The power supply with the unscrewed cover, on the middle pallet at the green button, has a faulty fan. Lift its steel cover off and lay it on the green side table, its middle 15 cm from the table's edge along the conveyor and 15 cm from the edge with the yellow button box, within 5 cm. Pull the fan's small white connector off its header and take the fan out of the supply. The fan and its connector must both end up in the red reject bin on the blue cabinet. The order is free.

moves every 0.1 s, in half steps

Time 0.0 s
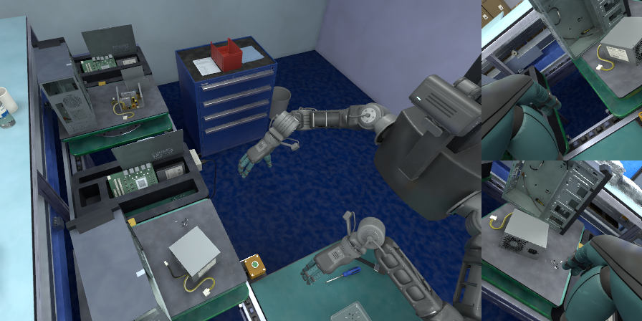C551 R527723419500600500409500458096t515488623i521606624m504606625r487607622e584726496 L575733327501600500590499543096t515512623i521394624m504394625r487393622e659711275

hold
B500496503
B500486510
B500471520
B500456529
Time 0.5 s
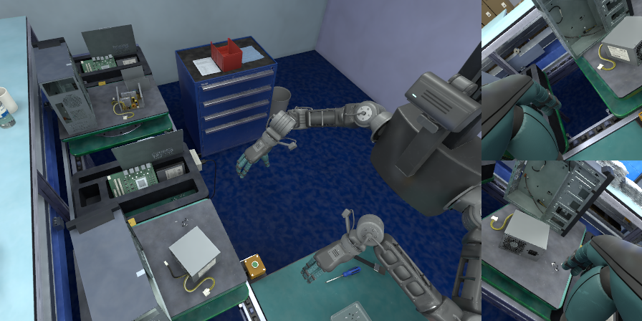C551 R523723420500600500411500455096t515488623i521606624m504606625r487607622e579726498 L575733329501600500589499546096t515512623i521394624m504394625r487393622e660711279

B499445537
B497438541
B495436544
B494437543
B493443540
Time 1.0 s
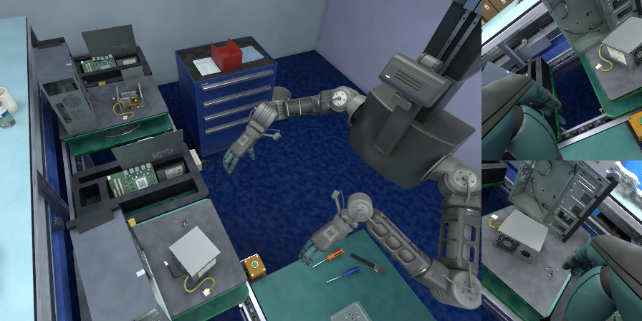C551 R510723427499600501418500442096t515488623i521606624m504606625r487607622e554726511 L575733345501600500581499558096t515512623i521394624m504394625r487393622e666711306

B492452533
B493465525
B495479515
hold
hold
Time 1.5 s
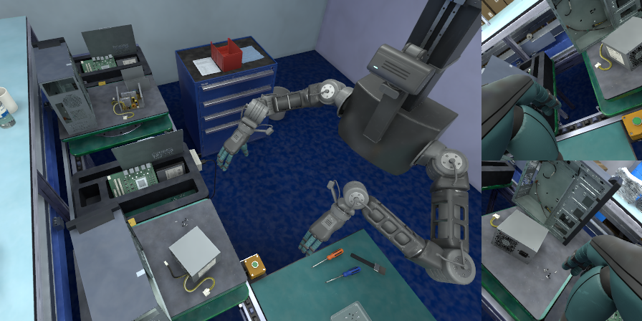C551 R505723430499600500422500437096t515488623i521606624m504606625r487607622e542726518 L575733352501600500577499563096t515512623i521394624m504394625r487393622e669711322

hold
hold
hold
hold
hold
Lt502499500i500499499
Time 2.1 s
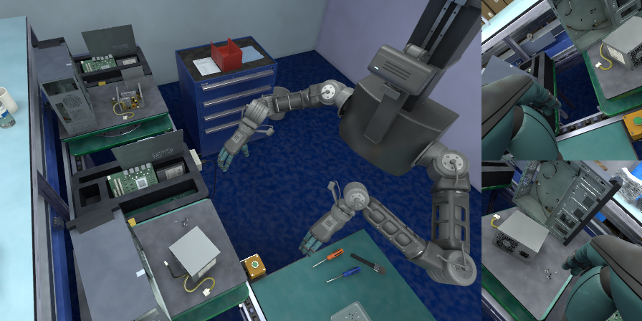C551 R506723429499600500422500437096t515488623i521606624m504606625r487607622e542726517 L575733351501600500577499563096t515512623i521394624m504394625r487393622e669711321

Lt527482502i501494497m500494499r500498500
Lt554452492i503477488m500480496r499489496
Lt555425473i504470481m500466488r497476488
Lt523413456i504474480m500467484r496472483
Lt488430459m500480487
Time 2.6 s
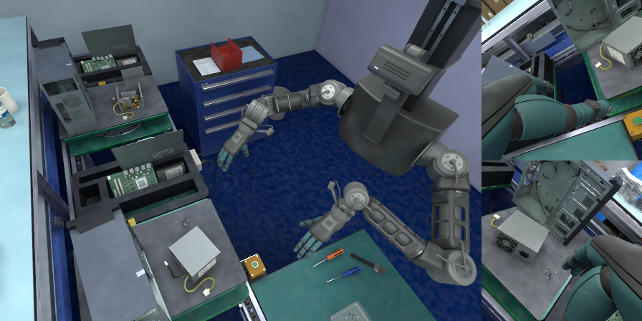C551 R506723429499600500422500437096t515488623i521606624m504606625r487607622e542726517 L575733351501600500577499563060t580437599i525365606m504360614r485370611e669711321

Lt478460475m500490491r498490492
Lt488486491i501496495m501493492r499492492
Lt493495498
Rt502501500i500502499 Lt495497500
Rt527518502i501506497m500506499r500502499 Lm500499499
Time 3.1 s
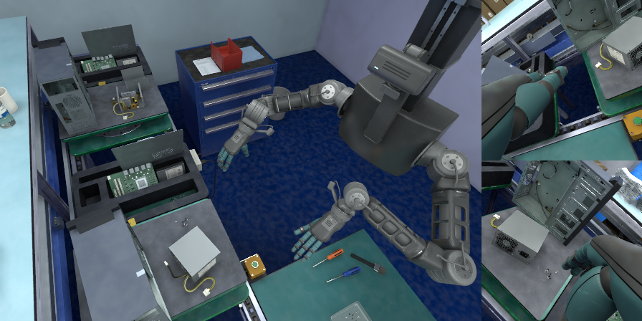C551 R506723429499600500422500437096t516488623i521606624m504606625r487607622e542726517 L575733351501600500577499563030t557397575i527357597m505347602r483356598e669711321

Rt554548492i503523487m500519496r499511496 Lt498499499
Rt556575473i505533479m500533488r497525488
Rt523587456i505532475m500533484r496528484
Rt487570459i503520481m501522486
Rt477540476i501508492m501510491r498510492
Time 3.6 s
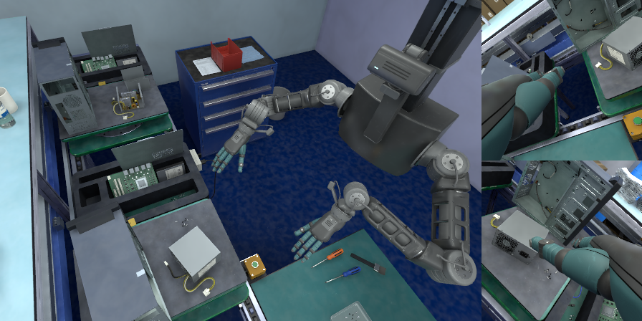C551 R506723429499600500422500437049t578577591i526638604m504644612r484634608e542726517 L575733351501600500577499563029t555396574i527357597m505347602r483355598e669711321

Rt489514491i500504495m500507492r499508492
Rt494505497r499506493
R499500497499502497500t496502500i500502498 L496500500502498501500
R494500493496504494500t496502499i500500499 L487498499506496502500
R485498485492508488500 L472494499513490505500
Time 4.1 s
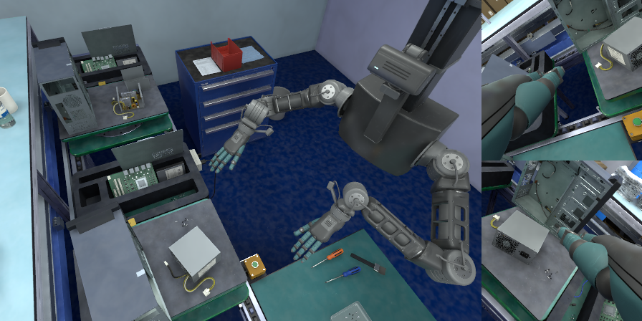C551 R506723429501600500422500438031t557603575i526644597m504653602r482644598e542726517 L575733351501600501577499564029t555396574i527357597m505347602r483355598e668712321

R473496476487514479500 L452488500523482512500
R462494467482522471500 L435484499532476516500
R454492459476528464500 L421482497540470519500
R450494453474530459500 L412482498545468521500
R448494452472530458500 L408482498546466524500
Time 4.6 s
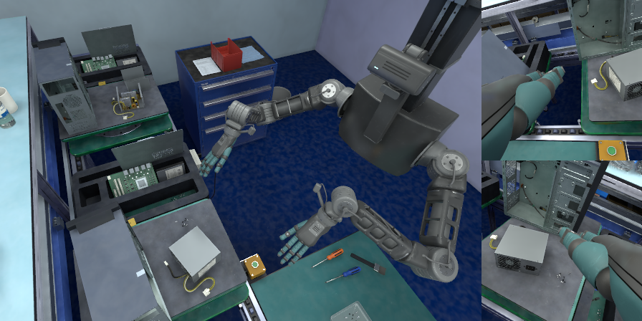C551 R497721419525595480413513453029t556604574i526643597m504653602r482645597e540728504 L557729352484594529562487577029t555396574i527357597m505347602r483355598e658716326

R448496452474530459500 L407482500546464524500
R450496453474532459500 L409484501545464523500
R450496453472532458500 L410484502545464523500e454514533
R452496454472532458500 L410484502545466523500
R453498452474532459500 L408484503545466523500
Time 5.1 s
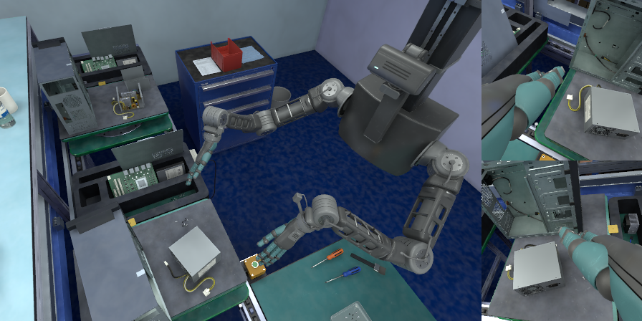C551 R486719407546575452412535469029t556604574i526643597m504653602r482645597e539728489 L535724353458575552543466584029t555396574i527357597m505347602r483355598e646720335

R454498450474530459500 L405486504545466523500
R454498448473530461500 L404484508545466523500
R458498446475530461500 L400484510544466520500
R463498443478528465500 L399486514538470518500
R467496445480524470500 L405486515532474516500
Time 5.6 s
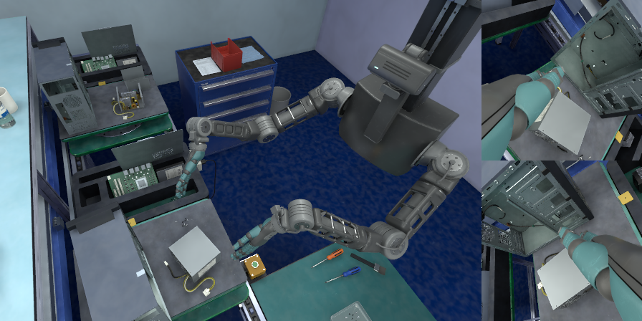C551 R474717392551539423424562481029t556604574i526643597m504653602r482645597e539725476 L507719356429539558527439575029t555396574i527357597m505347602r483355598e631721348

R474498452484518476500 L420488514527478513500
R483498467490514483500 L443490511518484510500e468478526
R489498480493508491500 L465494505510490506500e482480508
R495500491497504497500 L485496500e496488498
hold
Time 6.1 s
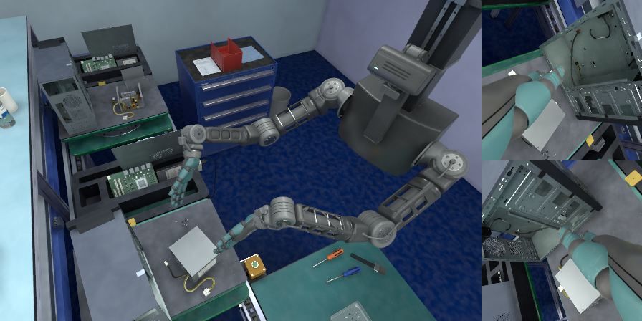C551 R469716384547525416431570482029t556604574i526643597m504653602r482645597e539722470 L493716358420526554523430568029t555396574i527357597m505347602r483355598e623716354

hold
hold
hold
R500504500 L500504500
R500514500e499514502 L500514500e500514500
R500528500e499528502 L500528500e500530500
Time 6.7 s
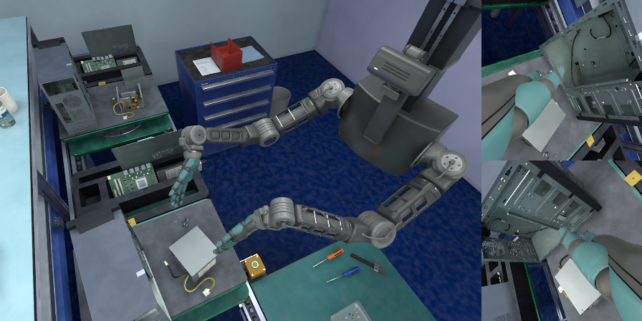C551 R469717384547525415430570482029t556604574i526643597m504653602r482645597e539723470 L493717358419525553523430568029t555396574i527357597m505347602r483355598e624717354

R500542500e500542500 L502542501e500542500
R500550500e500546500 L502548501e502546501
R500556500e502550501 L500556500e502550501
R502552501e502548501 L500552500e502548501
R502546501e500544500 L500546500e500544500
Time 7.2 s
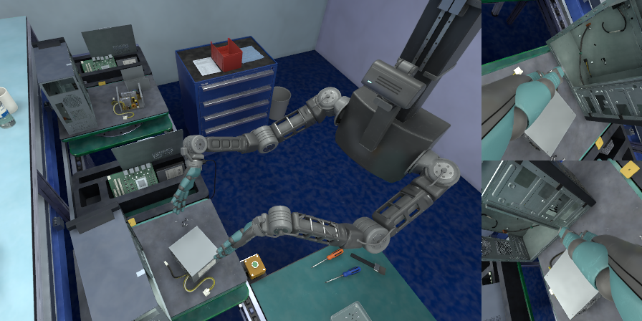C551 R469730384547525415430570482029t556604574i526643597m504653602r482645597e539734470 L493730358420526554523430568029t555396574i527357597m505347602r483355598e624729354

R500540500e500540500 L500538500e500542500
R498542499e500542500 L501542498e500542500
R500540500e498540499 L500540500e500542500
R500542500e500542500 L500544500e500542500
R500542500e500542500 L500542500e500542500
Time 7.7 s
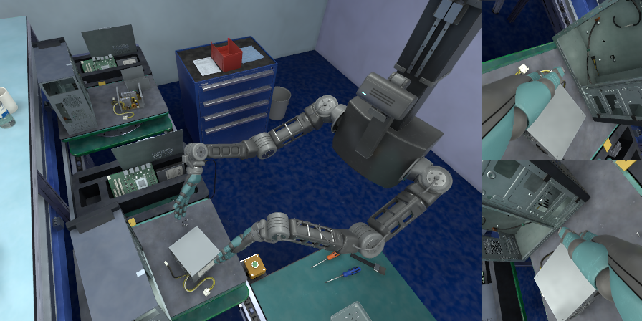C551 R469741384547525415430570482029t556604574i526643597m504653602r482645597e539745470 L493741358420526554523430568029t555396574i527357597m505347602r483355598e624739354

R500540500e500542500 L500542500e500542500
R500540500e500542500 L500538500e500540500
R500542500e500542500 L500540500e500542500
R500542500e500542500 L500542500e500542500
R500542500e500542500 L500542500e500542500
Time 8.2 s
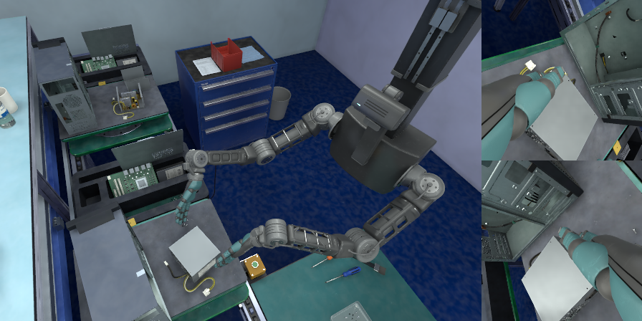C551 R469752384547525415430570482029t556604574i526643597m504653602r482645597e539756470 L493752358420526554523430568029t555396574i527357597m505347602r483355598e624750354

R500542500e500542500 L500542500e500542500
R500536500e498540499 L500536500e498540499
R500526500e496534498 L500526500e498534499
Re498518499 L500512500e498518499
Le498504499
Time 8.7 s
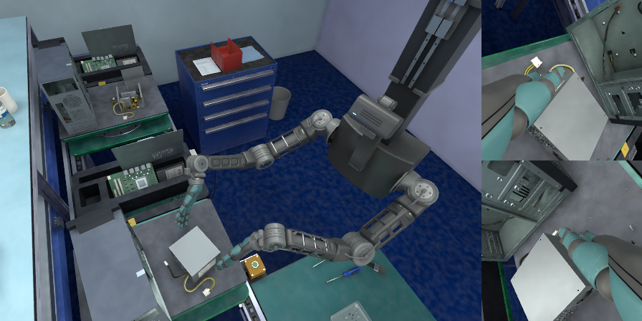C551 R469759384547525415431570482029t556604574i526643597m504653602r482645597e539764470 L493759358420526554523430568029t555396574i527357597m505347602r483355598e624759354

hold
hold
L500502500
hold
R499504497 L498502499
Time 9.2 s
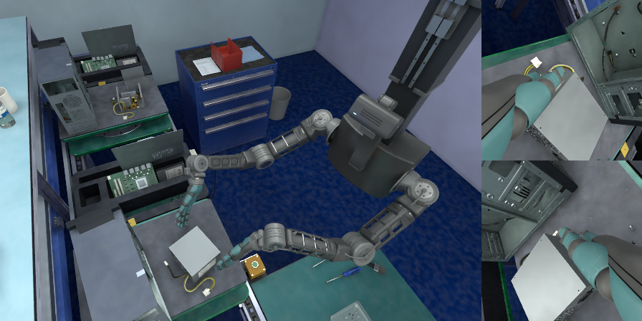C551 R469758384547525415430570482029t556604574i526643597m504653602r482645597e539764470 L493758358419526554523430568029t555396574i527357597m505347602r483355598e624759354

R499508493 L494508498
R495514485 L486520496
R493522475 L477534493500498500500e490488502
R493526469 L470540494e488478502
R499526467503500499500 L468538498e485474505
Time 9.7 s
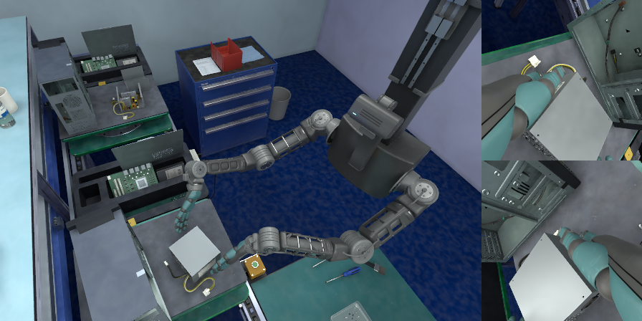C551 R468763378547525416431570482029t556604574i526643597m504653602r482645597e539763467 L488765356419525553523430568029t555396574i527357597m505347602r483355598e622756355

R505520467 L471530507e480472511
R515514469 L472520516e479472513
R520510474 L476508522e481472514
R520506478 L480506522e484476513
R518500482 L483504519e486480514
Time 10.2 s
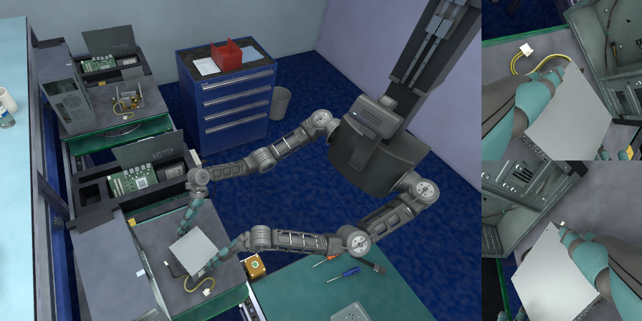C551 R471766372547526416431570483030t556604574i526643597m504654601r482645597e540763464 L482769360419526552522430568030t555396574i527357597m505346601r483355597e617750358

R515500485 L484502517e486482514
R515500485i500499502m500500501 L486498518e488484514
R514500486498498499500i500499502 L488498519e491488511
R514500488i501499502 L490498518m499502503e492492508
Ri500497504m500496506r500498503 Li500502503r499504505
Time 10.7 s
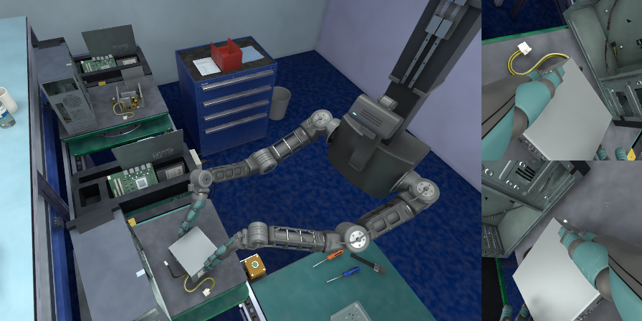C551 R473766370545528415429569485034t556604574i527647592m504658596r482648593e542765463 L480769361418528550520431570033t555396574i527354593m505343597r483352593e615746360

Ri500496505m500494508r500497504 L494498515m499504505
Ri500494507m500492509r500496505 Li500504505m500505507r499505506
Ri500494508m500492509r500495507 Li500505506m500506507r500506507
Ri500494507m500492509r500494507 Li500505507m500506508r500506508
R510496491 L496494516i500506507r500507508
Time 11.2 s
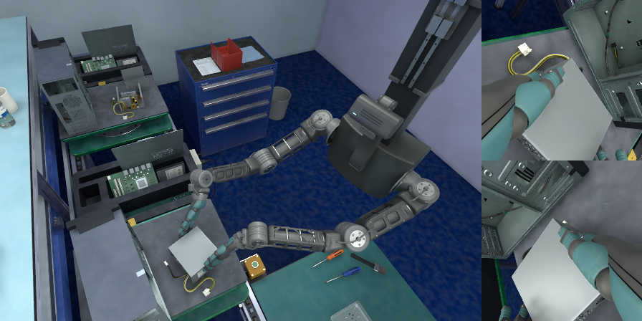C551 R473766370545528415429569486032t556604574i527645595m504656599r482647596e542765463 L480769361418528550519432570033t555396574i527354594m504343598r482352594e615745360

R510490491m500492509r500496505 L495488517i500507508m500506508r500508509
R510474491i500494507m500492509r500494506 L495472517m500507508e498484495
R510456491i500493507m500491510 L492452518m500507508e498468490
R509434489r500495506 L492430520r500507507e496454488
R510420487i500494507m500491510r500494507 L493416521i500506507m500506506e494446489
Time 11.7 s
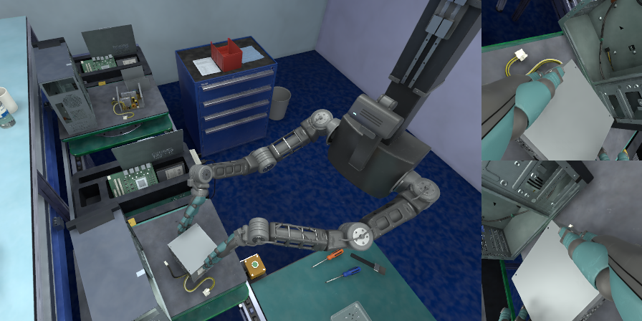C551 R472756370544529415429569486031t556604574i527644596m504655600r482646596e540762463 L480760360418529549518431570031t555396574i526355595m504345600r482354596e615739358

R511412489i500494507 L493408523i501507507e494438493
R512414488m500491510r500495506 L493410521m501507507r501507508e497442497
R512428488r500495506 L493428521m501509509e496452500
R514450488r500495505e496476488 L493450523i501507507e496466505
R514474488m500490509e498486488 L493472523m501509509r501507507e498482504
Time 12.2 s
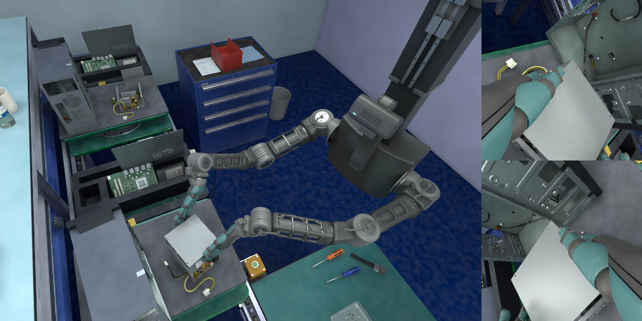C551 R472740371544529415429569487031t556604574i527644597m504654601r482645597e537752461 L480744360418529549518431571029t555396574i527357597m504346601r482355597e615725356

R514490486 Li501507507m501509509
Rr500494506 Lm501509509
Rm501490510 Li500507507m501509509
Li500506507m500510510
R517500485 L495496522
R525498482m501490511 L503494519
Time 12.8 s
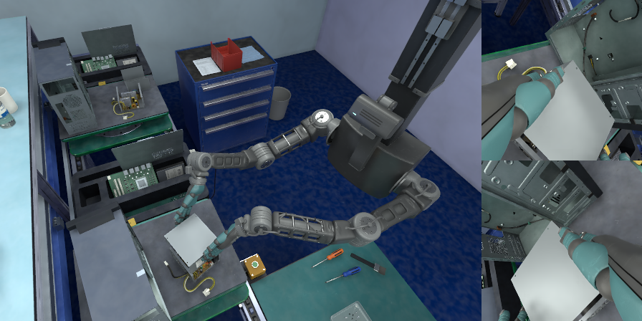C551 R472739371543529415428569487030t556604574i527643597m504654601r482645597e537752460 L480742360418529549518431571029t555396574i527357597m504347602r482356598e615723356

R540498478 L516494513i500506506r500506506
R557498472i501494506 L533496509e533504447
R572500467 L550498504e551502430
R590498462i500494505e519542501 L570496499i500505505e568508420
R605500457e520546504 L583496493m501509510e578516418
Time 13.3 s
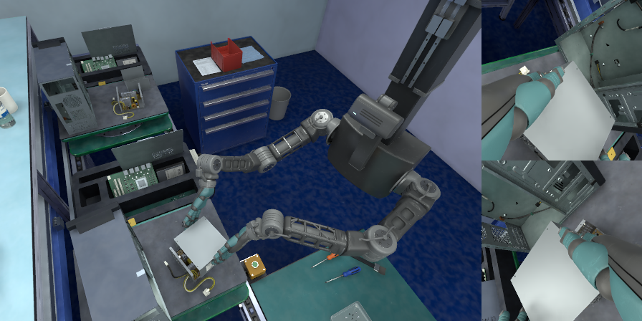C551 R483739367543529415428569487030t556604574i527643597m504654602r482645598e540759460 L492743356417529548517432571029t555396574i527357597m504347602r482356598e625723341

R612498456e524542499 L591494490e584516422
R614500454i500493507e519536501 L592496488m501509509r501505505e588514430
R614500454i500494506e518532503 L592496488i500505505m501509509e591514438
R614502456r500495505e521532496 L591498490e591516447
R614506456i500494506e518526499 L591504490i500504505r501505506e593518454
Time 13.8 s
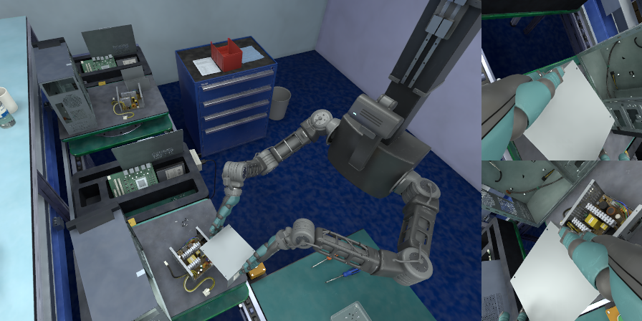C551 R505739359543530415428569488029t556604574i527642597m504653602r482644598e543767462 L514743349417529548517431571029t555396574i527357597m504347602r482356598e648724324

R614514456e517526501 L590512488e592520460
R613520458i500494507e523530497 L588518487e594522468
R610528459e520526500 L585526488e595524475
R611534457i500494506m500490509e519526501 L587530489i501504504r500505505e595524479
R608536458i500496505r501495506e523528497 L584532490m501510510e597522486
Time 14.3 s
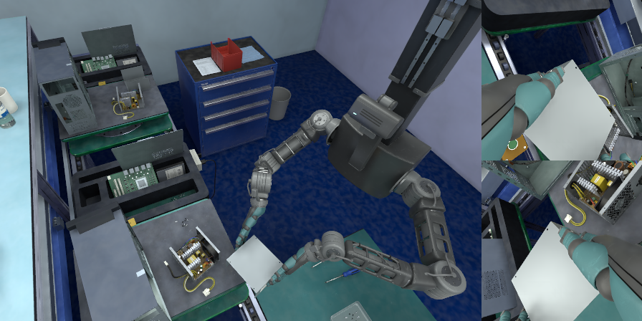C551 R532745351543530415428568487029t556604574i527642598m504653602r482644598e546772464 L540749341417529549517431570030t555396574i527356596m504346601r482355598e672728316

R610538459i500496504e519522497 L585536488504510506500e598520493
R610536459i500496504m500490510r500496505e517518496 L585534488i500505506m501510511e598516498
R609536461m500489510e516514494 L583534487i500506506
R608538460m500489511e515512491 L583536489m501511511r501506506
R607540462i500496505r500496504e513508490 L581540488
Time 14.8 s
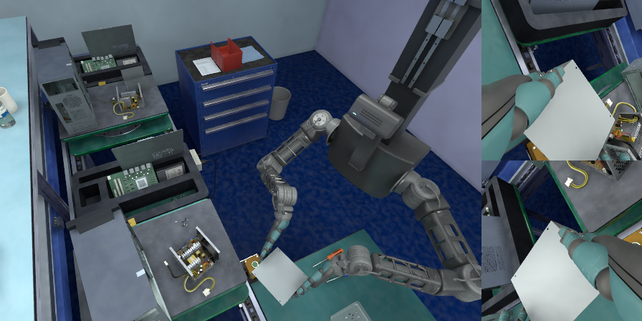C551 R555755343543529415428568487030t556604574i527643597m504653601r482645598e549775462 L563758333418529549518431570030t555396574i527356596m504346601r482355597e697730316

R602546462m500488511e510506491 L576544490
R597552465m500489511e520516489 L568552492i500505506
R587558467i500496504r501495505e530528491 L561560495r500505506
R579568472i500497504m501488512e537538494 L553568498
R569574475e539538501 L542572502
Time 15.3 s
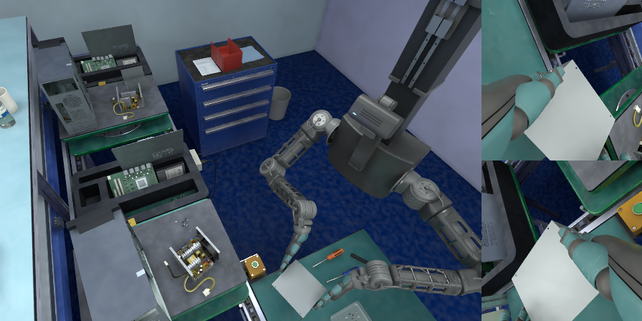C551 R574769336543530415428568487030t556604574i527644597m504654601r482645597e554779460 L582772327418529549518431570030t555396574i527356597m504346602r482355598e716731321

R557576478e536538508 L530576506
R544574482492492492500e531534513 L518574510i500505505r500505505
R535574484i500496505r500495506e526532515 L508574512r500504505
R529568488i500496504e522526516 L499568517
R522560490i499496504m500488513 L492558518r500504504
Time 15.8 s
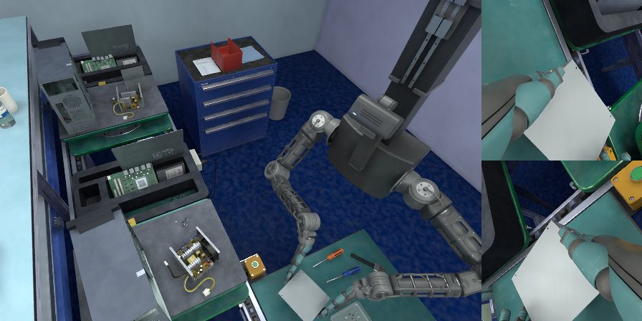C551 R581789334544529415429569487030t556604574i527644597m504654601r482645597e560786462 L590792324418529549518431570030t555396574i527356597m504346601r482355598e720734323

R516548492i499496503 L487548521r501505505
R515538491m500487513 L487536521r501505505
R515526491 L486526522m500511510r501504504
R517516490i500495505 L487516521
R517508490i500495505m501487512r501495505 L485508520r501503503
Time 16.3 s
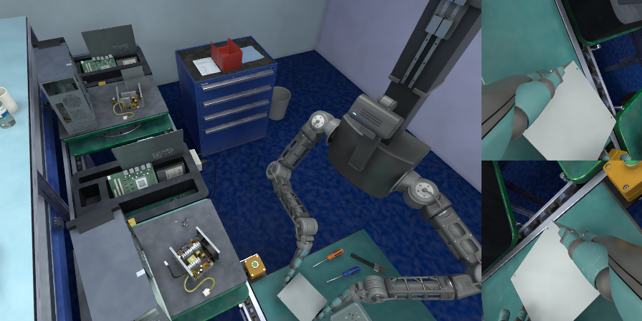C551 R581798334544529415429569487030t556604574i526643597m504654602r482645598e563789465 L590801324418530549518431570028t555396574i527357598m504348603r482356599e718737322

R515504489 L484502522m500510510r501503502
Ri500495505 L486500522m500509509r500503502
Lr500502501
Li500503503r500501500
Lr499500499
Rm500488511r500497504 Li500502503r499500497
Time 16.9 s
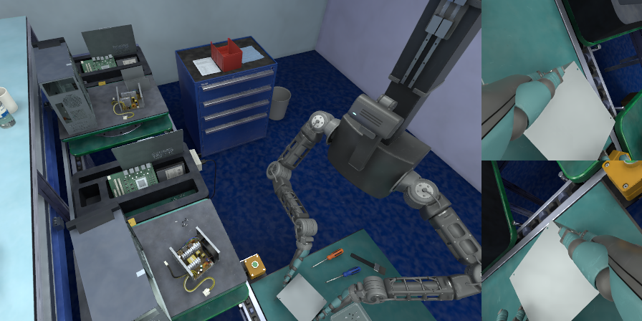C551 R581799334544529415428569487029t556604574i527642597m505653602r483644598e563789465 L590802324418530549518432571028t555396574i527358598m505348603r483356599e717737322

Ri499495505r500497503 Lr499499496
R513496495 L492500520i499503503m499509510r499498496
R506496500 L496500514i499504505r499502500
R495496511i500496505r500498502 L507500503i499504504r499502501
R482496523m501490510e478496532 L519498491i499504504m499510510r500500502
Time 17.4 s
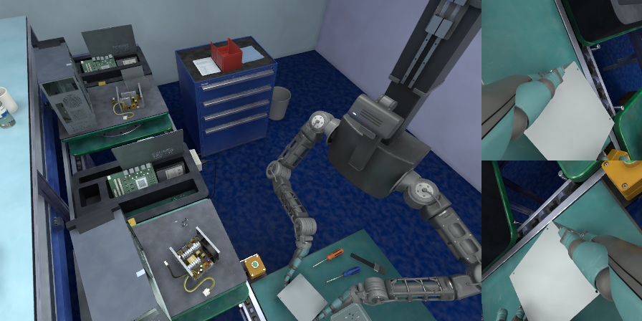C551 R581799335545528415429569486027t556604574i526641599m504651604r482642600e563790467 L590802324418528550519431570030t555396574i527356597m505346602r482355595e718737322

R472484532496494498500m501492508r500502499 L527486481i499502502m499509509r500498500
R463466537497492501500i501504497m501495505r500503497 L529466473501504503500i500498497m499508507r501500502
R461438536498492506500i501505495m500505495r500502497 L526438474499504502500i500495494m500497497r501502502
R465412531498490510500m500508492e451464519 L519410480497504501500m500494494
R469394528498486514500i500500499m500509491r500499500e445450507 L507396488496506500500i501495494m501492492
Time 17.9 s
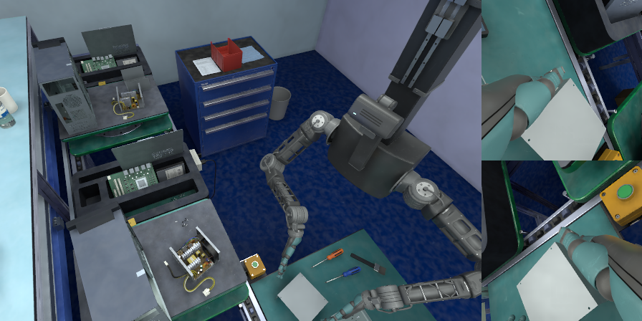C551 R573787344549528417428567480026t556604574i527641600m505647608r483642601e553785474 L597790317419526553523431569024t555396574i526360602m504353609r482355597e726731326

R463390526499480519500i500499500m500506494r500503496e442442504 L494394493493508501500m500494493
R452402528500474526500i500503496e443438513 L471412501490510502500
R442422530499468534500 L453436504487510501500m500498498
R432442532498460542500 L434462507484512502500i500501500
R423458533498456547500 L422478511482514501500
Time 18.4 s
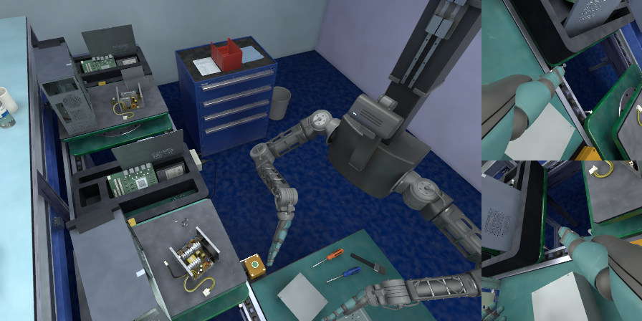C551 R561766352559541430421547461028t556604574i527640601m505653602r483642602e540770478 L589771317424531556529438573028t555396574i527360601m504346602r483356597e722730324

R418464535497454549500 L415486512482514501500i500497496
R420466536497452549500 L413488511482514501500e415506469
R423466535498452551500 L414490510481514503500e416500474
R423468535498454551500 L414490510480514502500e418504479
R424470536498454551500 L416490510480514502500e418502483
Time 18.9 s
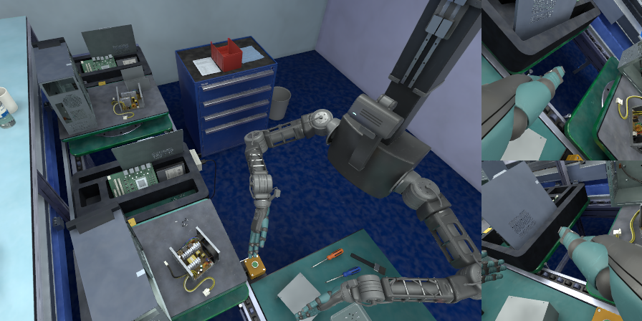C551 R541758362559567454430514430028t556604574i527641601m505653602r483642602e532756487 L568768320431540560540451578028t555396574i526360601m504347602r483356597e702732316

R424472536498452551500 L417488511482514501500e420504488
R425476534498452551500 L419488512482512501500e419498492
R426480532496452550500i500499500 L424490512482512501500
R429488531496454550500i500503496 L426488510480514502500
R429490531498454551500 L431488510480514502500
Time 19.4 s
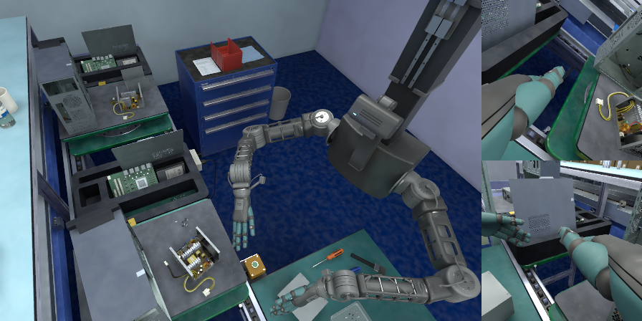C551 R523753371542586472461490409027t556604574i526639603m505653602r483642601e529749488 L550766323437548561549463579028t555396574i526359601m504347602r483356597e681732315

R427494530498454551500 L431490510480514500500
R427494530498452551500 L431490510482514501500
R429496531498452551500 L429488509482514501500
R430494532498454551500 L431488510481514503500
R432498528498454551500i500499500 L430492512481512503500i500501500
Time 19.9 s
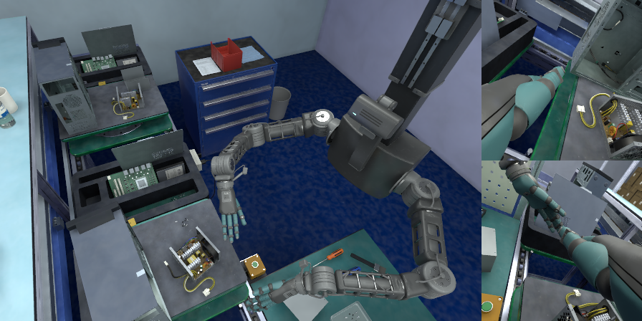C551 R502751380506598482512482402028t556604574i526641601m505653602r483642601e528744486 L530763326445558560561478576028t555396574i526359601m504347602r483356597e663731318

R434502522498454551500i500503496 L428496511480512502500i500497496
R442512510498452551500 L425502514480514500500e420494532
R449520498499454549500 L424508516482514501500
R459528485498458547500 L428514516484512502500
R469530481498462540500i500499500 L436518514484510502500
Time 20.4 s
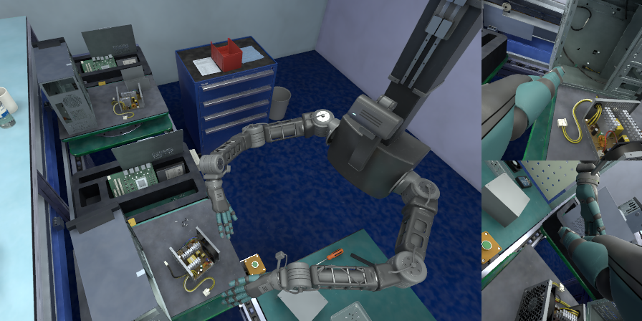C551 R488753382475594478551493414028t556604574i526641601m505653602r483642601e528741482 L514764329451566557570490571028t555396574i526359601m504347602r483356597e644732326

R479526483500472532500i501503496e502496486 L452514512488508502500
R486516488500482522500 L468510508491506501500i500501500
R492508494500490511500 L484506502i501497496
hold
hold
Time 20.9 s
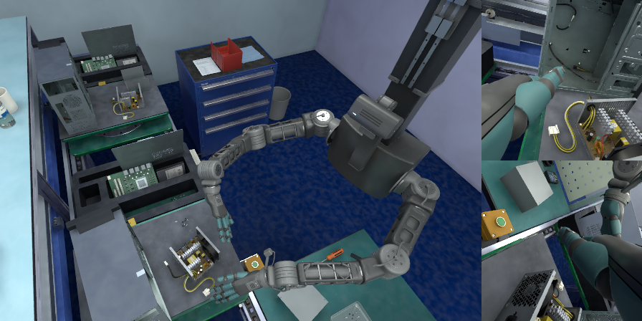C551 R483758378461588471567505426028t556604574i527641600m505653602r483642601e528741479 L505767331454570554574496568028t555396574i526360601m504347602r483356597e635733332

Ri500499500
Ri500503496 Li500497496
Rt501499500i499499500 Li500501500
Rt516486508i497494505m499485512r500499500 Li500497496
Rt522459526i493482514m499439523r501464518
Rt505430542i491474517m500402497r505417507
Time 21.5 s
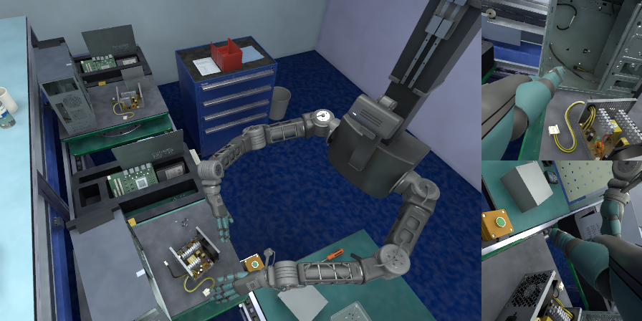C551 R483758379461588471567505426026t571589584i522629611m504630619r483633610e528741479 L505767331454570554573496568028t555396574i526360601m504347602r483356597e635733332

Rt465413542i493477512m502414460r507408470
Rt445425524r505442446 Li500501500
Rt456453506 Li500497496
Rt478477497m500498493
Rt491491498m500500495r500500496
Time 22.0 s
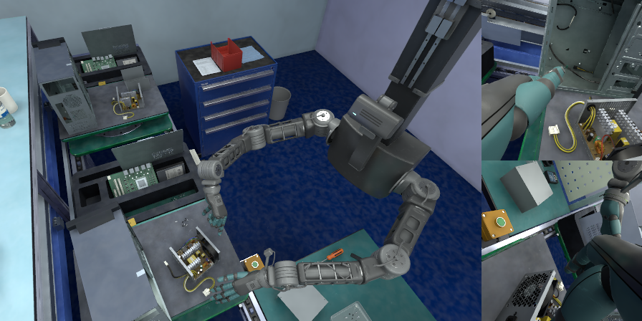C551 R483758379461588471567505425066t524493625i515603625m506544579r490541569e528741479 L505767331454570554573496568027t555396574i526360602m504347602r483356597e635733332

Rt493497499m500500496r500500498
Li501498497
Rt497500500 Lt512509506i498503503m500510509r500502503
Lt523535523i494515513m499549524r501526519
Rt499500500 Lt512565540i491523517m500592506r504577517
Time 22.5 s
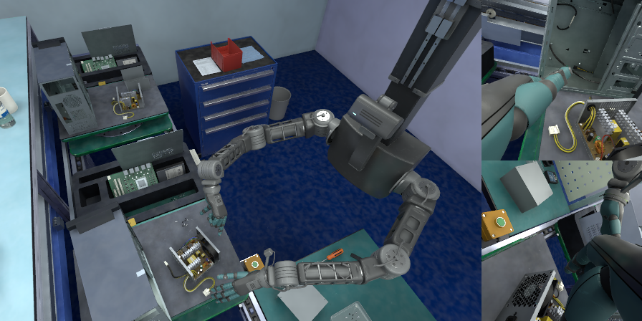C551 R483758379461588471567505425071t516487623i515603625m506544575r490540566e528741479 L505767331454570554573496568027t568407581i523366607m504364616r483363605e635733332

Lt475586544i492525515m502592465r507597479
Lt445580528i495519509m503555449r506569450
Lt452552510r503525454
Lt469526498
Lt488511497
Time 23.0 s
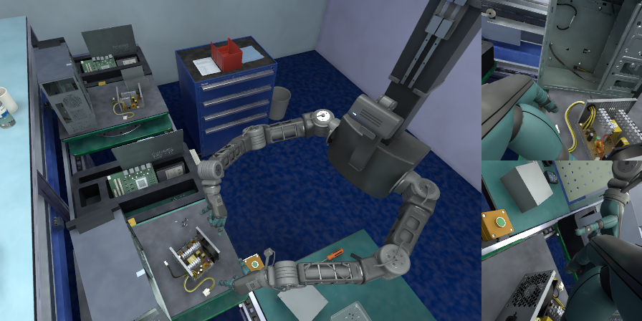C551 R483758379461588471567505425071t515488623i515603625m506544575r490540566e528741479 L505767331454570554573496568066t522508625i515397625m506456575r490459568e635733332

Lt493505498i500497499
Lt497502499
hold
hold
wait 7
R499504491498500499500t500503501i500497501m500500499 Lt500497501i500502501
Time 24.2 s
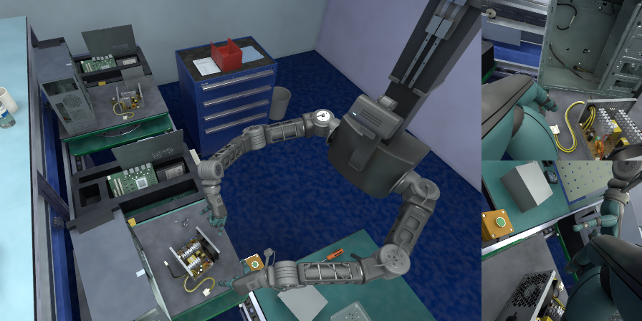C551 R483758379461588471567505425071t515488623i515603625m506544575r490540566e528741479 L505767331454570554573496568071t515512623i515395624m506456574r490460567e635733332

R502512479t500508502i500492502m500500498r500500499 Lt500495502i500505502
R503522462496498500500t500503501i500498501m500500499r500499500 Lt500490503m500500499r500500499
R504532450496498500500i500504499m500500501 Lt500494501m499500500
R502536444494498498500m500500501r500500501 Lt500493501i500505501m500500499
R502538444494498498500 Lt500483502i500516503m500500497r500500497
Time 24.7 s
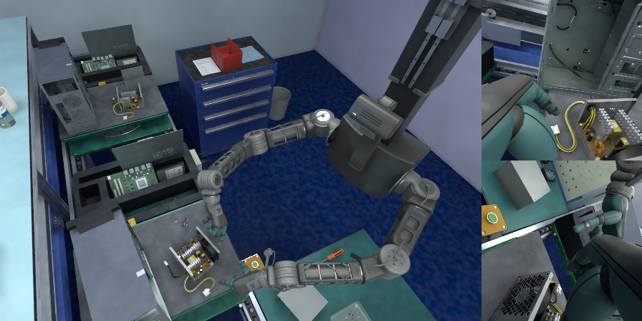C551 R483764369463587468567502426067t515491624i515602625m506544574r490540566e530742471 L505767331454570554573496568058t516503625i515403626m506456574r490460566e635733332

R500536454 Lt500499499i500500499m501500500r501500500
R498536469497498501500 Lt500502499i500498498r500500501
R496534483 Lm500500502
R497532492 Lt499500500i500497499
R495530496 Lt500482500i500511501m500500498r500500498
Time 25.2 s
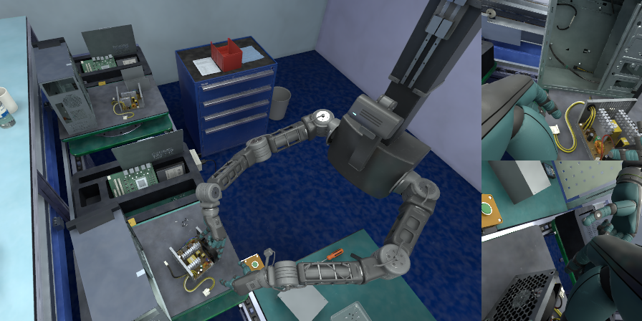C551 R483773361463586466568500427067t515491624i515603625m506544574r490540566e533744464 L505767331454570554573496568053t515500625i515407626m506456574r490459566e635733332

R495528496 Lt500498499i500501499m500500501r500501500
R497522497 Lt500501499i500504499m500500501r500500501
R499516497 Lt500502499i500495499r500500501
Lt501483499i501512500m500500498r500499498
Lt500496500i500503500m500500499r501500500
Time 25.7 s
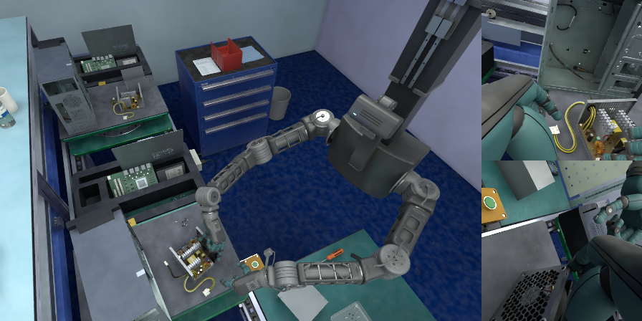C551 R482777360463586465569500427067t513491624i515603625m506544574r490540566e534746462 L505767331454570554573496568039t515489624i515413626m506456574r490460565e635733332

Rt502507501i500494501 Lt501486499i501516499m500500497r500500498
Rt502513501i500488501 Lt499503500i499500499m500500501r500500501
Rt502512500i500488500 Lt499506500i499497499r500500501
Rt502510500i500490500
Rt502504501i500495501r500500499
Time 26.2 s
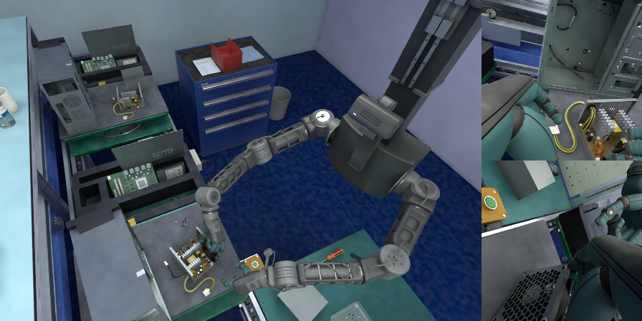C551 R482777361463586466569500427052t513501624i515592625m506544574r490540566e534746462 L505767331454570554573496568037t515489624i515418625m506457574r490460566e635733332

Rt502521501i501479501m500500497r500500497
Rt503538498i502463497
R499502502t504543495i503459494m500500497r500500497
Rt504543494i503458493m500500497r500500497 Lt500498500i500502500
Rt505543494m500500497r500500497 Lt501493500i501506500m500500499r500500499
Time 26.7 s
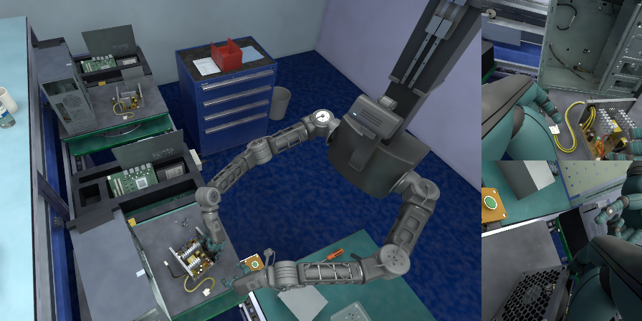C551 R482777361463586466569500427050t512502625i515590626m506544571r490540563e534746462 L505767331454570554573496568039t515490624i515417625m506457574r490460566e635733332

Rm500500497r500500497 Lt500495500i500505500m500500501r499500500
Rm500500497r500501497 Lt501488499i501511499m500500499r500500499
Lt500499500i500501500m500500501r500500501
Rm501500497r500501497
hold
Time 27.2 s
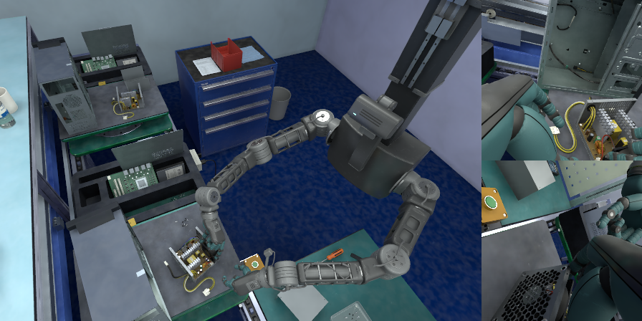C551 R482777361463586466569500427050t512502625i514590626m506544566r490541558e534746462 L505767331454570554573496568027t515483624i515424625m506457574r490460566e635733332

Rm500500497r500501498
Li500499500
hold
Rm500501499r500501500
hold
Lt500497500i500503500m500500499
R499502497502500496500 Lt501488499i501511499m500500498r500500498
R498500495504502495500 Lt500495500i500504500m499500500r500500499
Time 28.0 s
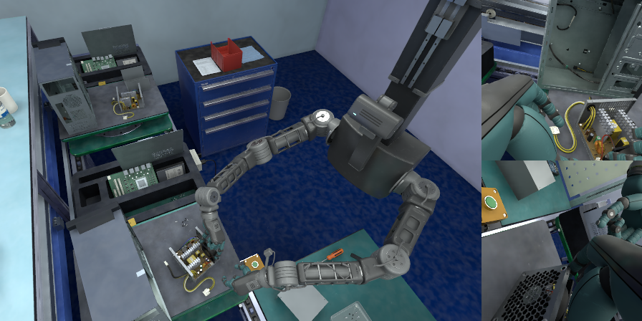C551 R481778361464587466569500427050t512502625i514590626m506545562r490543556e534745462 L505767331454570554573496568024t515480624i516426625m506456574r490460566e635733332

R494500493505502493500 Lt500495499i500504500m499500500
R494500493506500492500 Lt500487497i501513497m500500498r500500498
R494498493506500492500 Lt500497500i500503500m501500500r500500501
R494498493504500495500 Lt501489498i501511498m501500499r500500499
R495496496 Lt500501501i500499501m500500502r500500502
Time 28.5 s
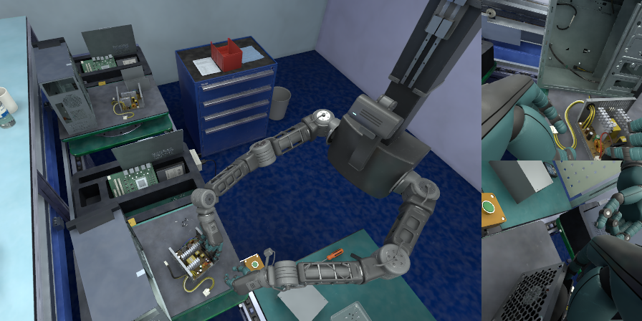C551 R480777359468590471568500427050t514502625i514590626m506545562r490543556e537739453 L505767331454570554573496568008t516470623i516436624m507457573r490460565e635733332

R500492500 Lt501490498i501510498m500500499r500500499
R503486503497498501500 Lt499501501i499499501m500500501r500500501
R505484504497500503500t502542494 Lt500490497i500509497m500500498r500500498
R505488504497500503500 Lt499501501i499498501m500500501r500500501
R505492504497500503500 Lt501489497i502510497m500500499r500500499
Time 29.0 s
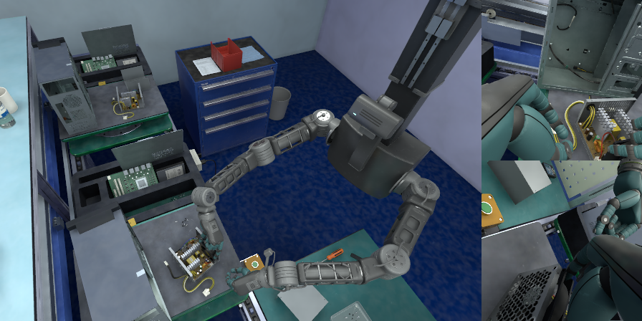C551 R481775360467589470568500427050t513503625i514591626m506545562r490543556e536740456 L505767331454570554573496568000t516461622i516444623m507457572r490460564e635733332

Lt500503501i500497501m500500502r500500501
Lt501492498i501508498m500500499r500500499
Lt499509503i498492503m500500502r500500502
hold
Lr500500501
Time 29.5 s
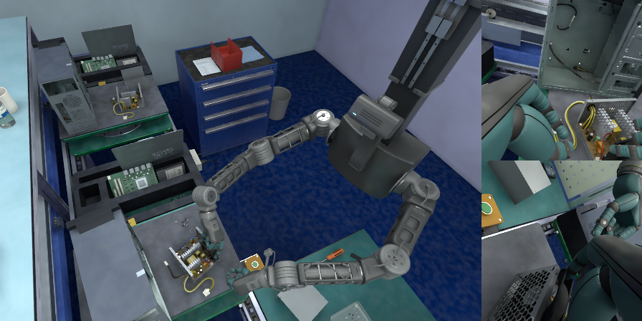C551 R481774360466589468568500427050t513503625i514591626m506545562r490543556e535741458 L505767331454570554573496568001t515465624i516440625m507457574r490460566e635733332

R499500502 L500508494497496501500
R498500504 L503516488497494503500
R497500507 L499524491496494505500
R495500511 L494528500497494503500
R493500512 L487530510497496501500
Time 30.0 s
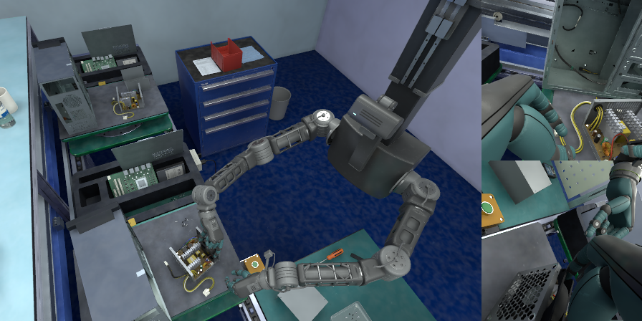C551 R481774361466589468568500427050t512503625i514591626m506545562r490543556e535741459 L504771330450571550571499571005t515468624i515438625m507457575r490460566e636734332

R490500513 L482530518
R492504510 L477532525
R493508506 L476534527
R497512503 L473534528
R499512502 L474532526
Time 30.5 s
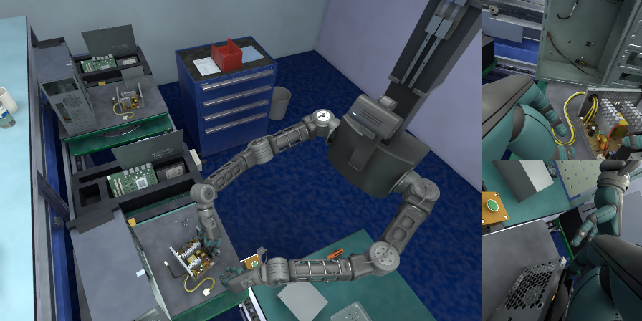C551 R479775363466589469568500427050t513503625i514591626m506545562r490543556e534742459 L499779335450571550570500571005t515468624i515438625m507457575r490460566e630738337

R502512501 L474528526e472508530
R501516503 L477526523e478506528
R503520503 L479524524e475508529
R502524505 L482524523e478512528
R501526507 L483518519e483508525
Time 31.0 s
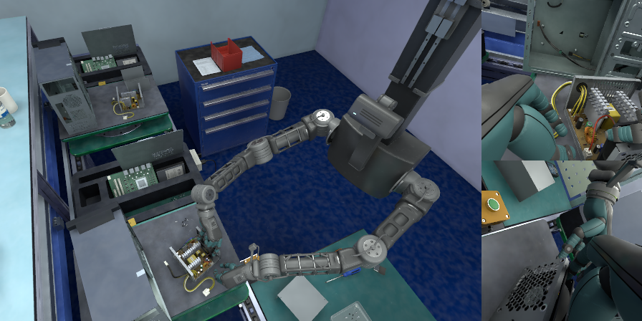C551 R479776363466588468568500427050t509503625i514591626m506545562r490543556e534743461 L493786341450571550570500571005t515468624i515438625m507457575r490460566e624741345

R500526506 L488514514
R500524506 L494508508
Rt510542494
hold
hold
hold
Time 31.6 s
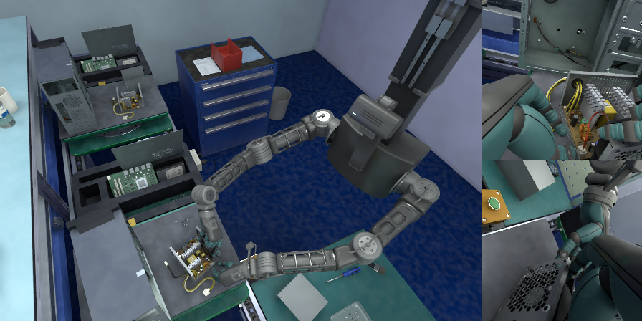C551 R479777363465588468568500427050t508503624i514591626m506545562r490543556e534744461 L491788343450571549570500571005t515468624i515438625m507457575r490460566e622742347

hold
hold
L503502503
Rt511542494
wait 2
L500504506
Rt512542494 L495508511
L488514519
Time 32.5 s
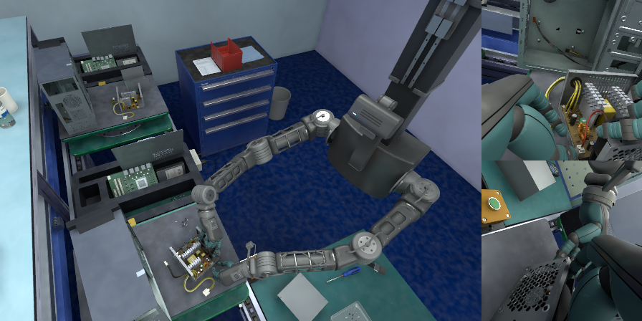C551 R479777363465588468568500427050t509503624i514591626m506545562r490543556e534744461 L491788344450571549570500571005t515468624i515438625m507457575r490460566e622742348

L484516524
L487514521
L491512516
L494510510
L494510508
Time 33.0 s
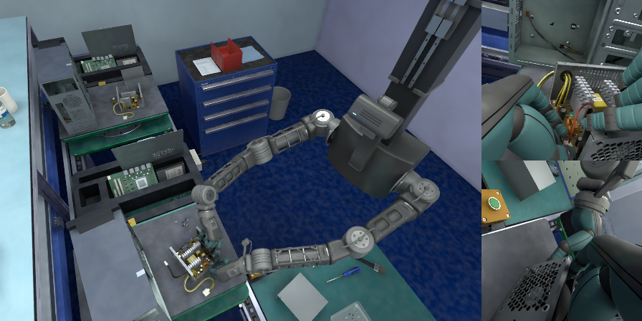C551 R479777363465588468568500427050t511503625i514591626m506545562r490543556e534744461 L487791348450571549570500571005t515468624i515438625m507457575r490460566e618744354

L497508507
L500506506502500501500
hold
hold
hold
Lt500494500i501505500
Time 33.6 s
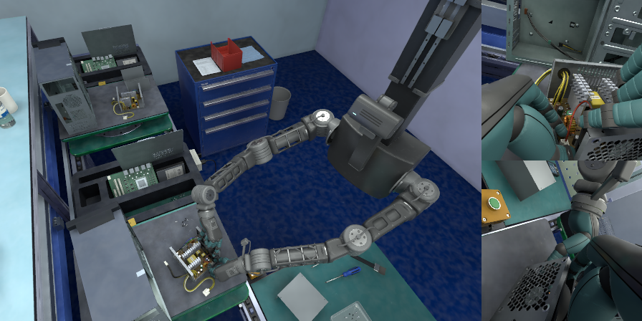C551 R479777363465588468568500427050t511503625i514591626m506545562r490543556e534744461 L486792349449570550570500571005t515468624i515438625m507457575r490460566e617744356

hold
Lt500494500i501505500
Lt500495500i500505500
Lt500495500i500505500
Rt511542494 Lt501494498i501506498m500500499
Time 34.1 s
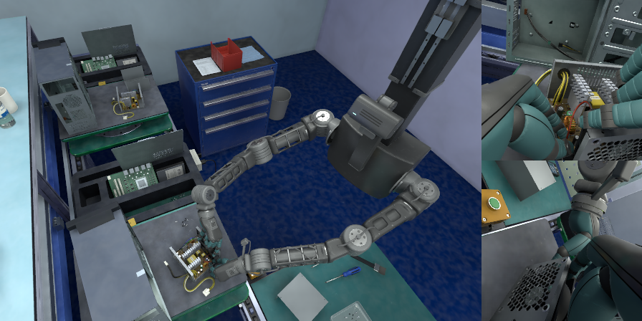C551 R479777363465588468568500427050t511503625i514591626m506545562r490543556e534744461 L486792349449570550570500571000t515461625i516444626m507457575r490460566e617744356

Lt501483493i503517493m500500497r500500498
Lt501489496i502511496r500500497
Lt500492498i501507498m500500497
Lt499493498i501508498
Lt500492497i502509497
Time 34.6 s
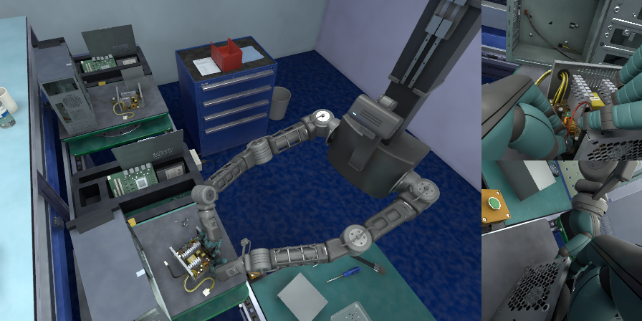C551 R479777363465588468569500427050t511503625i514591626m506545562r490543556e534744461 L486792349449570550570500571000t516457624i517447625m507457571r490460563e617744356

Lt500490496i502510496m500500499r500499499
Lt500489496i502511496
Lt500488495i502512495m500500499
Lt500487495i502514494r500500499
Lt500485495i502515494m500500499
Lt500484494i502516493r500500499
Lt500483493m500500499r500500499
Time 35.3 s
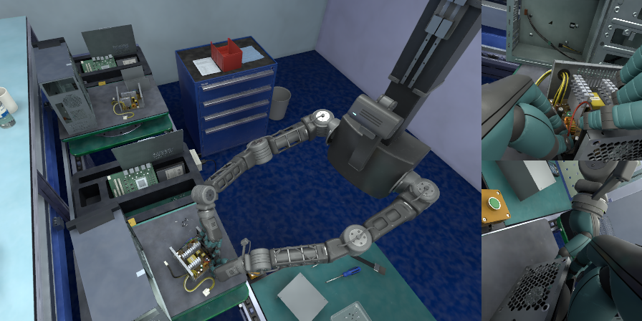C551 R479777363465588468569500427050t511503625i514591626m506545562r490543556e534744461 L486792349449570550570500571000t517457624i518448625m507457569r490459561e617744356

L501502503t500482493i502518492
R501522507 L501498503t500481492i502519491m500499499r500500499
R501524507 L503494503t501480491i503520490
R501526507 L503490503t502479491i504521490m500500499
R503528508 L502484501t502479490i504522489m500500498r500499498
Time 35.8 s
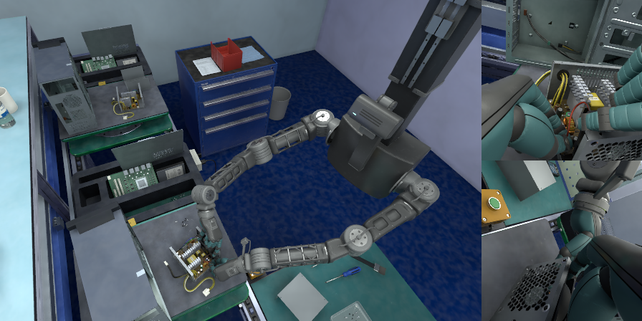C551 R479777363465588468569500427050t511503625i513591626m506545562r490543556e534744461 L486791349450571550570500571000t516457624i516447625m507456568r490459560e617744355

R502528510 L502480501t502477489i504524488m500500497
L502480501500500500500t503476489i505525488r500499498
Rt506542494 L504486502t502476488i504526487m500499498r500499498
R502528510 L506490502t502483493i503519492m500499498r500499498
L506488502t502483493
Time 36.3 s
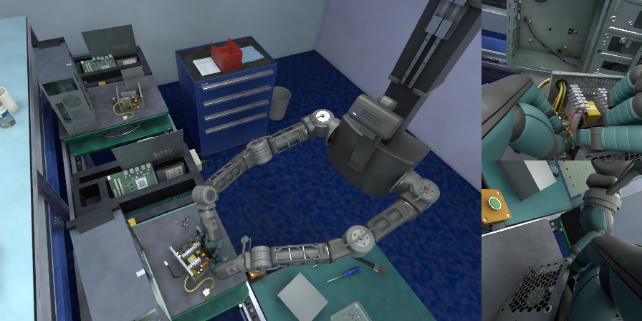C551 R480778363465588468568500427050t509503624i513591625m506545562r490543556e534745462 L486786348450571550570500571000t515456624i516448626m507455564r490457557e618742354

L504490500
L504494500m500500499
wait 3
Lr500500499
hold
L505504504
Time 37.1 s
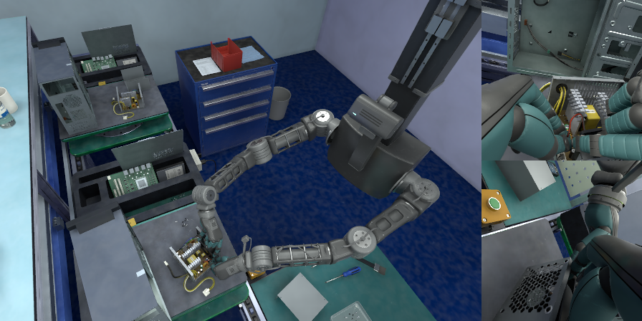C551 R480778363466588468568500427050t508503624i513591625m506545562r490543556e534745462 L487784348450571550570500571000t515457624i516448626m507455563r490457556e618741352

hold
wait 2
R501524509
R499522508 L504502502t501490496i502511495m500500502r500501503
R499518508 L506502500t501504499i500497499m500501505r500503506
R500514506 L508502497t500514500i499488500m500503508r500501507
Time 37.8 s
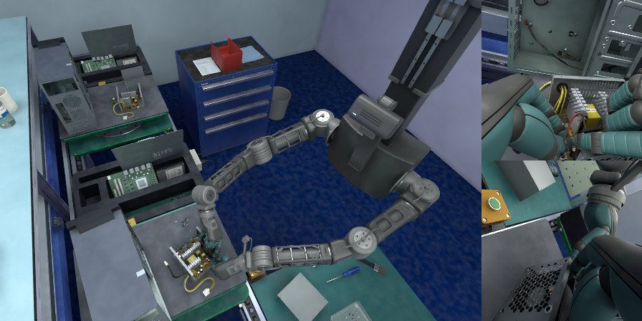C551 R480778363466588468568500427050t508504624i513592626m506545562r490543556e534745462 L487785348450571550570500571000t515457624i516447625m507455565r490458558e619741352

R498510506 L508500497t500516501i498486500m499501508r500501506
R498504506 L509498495t500514501i499488500r500501505
R497498503 L509498493t500505500i499495500m500499503
R497492501 L513496490i500499500m500500502
R499478502t505542494 L518488484t500499500i500501500
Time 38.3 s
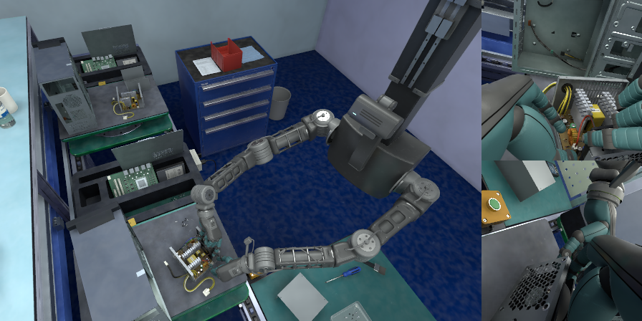C551 R479777363466589469568500427050t512503625i514591626m506545562r490543556e535743460 L489784346450571550570500571013t515473624i515433625m506456574r490460566e621741349

R499462502 L525480476e526482463
R500450500 L529472471
R498444499t502542494 L533464473
R498436499 L536450476
R498424499e498452495 L539434479
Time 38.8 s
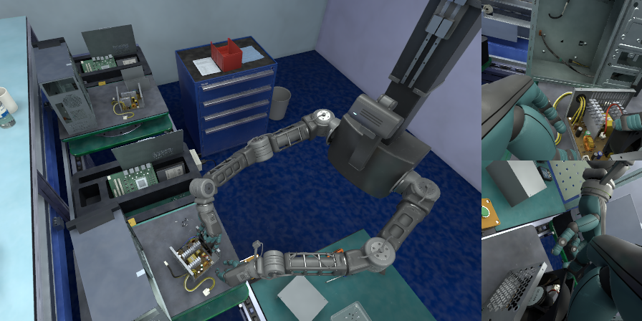C551 R479766363467589468568500427050t512503625i514591626m506545562r490543556e534737459 L496778340450571550570500571012t515472624i515434625m506457574r490460566e629735338

R498418499 L539426484
R498420499 L538428488e543462464
R501440498 L531444493e530466474
R500460500 L520464493
R499482502 L510484498
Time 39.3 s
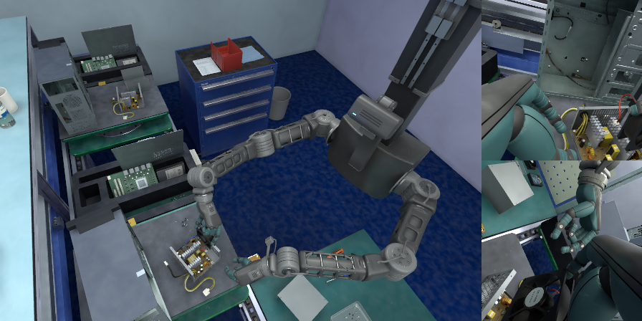C551 R479748363466589468568500427050t510503625i514591626m506545562r490543556e534727456 L505761336450571550570500571012t515472624i515434625m506457574r490460566e638727330

hold
hold
hold
hold
hold
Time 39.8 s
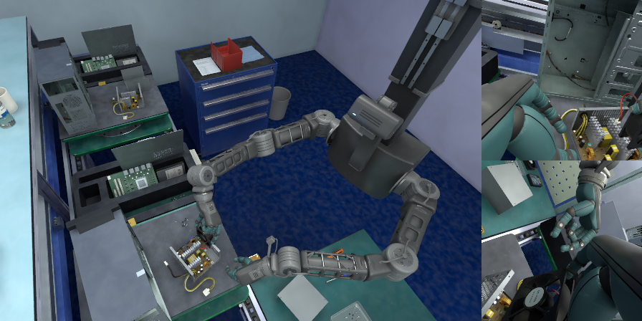C551 R479747363466589469568500427050t510503625i514591626m506545562r490543556e535726456 L505760336450570550570500571012t515472624i515434625m506457574r490460566e638727330

L498500499
L496498498
hold
hold
hold
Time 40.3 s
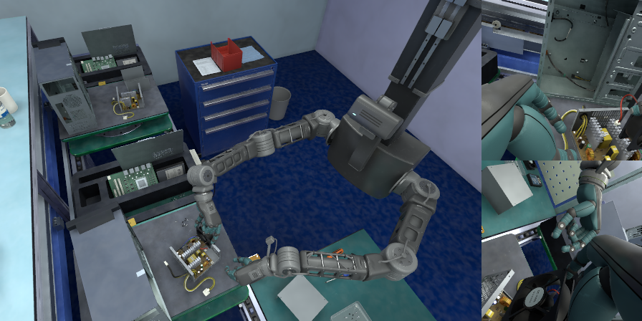C551 R479747363466589469568500427050t510503625i514591626m506545562r490543556e534726456 L505760336450570550570500571012t515472624i515434625m506457574r490460566e638727330

R504500512t502542494 L507494503499502502500
R509500530500502500500 L517486507497506501500
R517500557500504500500 L529476514497510501500
R527500581500504500500 L540466523497514501500
R534500605501506498500 L551456528496518500500
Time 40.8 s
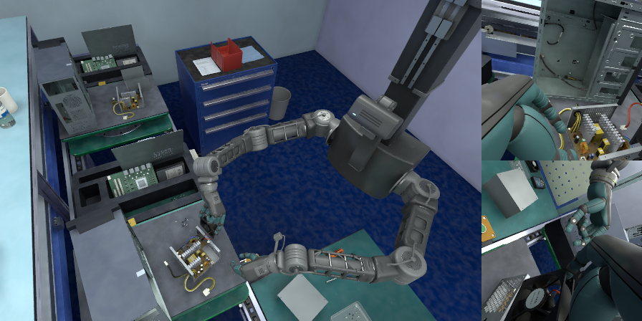C551 R483747376465589470566501425050t508503624i515591626m506545562r490543556e529734471 L512754340453571552575502566012t515472624i515434625m506457574r490460566e643726327

R541500621501506498500e483542645 L560446532496520500500
R542500628498508499500t506541494e493530651 L565444536496522500500
R543500631498508499500 L565444536495524502500
R543502631501508498500 L565446536495524502500
R543500631501506498500 L565442536495524502500
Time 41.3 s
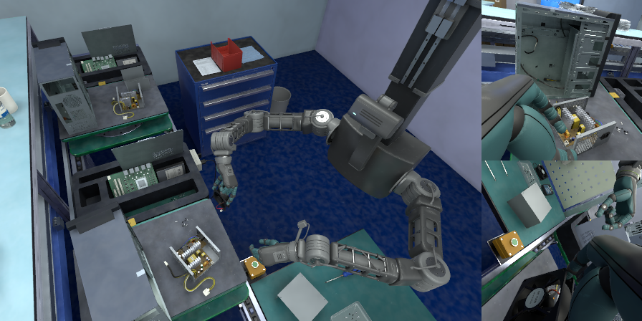C551 R494747408463588472561500421050t508503624i515591626m506545562r490543556e529742508 L528740349462573557586506550012t515472624i515434625m506457574r490460566e655722321

R542500628501506498500 L565442536496524500500e545482486
R541498630501508498500 L563444535496524500500e541478489
R543498631501508498500 L563444535496524500500e536482491
R541498630500508500500 L565444536496524500500
R541498625500506500500 L563446535496522500500
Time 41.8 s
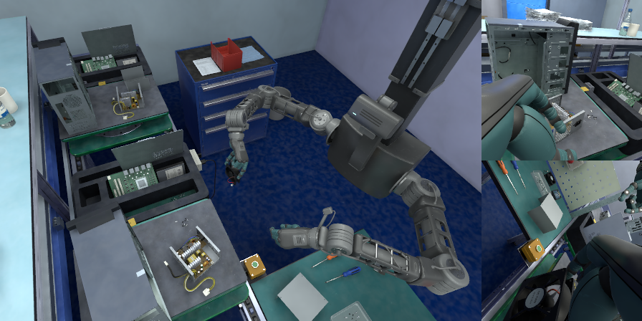C551 R504747437461588474556500417050t509503624i515591626m506545562r490543556e544732544 L543727357472575560594508533012t515472624i515434625m506457574r490460566e666718318

R538498622500506500500e620384613 L560448532495522502500
R538498622499506497500 L560448532495522502500
R538498626499508497500 L562446534496522500500
R537500619501508498500 L560448534496522500500
R533500607500506500500 L552454530496520500500
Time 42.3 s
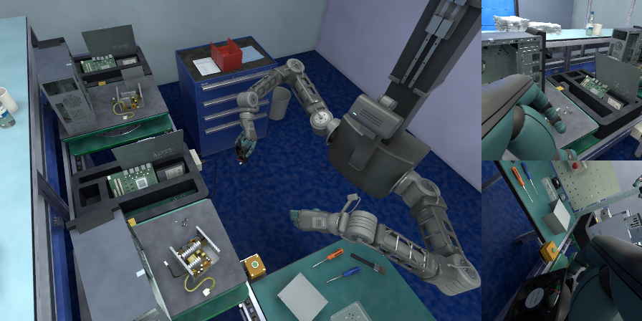C551 R516747471460588476550500413050t509503624i515591626m506545562r490543556e577708566 L561713366484577561599511513012t515472624i515434625m506457574r490460566e672715317

R525500580500504500500t506542494 L539464521497514501500
R516500554500504500500 L526476515498510499500
R508500527 L512490507
L503496503
hold
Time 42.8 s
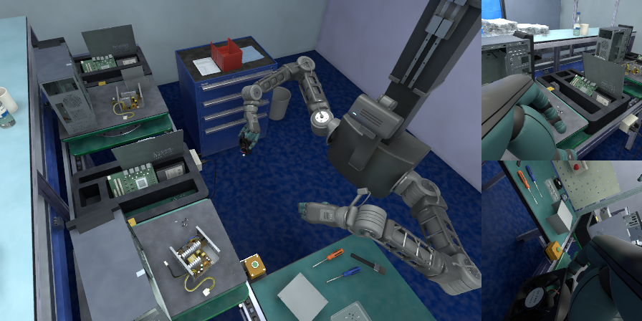C551 R519747481459588477548499412050t510503624i515591626m506545562r490543556e591706570 L566708369487578561599511507012t515472624i515434625m506457574r490460566e674714316

L500500500
hold
hold
hold
B500497496
B498491490
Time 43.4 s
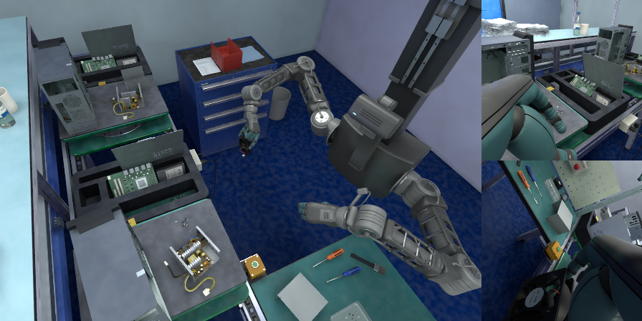C551 R519747481459588477548499412050t510503624i515591626m506545562r490543556e591706570 L565708369487578561599511507012t515472624i515434625m506457574r490460566e673714317

R498498504 B496483483
B494476476
B493469469
B492461462
B492454456
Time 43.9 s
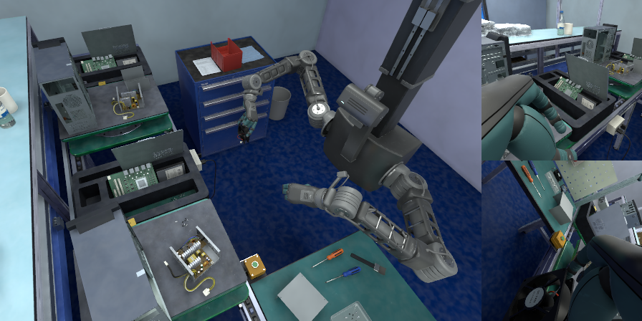C551 R517747505457588481540499408050t510503624i515591626m506545562r490543556e596706587 L553708389493578562599511497012t515472624i515434625m506457574r490460566e655714327

B492448451
B494442446
B495437442
B497432438
B500428435
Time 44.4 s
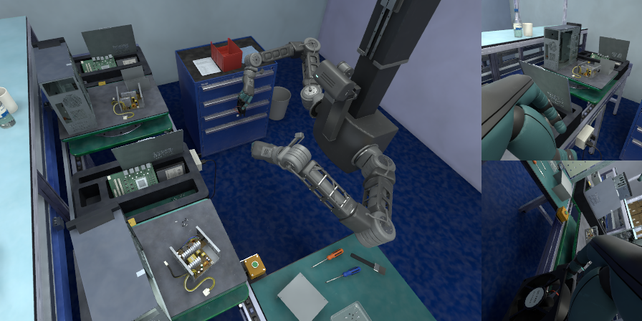C551 R514747557454588489522499402050t510503624i515591626m506545562r490543556e609706622 L528708436505578562597511478012t515472624i515434625m506457574r490460566e616714356

B504426433
B507424432
B511424432
B514425432
B518427433
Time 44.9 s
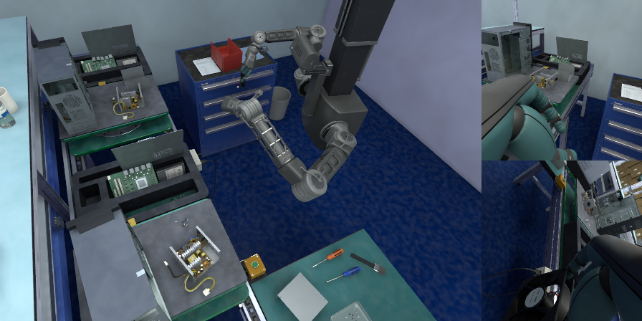C551 R517747613453588499500499400050t510503624i515591626m506545562r490543556e624706659 L504708492519578560590511458012t515472624i515434625m506457574r490460566e569714399

R501500498501500498500 B521430434
B523435437
B524440441
B524446445
B524451449
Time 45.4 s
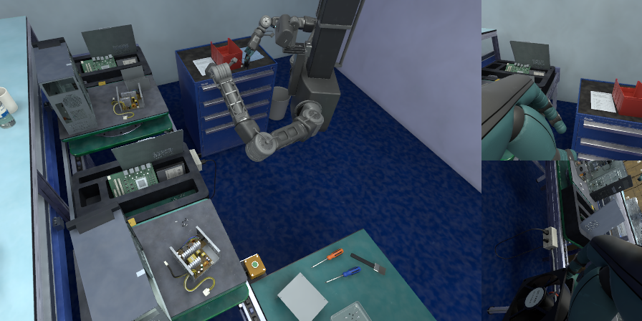C551 R525747670454588511476500403050t510503624i515591626m506545562r490543556e638706686 L484708556532578553577511438012t515472624i515434625m506457574r490460566e528714444

B523458455
B521465461
B518472467
R502502496 B515478474
B512484481
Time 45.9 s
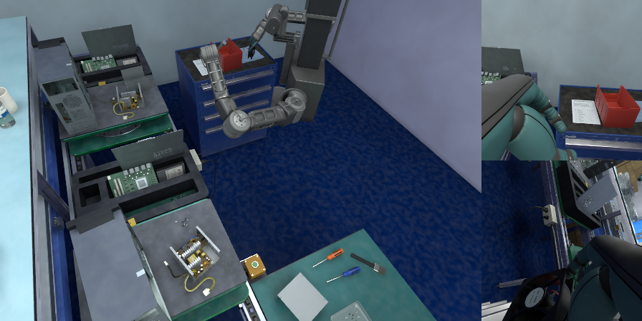C551 R533747698456588517463500407050t510503624i515591626m506545562r490543556e647706699 L476708590539578549568511428012t515472624i515434625m506457574r490460566e505714473

B507490488
hold
hold
hold
hold
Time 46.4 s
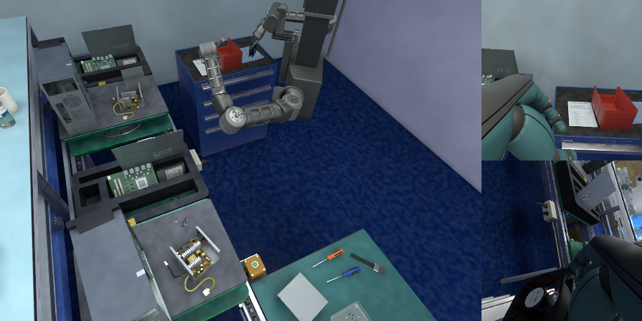C551 R534747702457589518461500408050t510503624i515591626m506545562r490543556e648706700 L476708595540578548567511427012t515472624i515434625m506457574r490460566e502714478

hold
hold
hold
hold
hold
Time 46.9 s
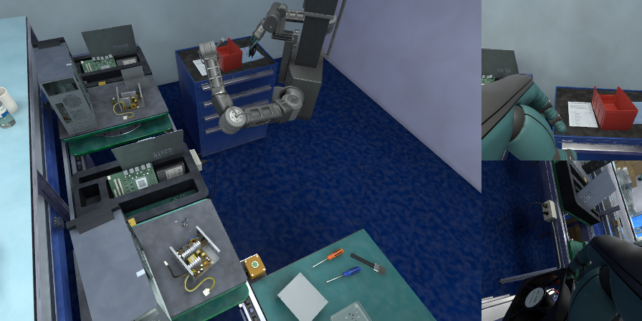C551 R534747702457588518461500408050t510503624i515591626m506545562r490543556e648706701 L476708595540578548567511427012t515472624i515434625m506457574r490460566e502714478

R499500502
R491500507500498500500
R478500517500496500500
R458498532500492500500
R440496546500490500500
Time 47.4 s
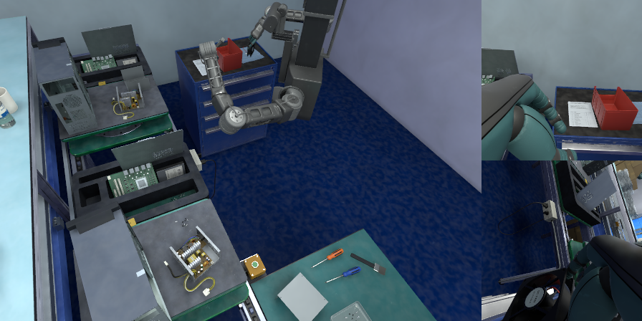C551 R530747705456589516464500407050t510503624i515591626m506545562r490543556e643707705 L476708595540578548567511427012t515472624i515434625m506457574r490460566e502714478

R423496559500488500500
R411496567502486501500
R407496572502484501500
R407496572502484501500
R407498572501484503500
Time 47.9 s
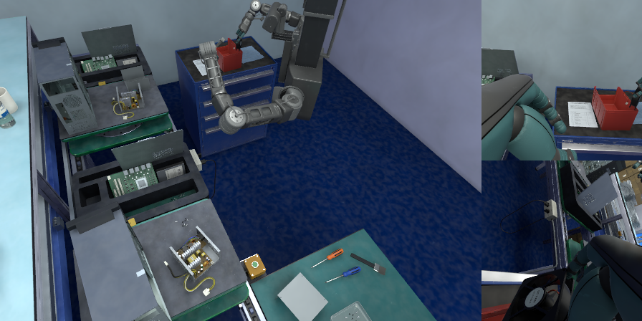C551 R509746722455588511477500403050t510503624i515591626m506545562r490543556e616720719 L476708595540578548567511427012t515472624i515434625m506457574r490460566e502714478

R410502571501484503500
R418514566500488500500
R432528558503490499500
R452548547503494499500
R469566537502496501500
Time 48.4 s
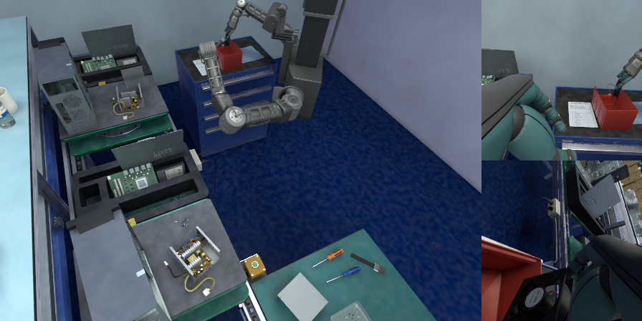C551 R490752737453588505487499401050t510503624i515591626m506545562r490543556e586734720 L476708595540578548567511427012t515472624i515434625m506457574r490460566e502714478

R486580524
R492584514
R498584506
R499582502
R502576501e511512500
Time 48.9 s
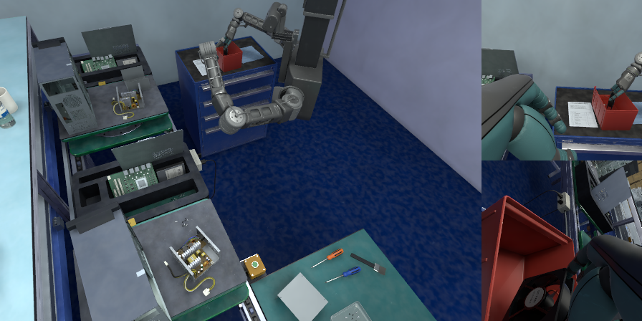C551 R488773741453588505488500401050t510503624i515591626m506545562r490543556e585740719 L476708595540578548567511427012t515472624i515434625m506457574r490460566e502714478

R500568500
R502556501
R500544500
R500528500
R500518500
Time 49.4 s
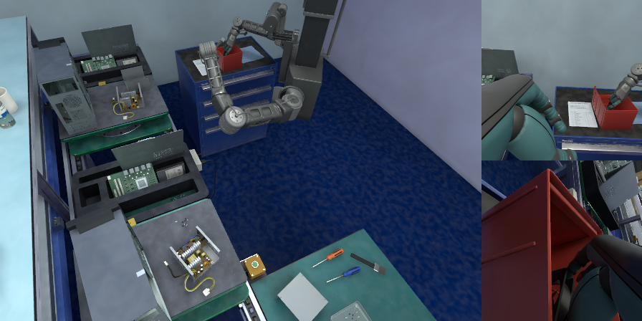C551 R488786741453588505488500401050t510503624i515591626m506545562r490543556e586742718 L476708595540578548567511427012t515472624i515434625m506457574r490460566e502714478

R500510500
R500506500
hold
hold
hold
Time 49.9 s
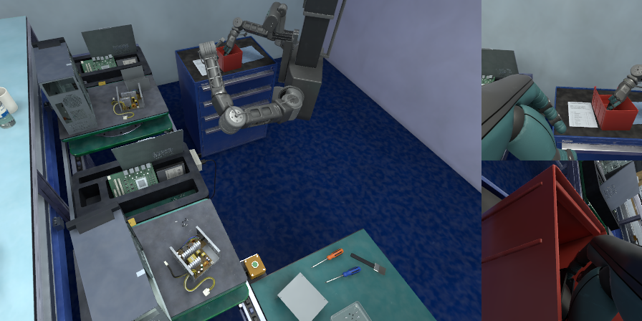C551 R488787741453588505488500401050t510503624i514591626m506545562r490543556e586743718 L476708595540578548567511427012t515472624i515434625m506457574r490460566e502714478

hold
hold
R500504500t503534497i504466497
Rt501513501i501487501
Rt500499500i500501500
Rt500497500i499503500
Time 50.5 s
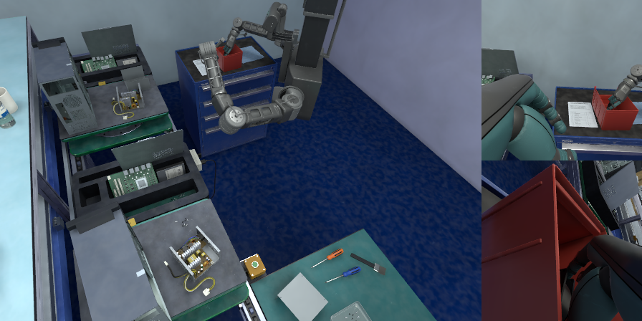C551 R488787741453588505488499401053t509500624i514592626m506545562r490543556e586743718 L476708595540578548567511427012t515472624i515434625m506457574r490460566e502714478

Rt500496500i499505500
Rt503494500i500507500m500499505r500498504
Rt504495500m500498507r500497506
Rt504497500i501502500m500498508r500498507
Rt503499500m500500506r500499506
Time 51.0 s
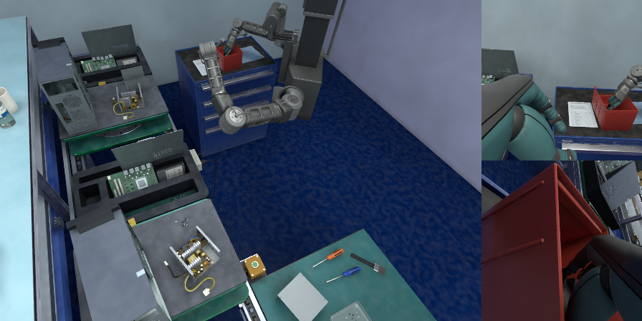C551 R488788741453588506488500401063t513494624i514600625m506543570r490540563e586743718 L476708595540578548567511427012t515472624i515434625m506457574r490460566e502714478

Rm500501504
R500498500m500501503
hold
R500494500
R500486500
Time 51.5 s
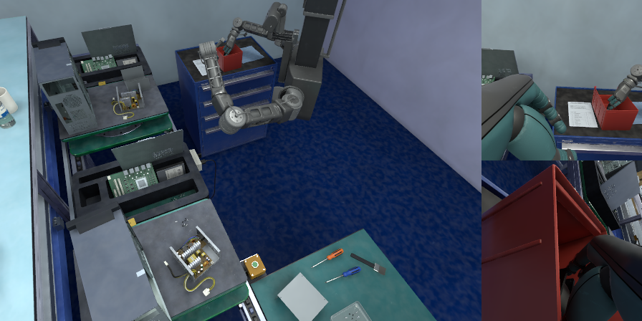C551 R488787741453588506488500401063t515494624i515600626m506544574r490540565e586743718 L476708595540578548567511427012t515472624i515434625m506457574r490460566e502714478

R500472500
R501452498
R502432496
R504412491r500500501
R505400487
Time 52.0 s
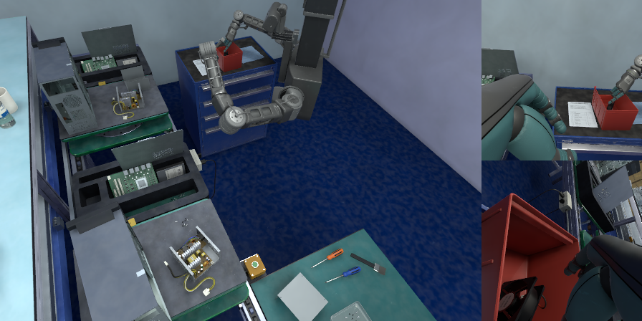C551 R488774740453588506488500401063t515494624i515600626m506544574r490540566e586739719 L476708595540578548567511427012t515472624i515434625m506457574r490460566e502714478

R507394483
R507396483
R505418487e495478502
R504444491e497482501
R502474496
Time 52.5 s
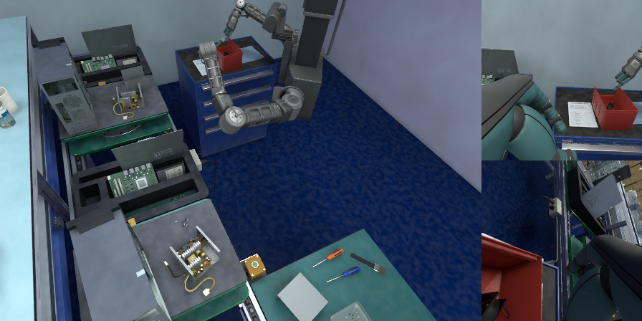C551 R490750736453588506488500401063t515494624i515600626m506544574r490540566e586734720 L476708595540578548567511427012t515472624i515434625m506457574r490460566e502714478

R501490498
hold
hold
hold
hold
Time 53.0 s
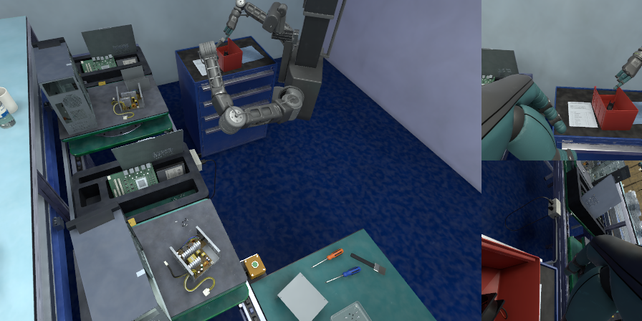C551 R490750736453588506488500401063t515494624i515600626m506544574r490540566e586733720 L476708595540578548567511427012t515472624i515434625m506457574r490460566e502714478

hold
hold
hold
hold
hold
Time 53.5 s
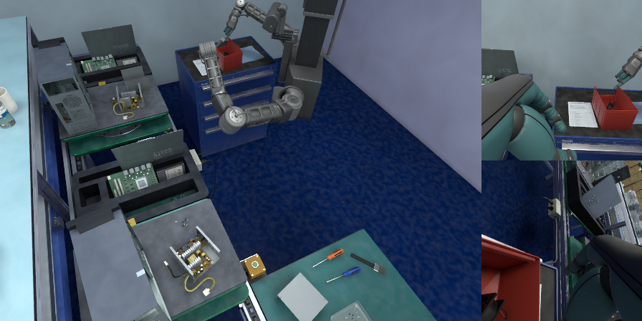C551 R490750736453588506488500401063t515494624i515600626m506544574r490540566e586733720 L476708595540578548567511427012t515472624i515434625m506457574r490460566e502714478

done
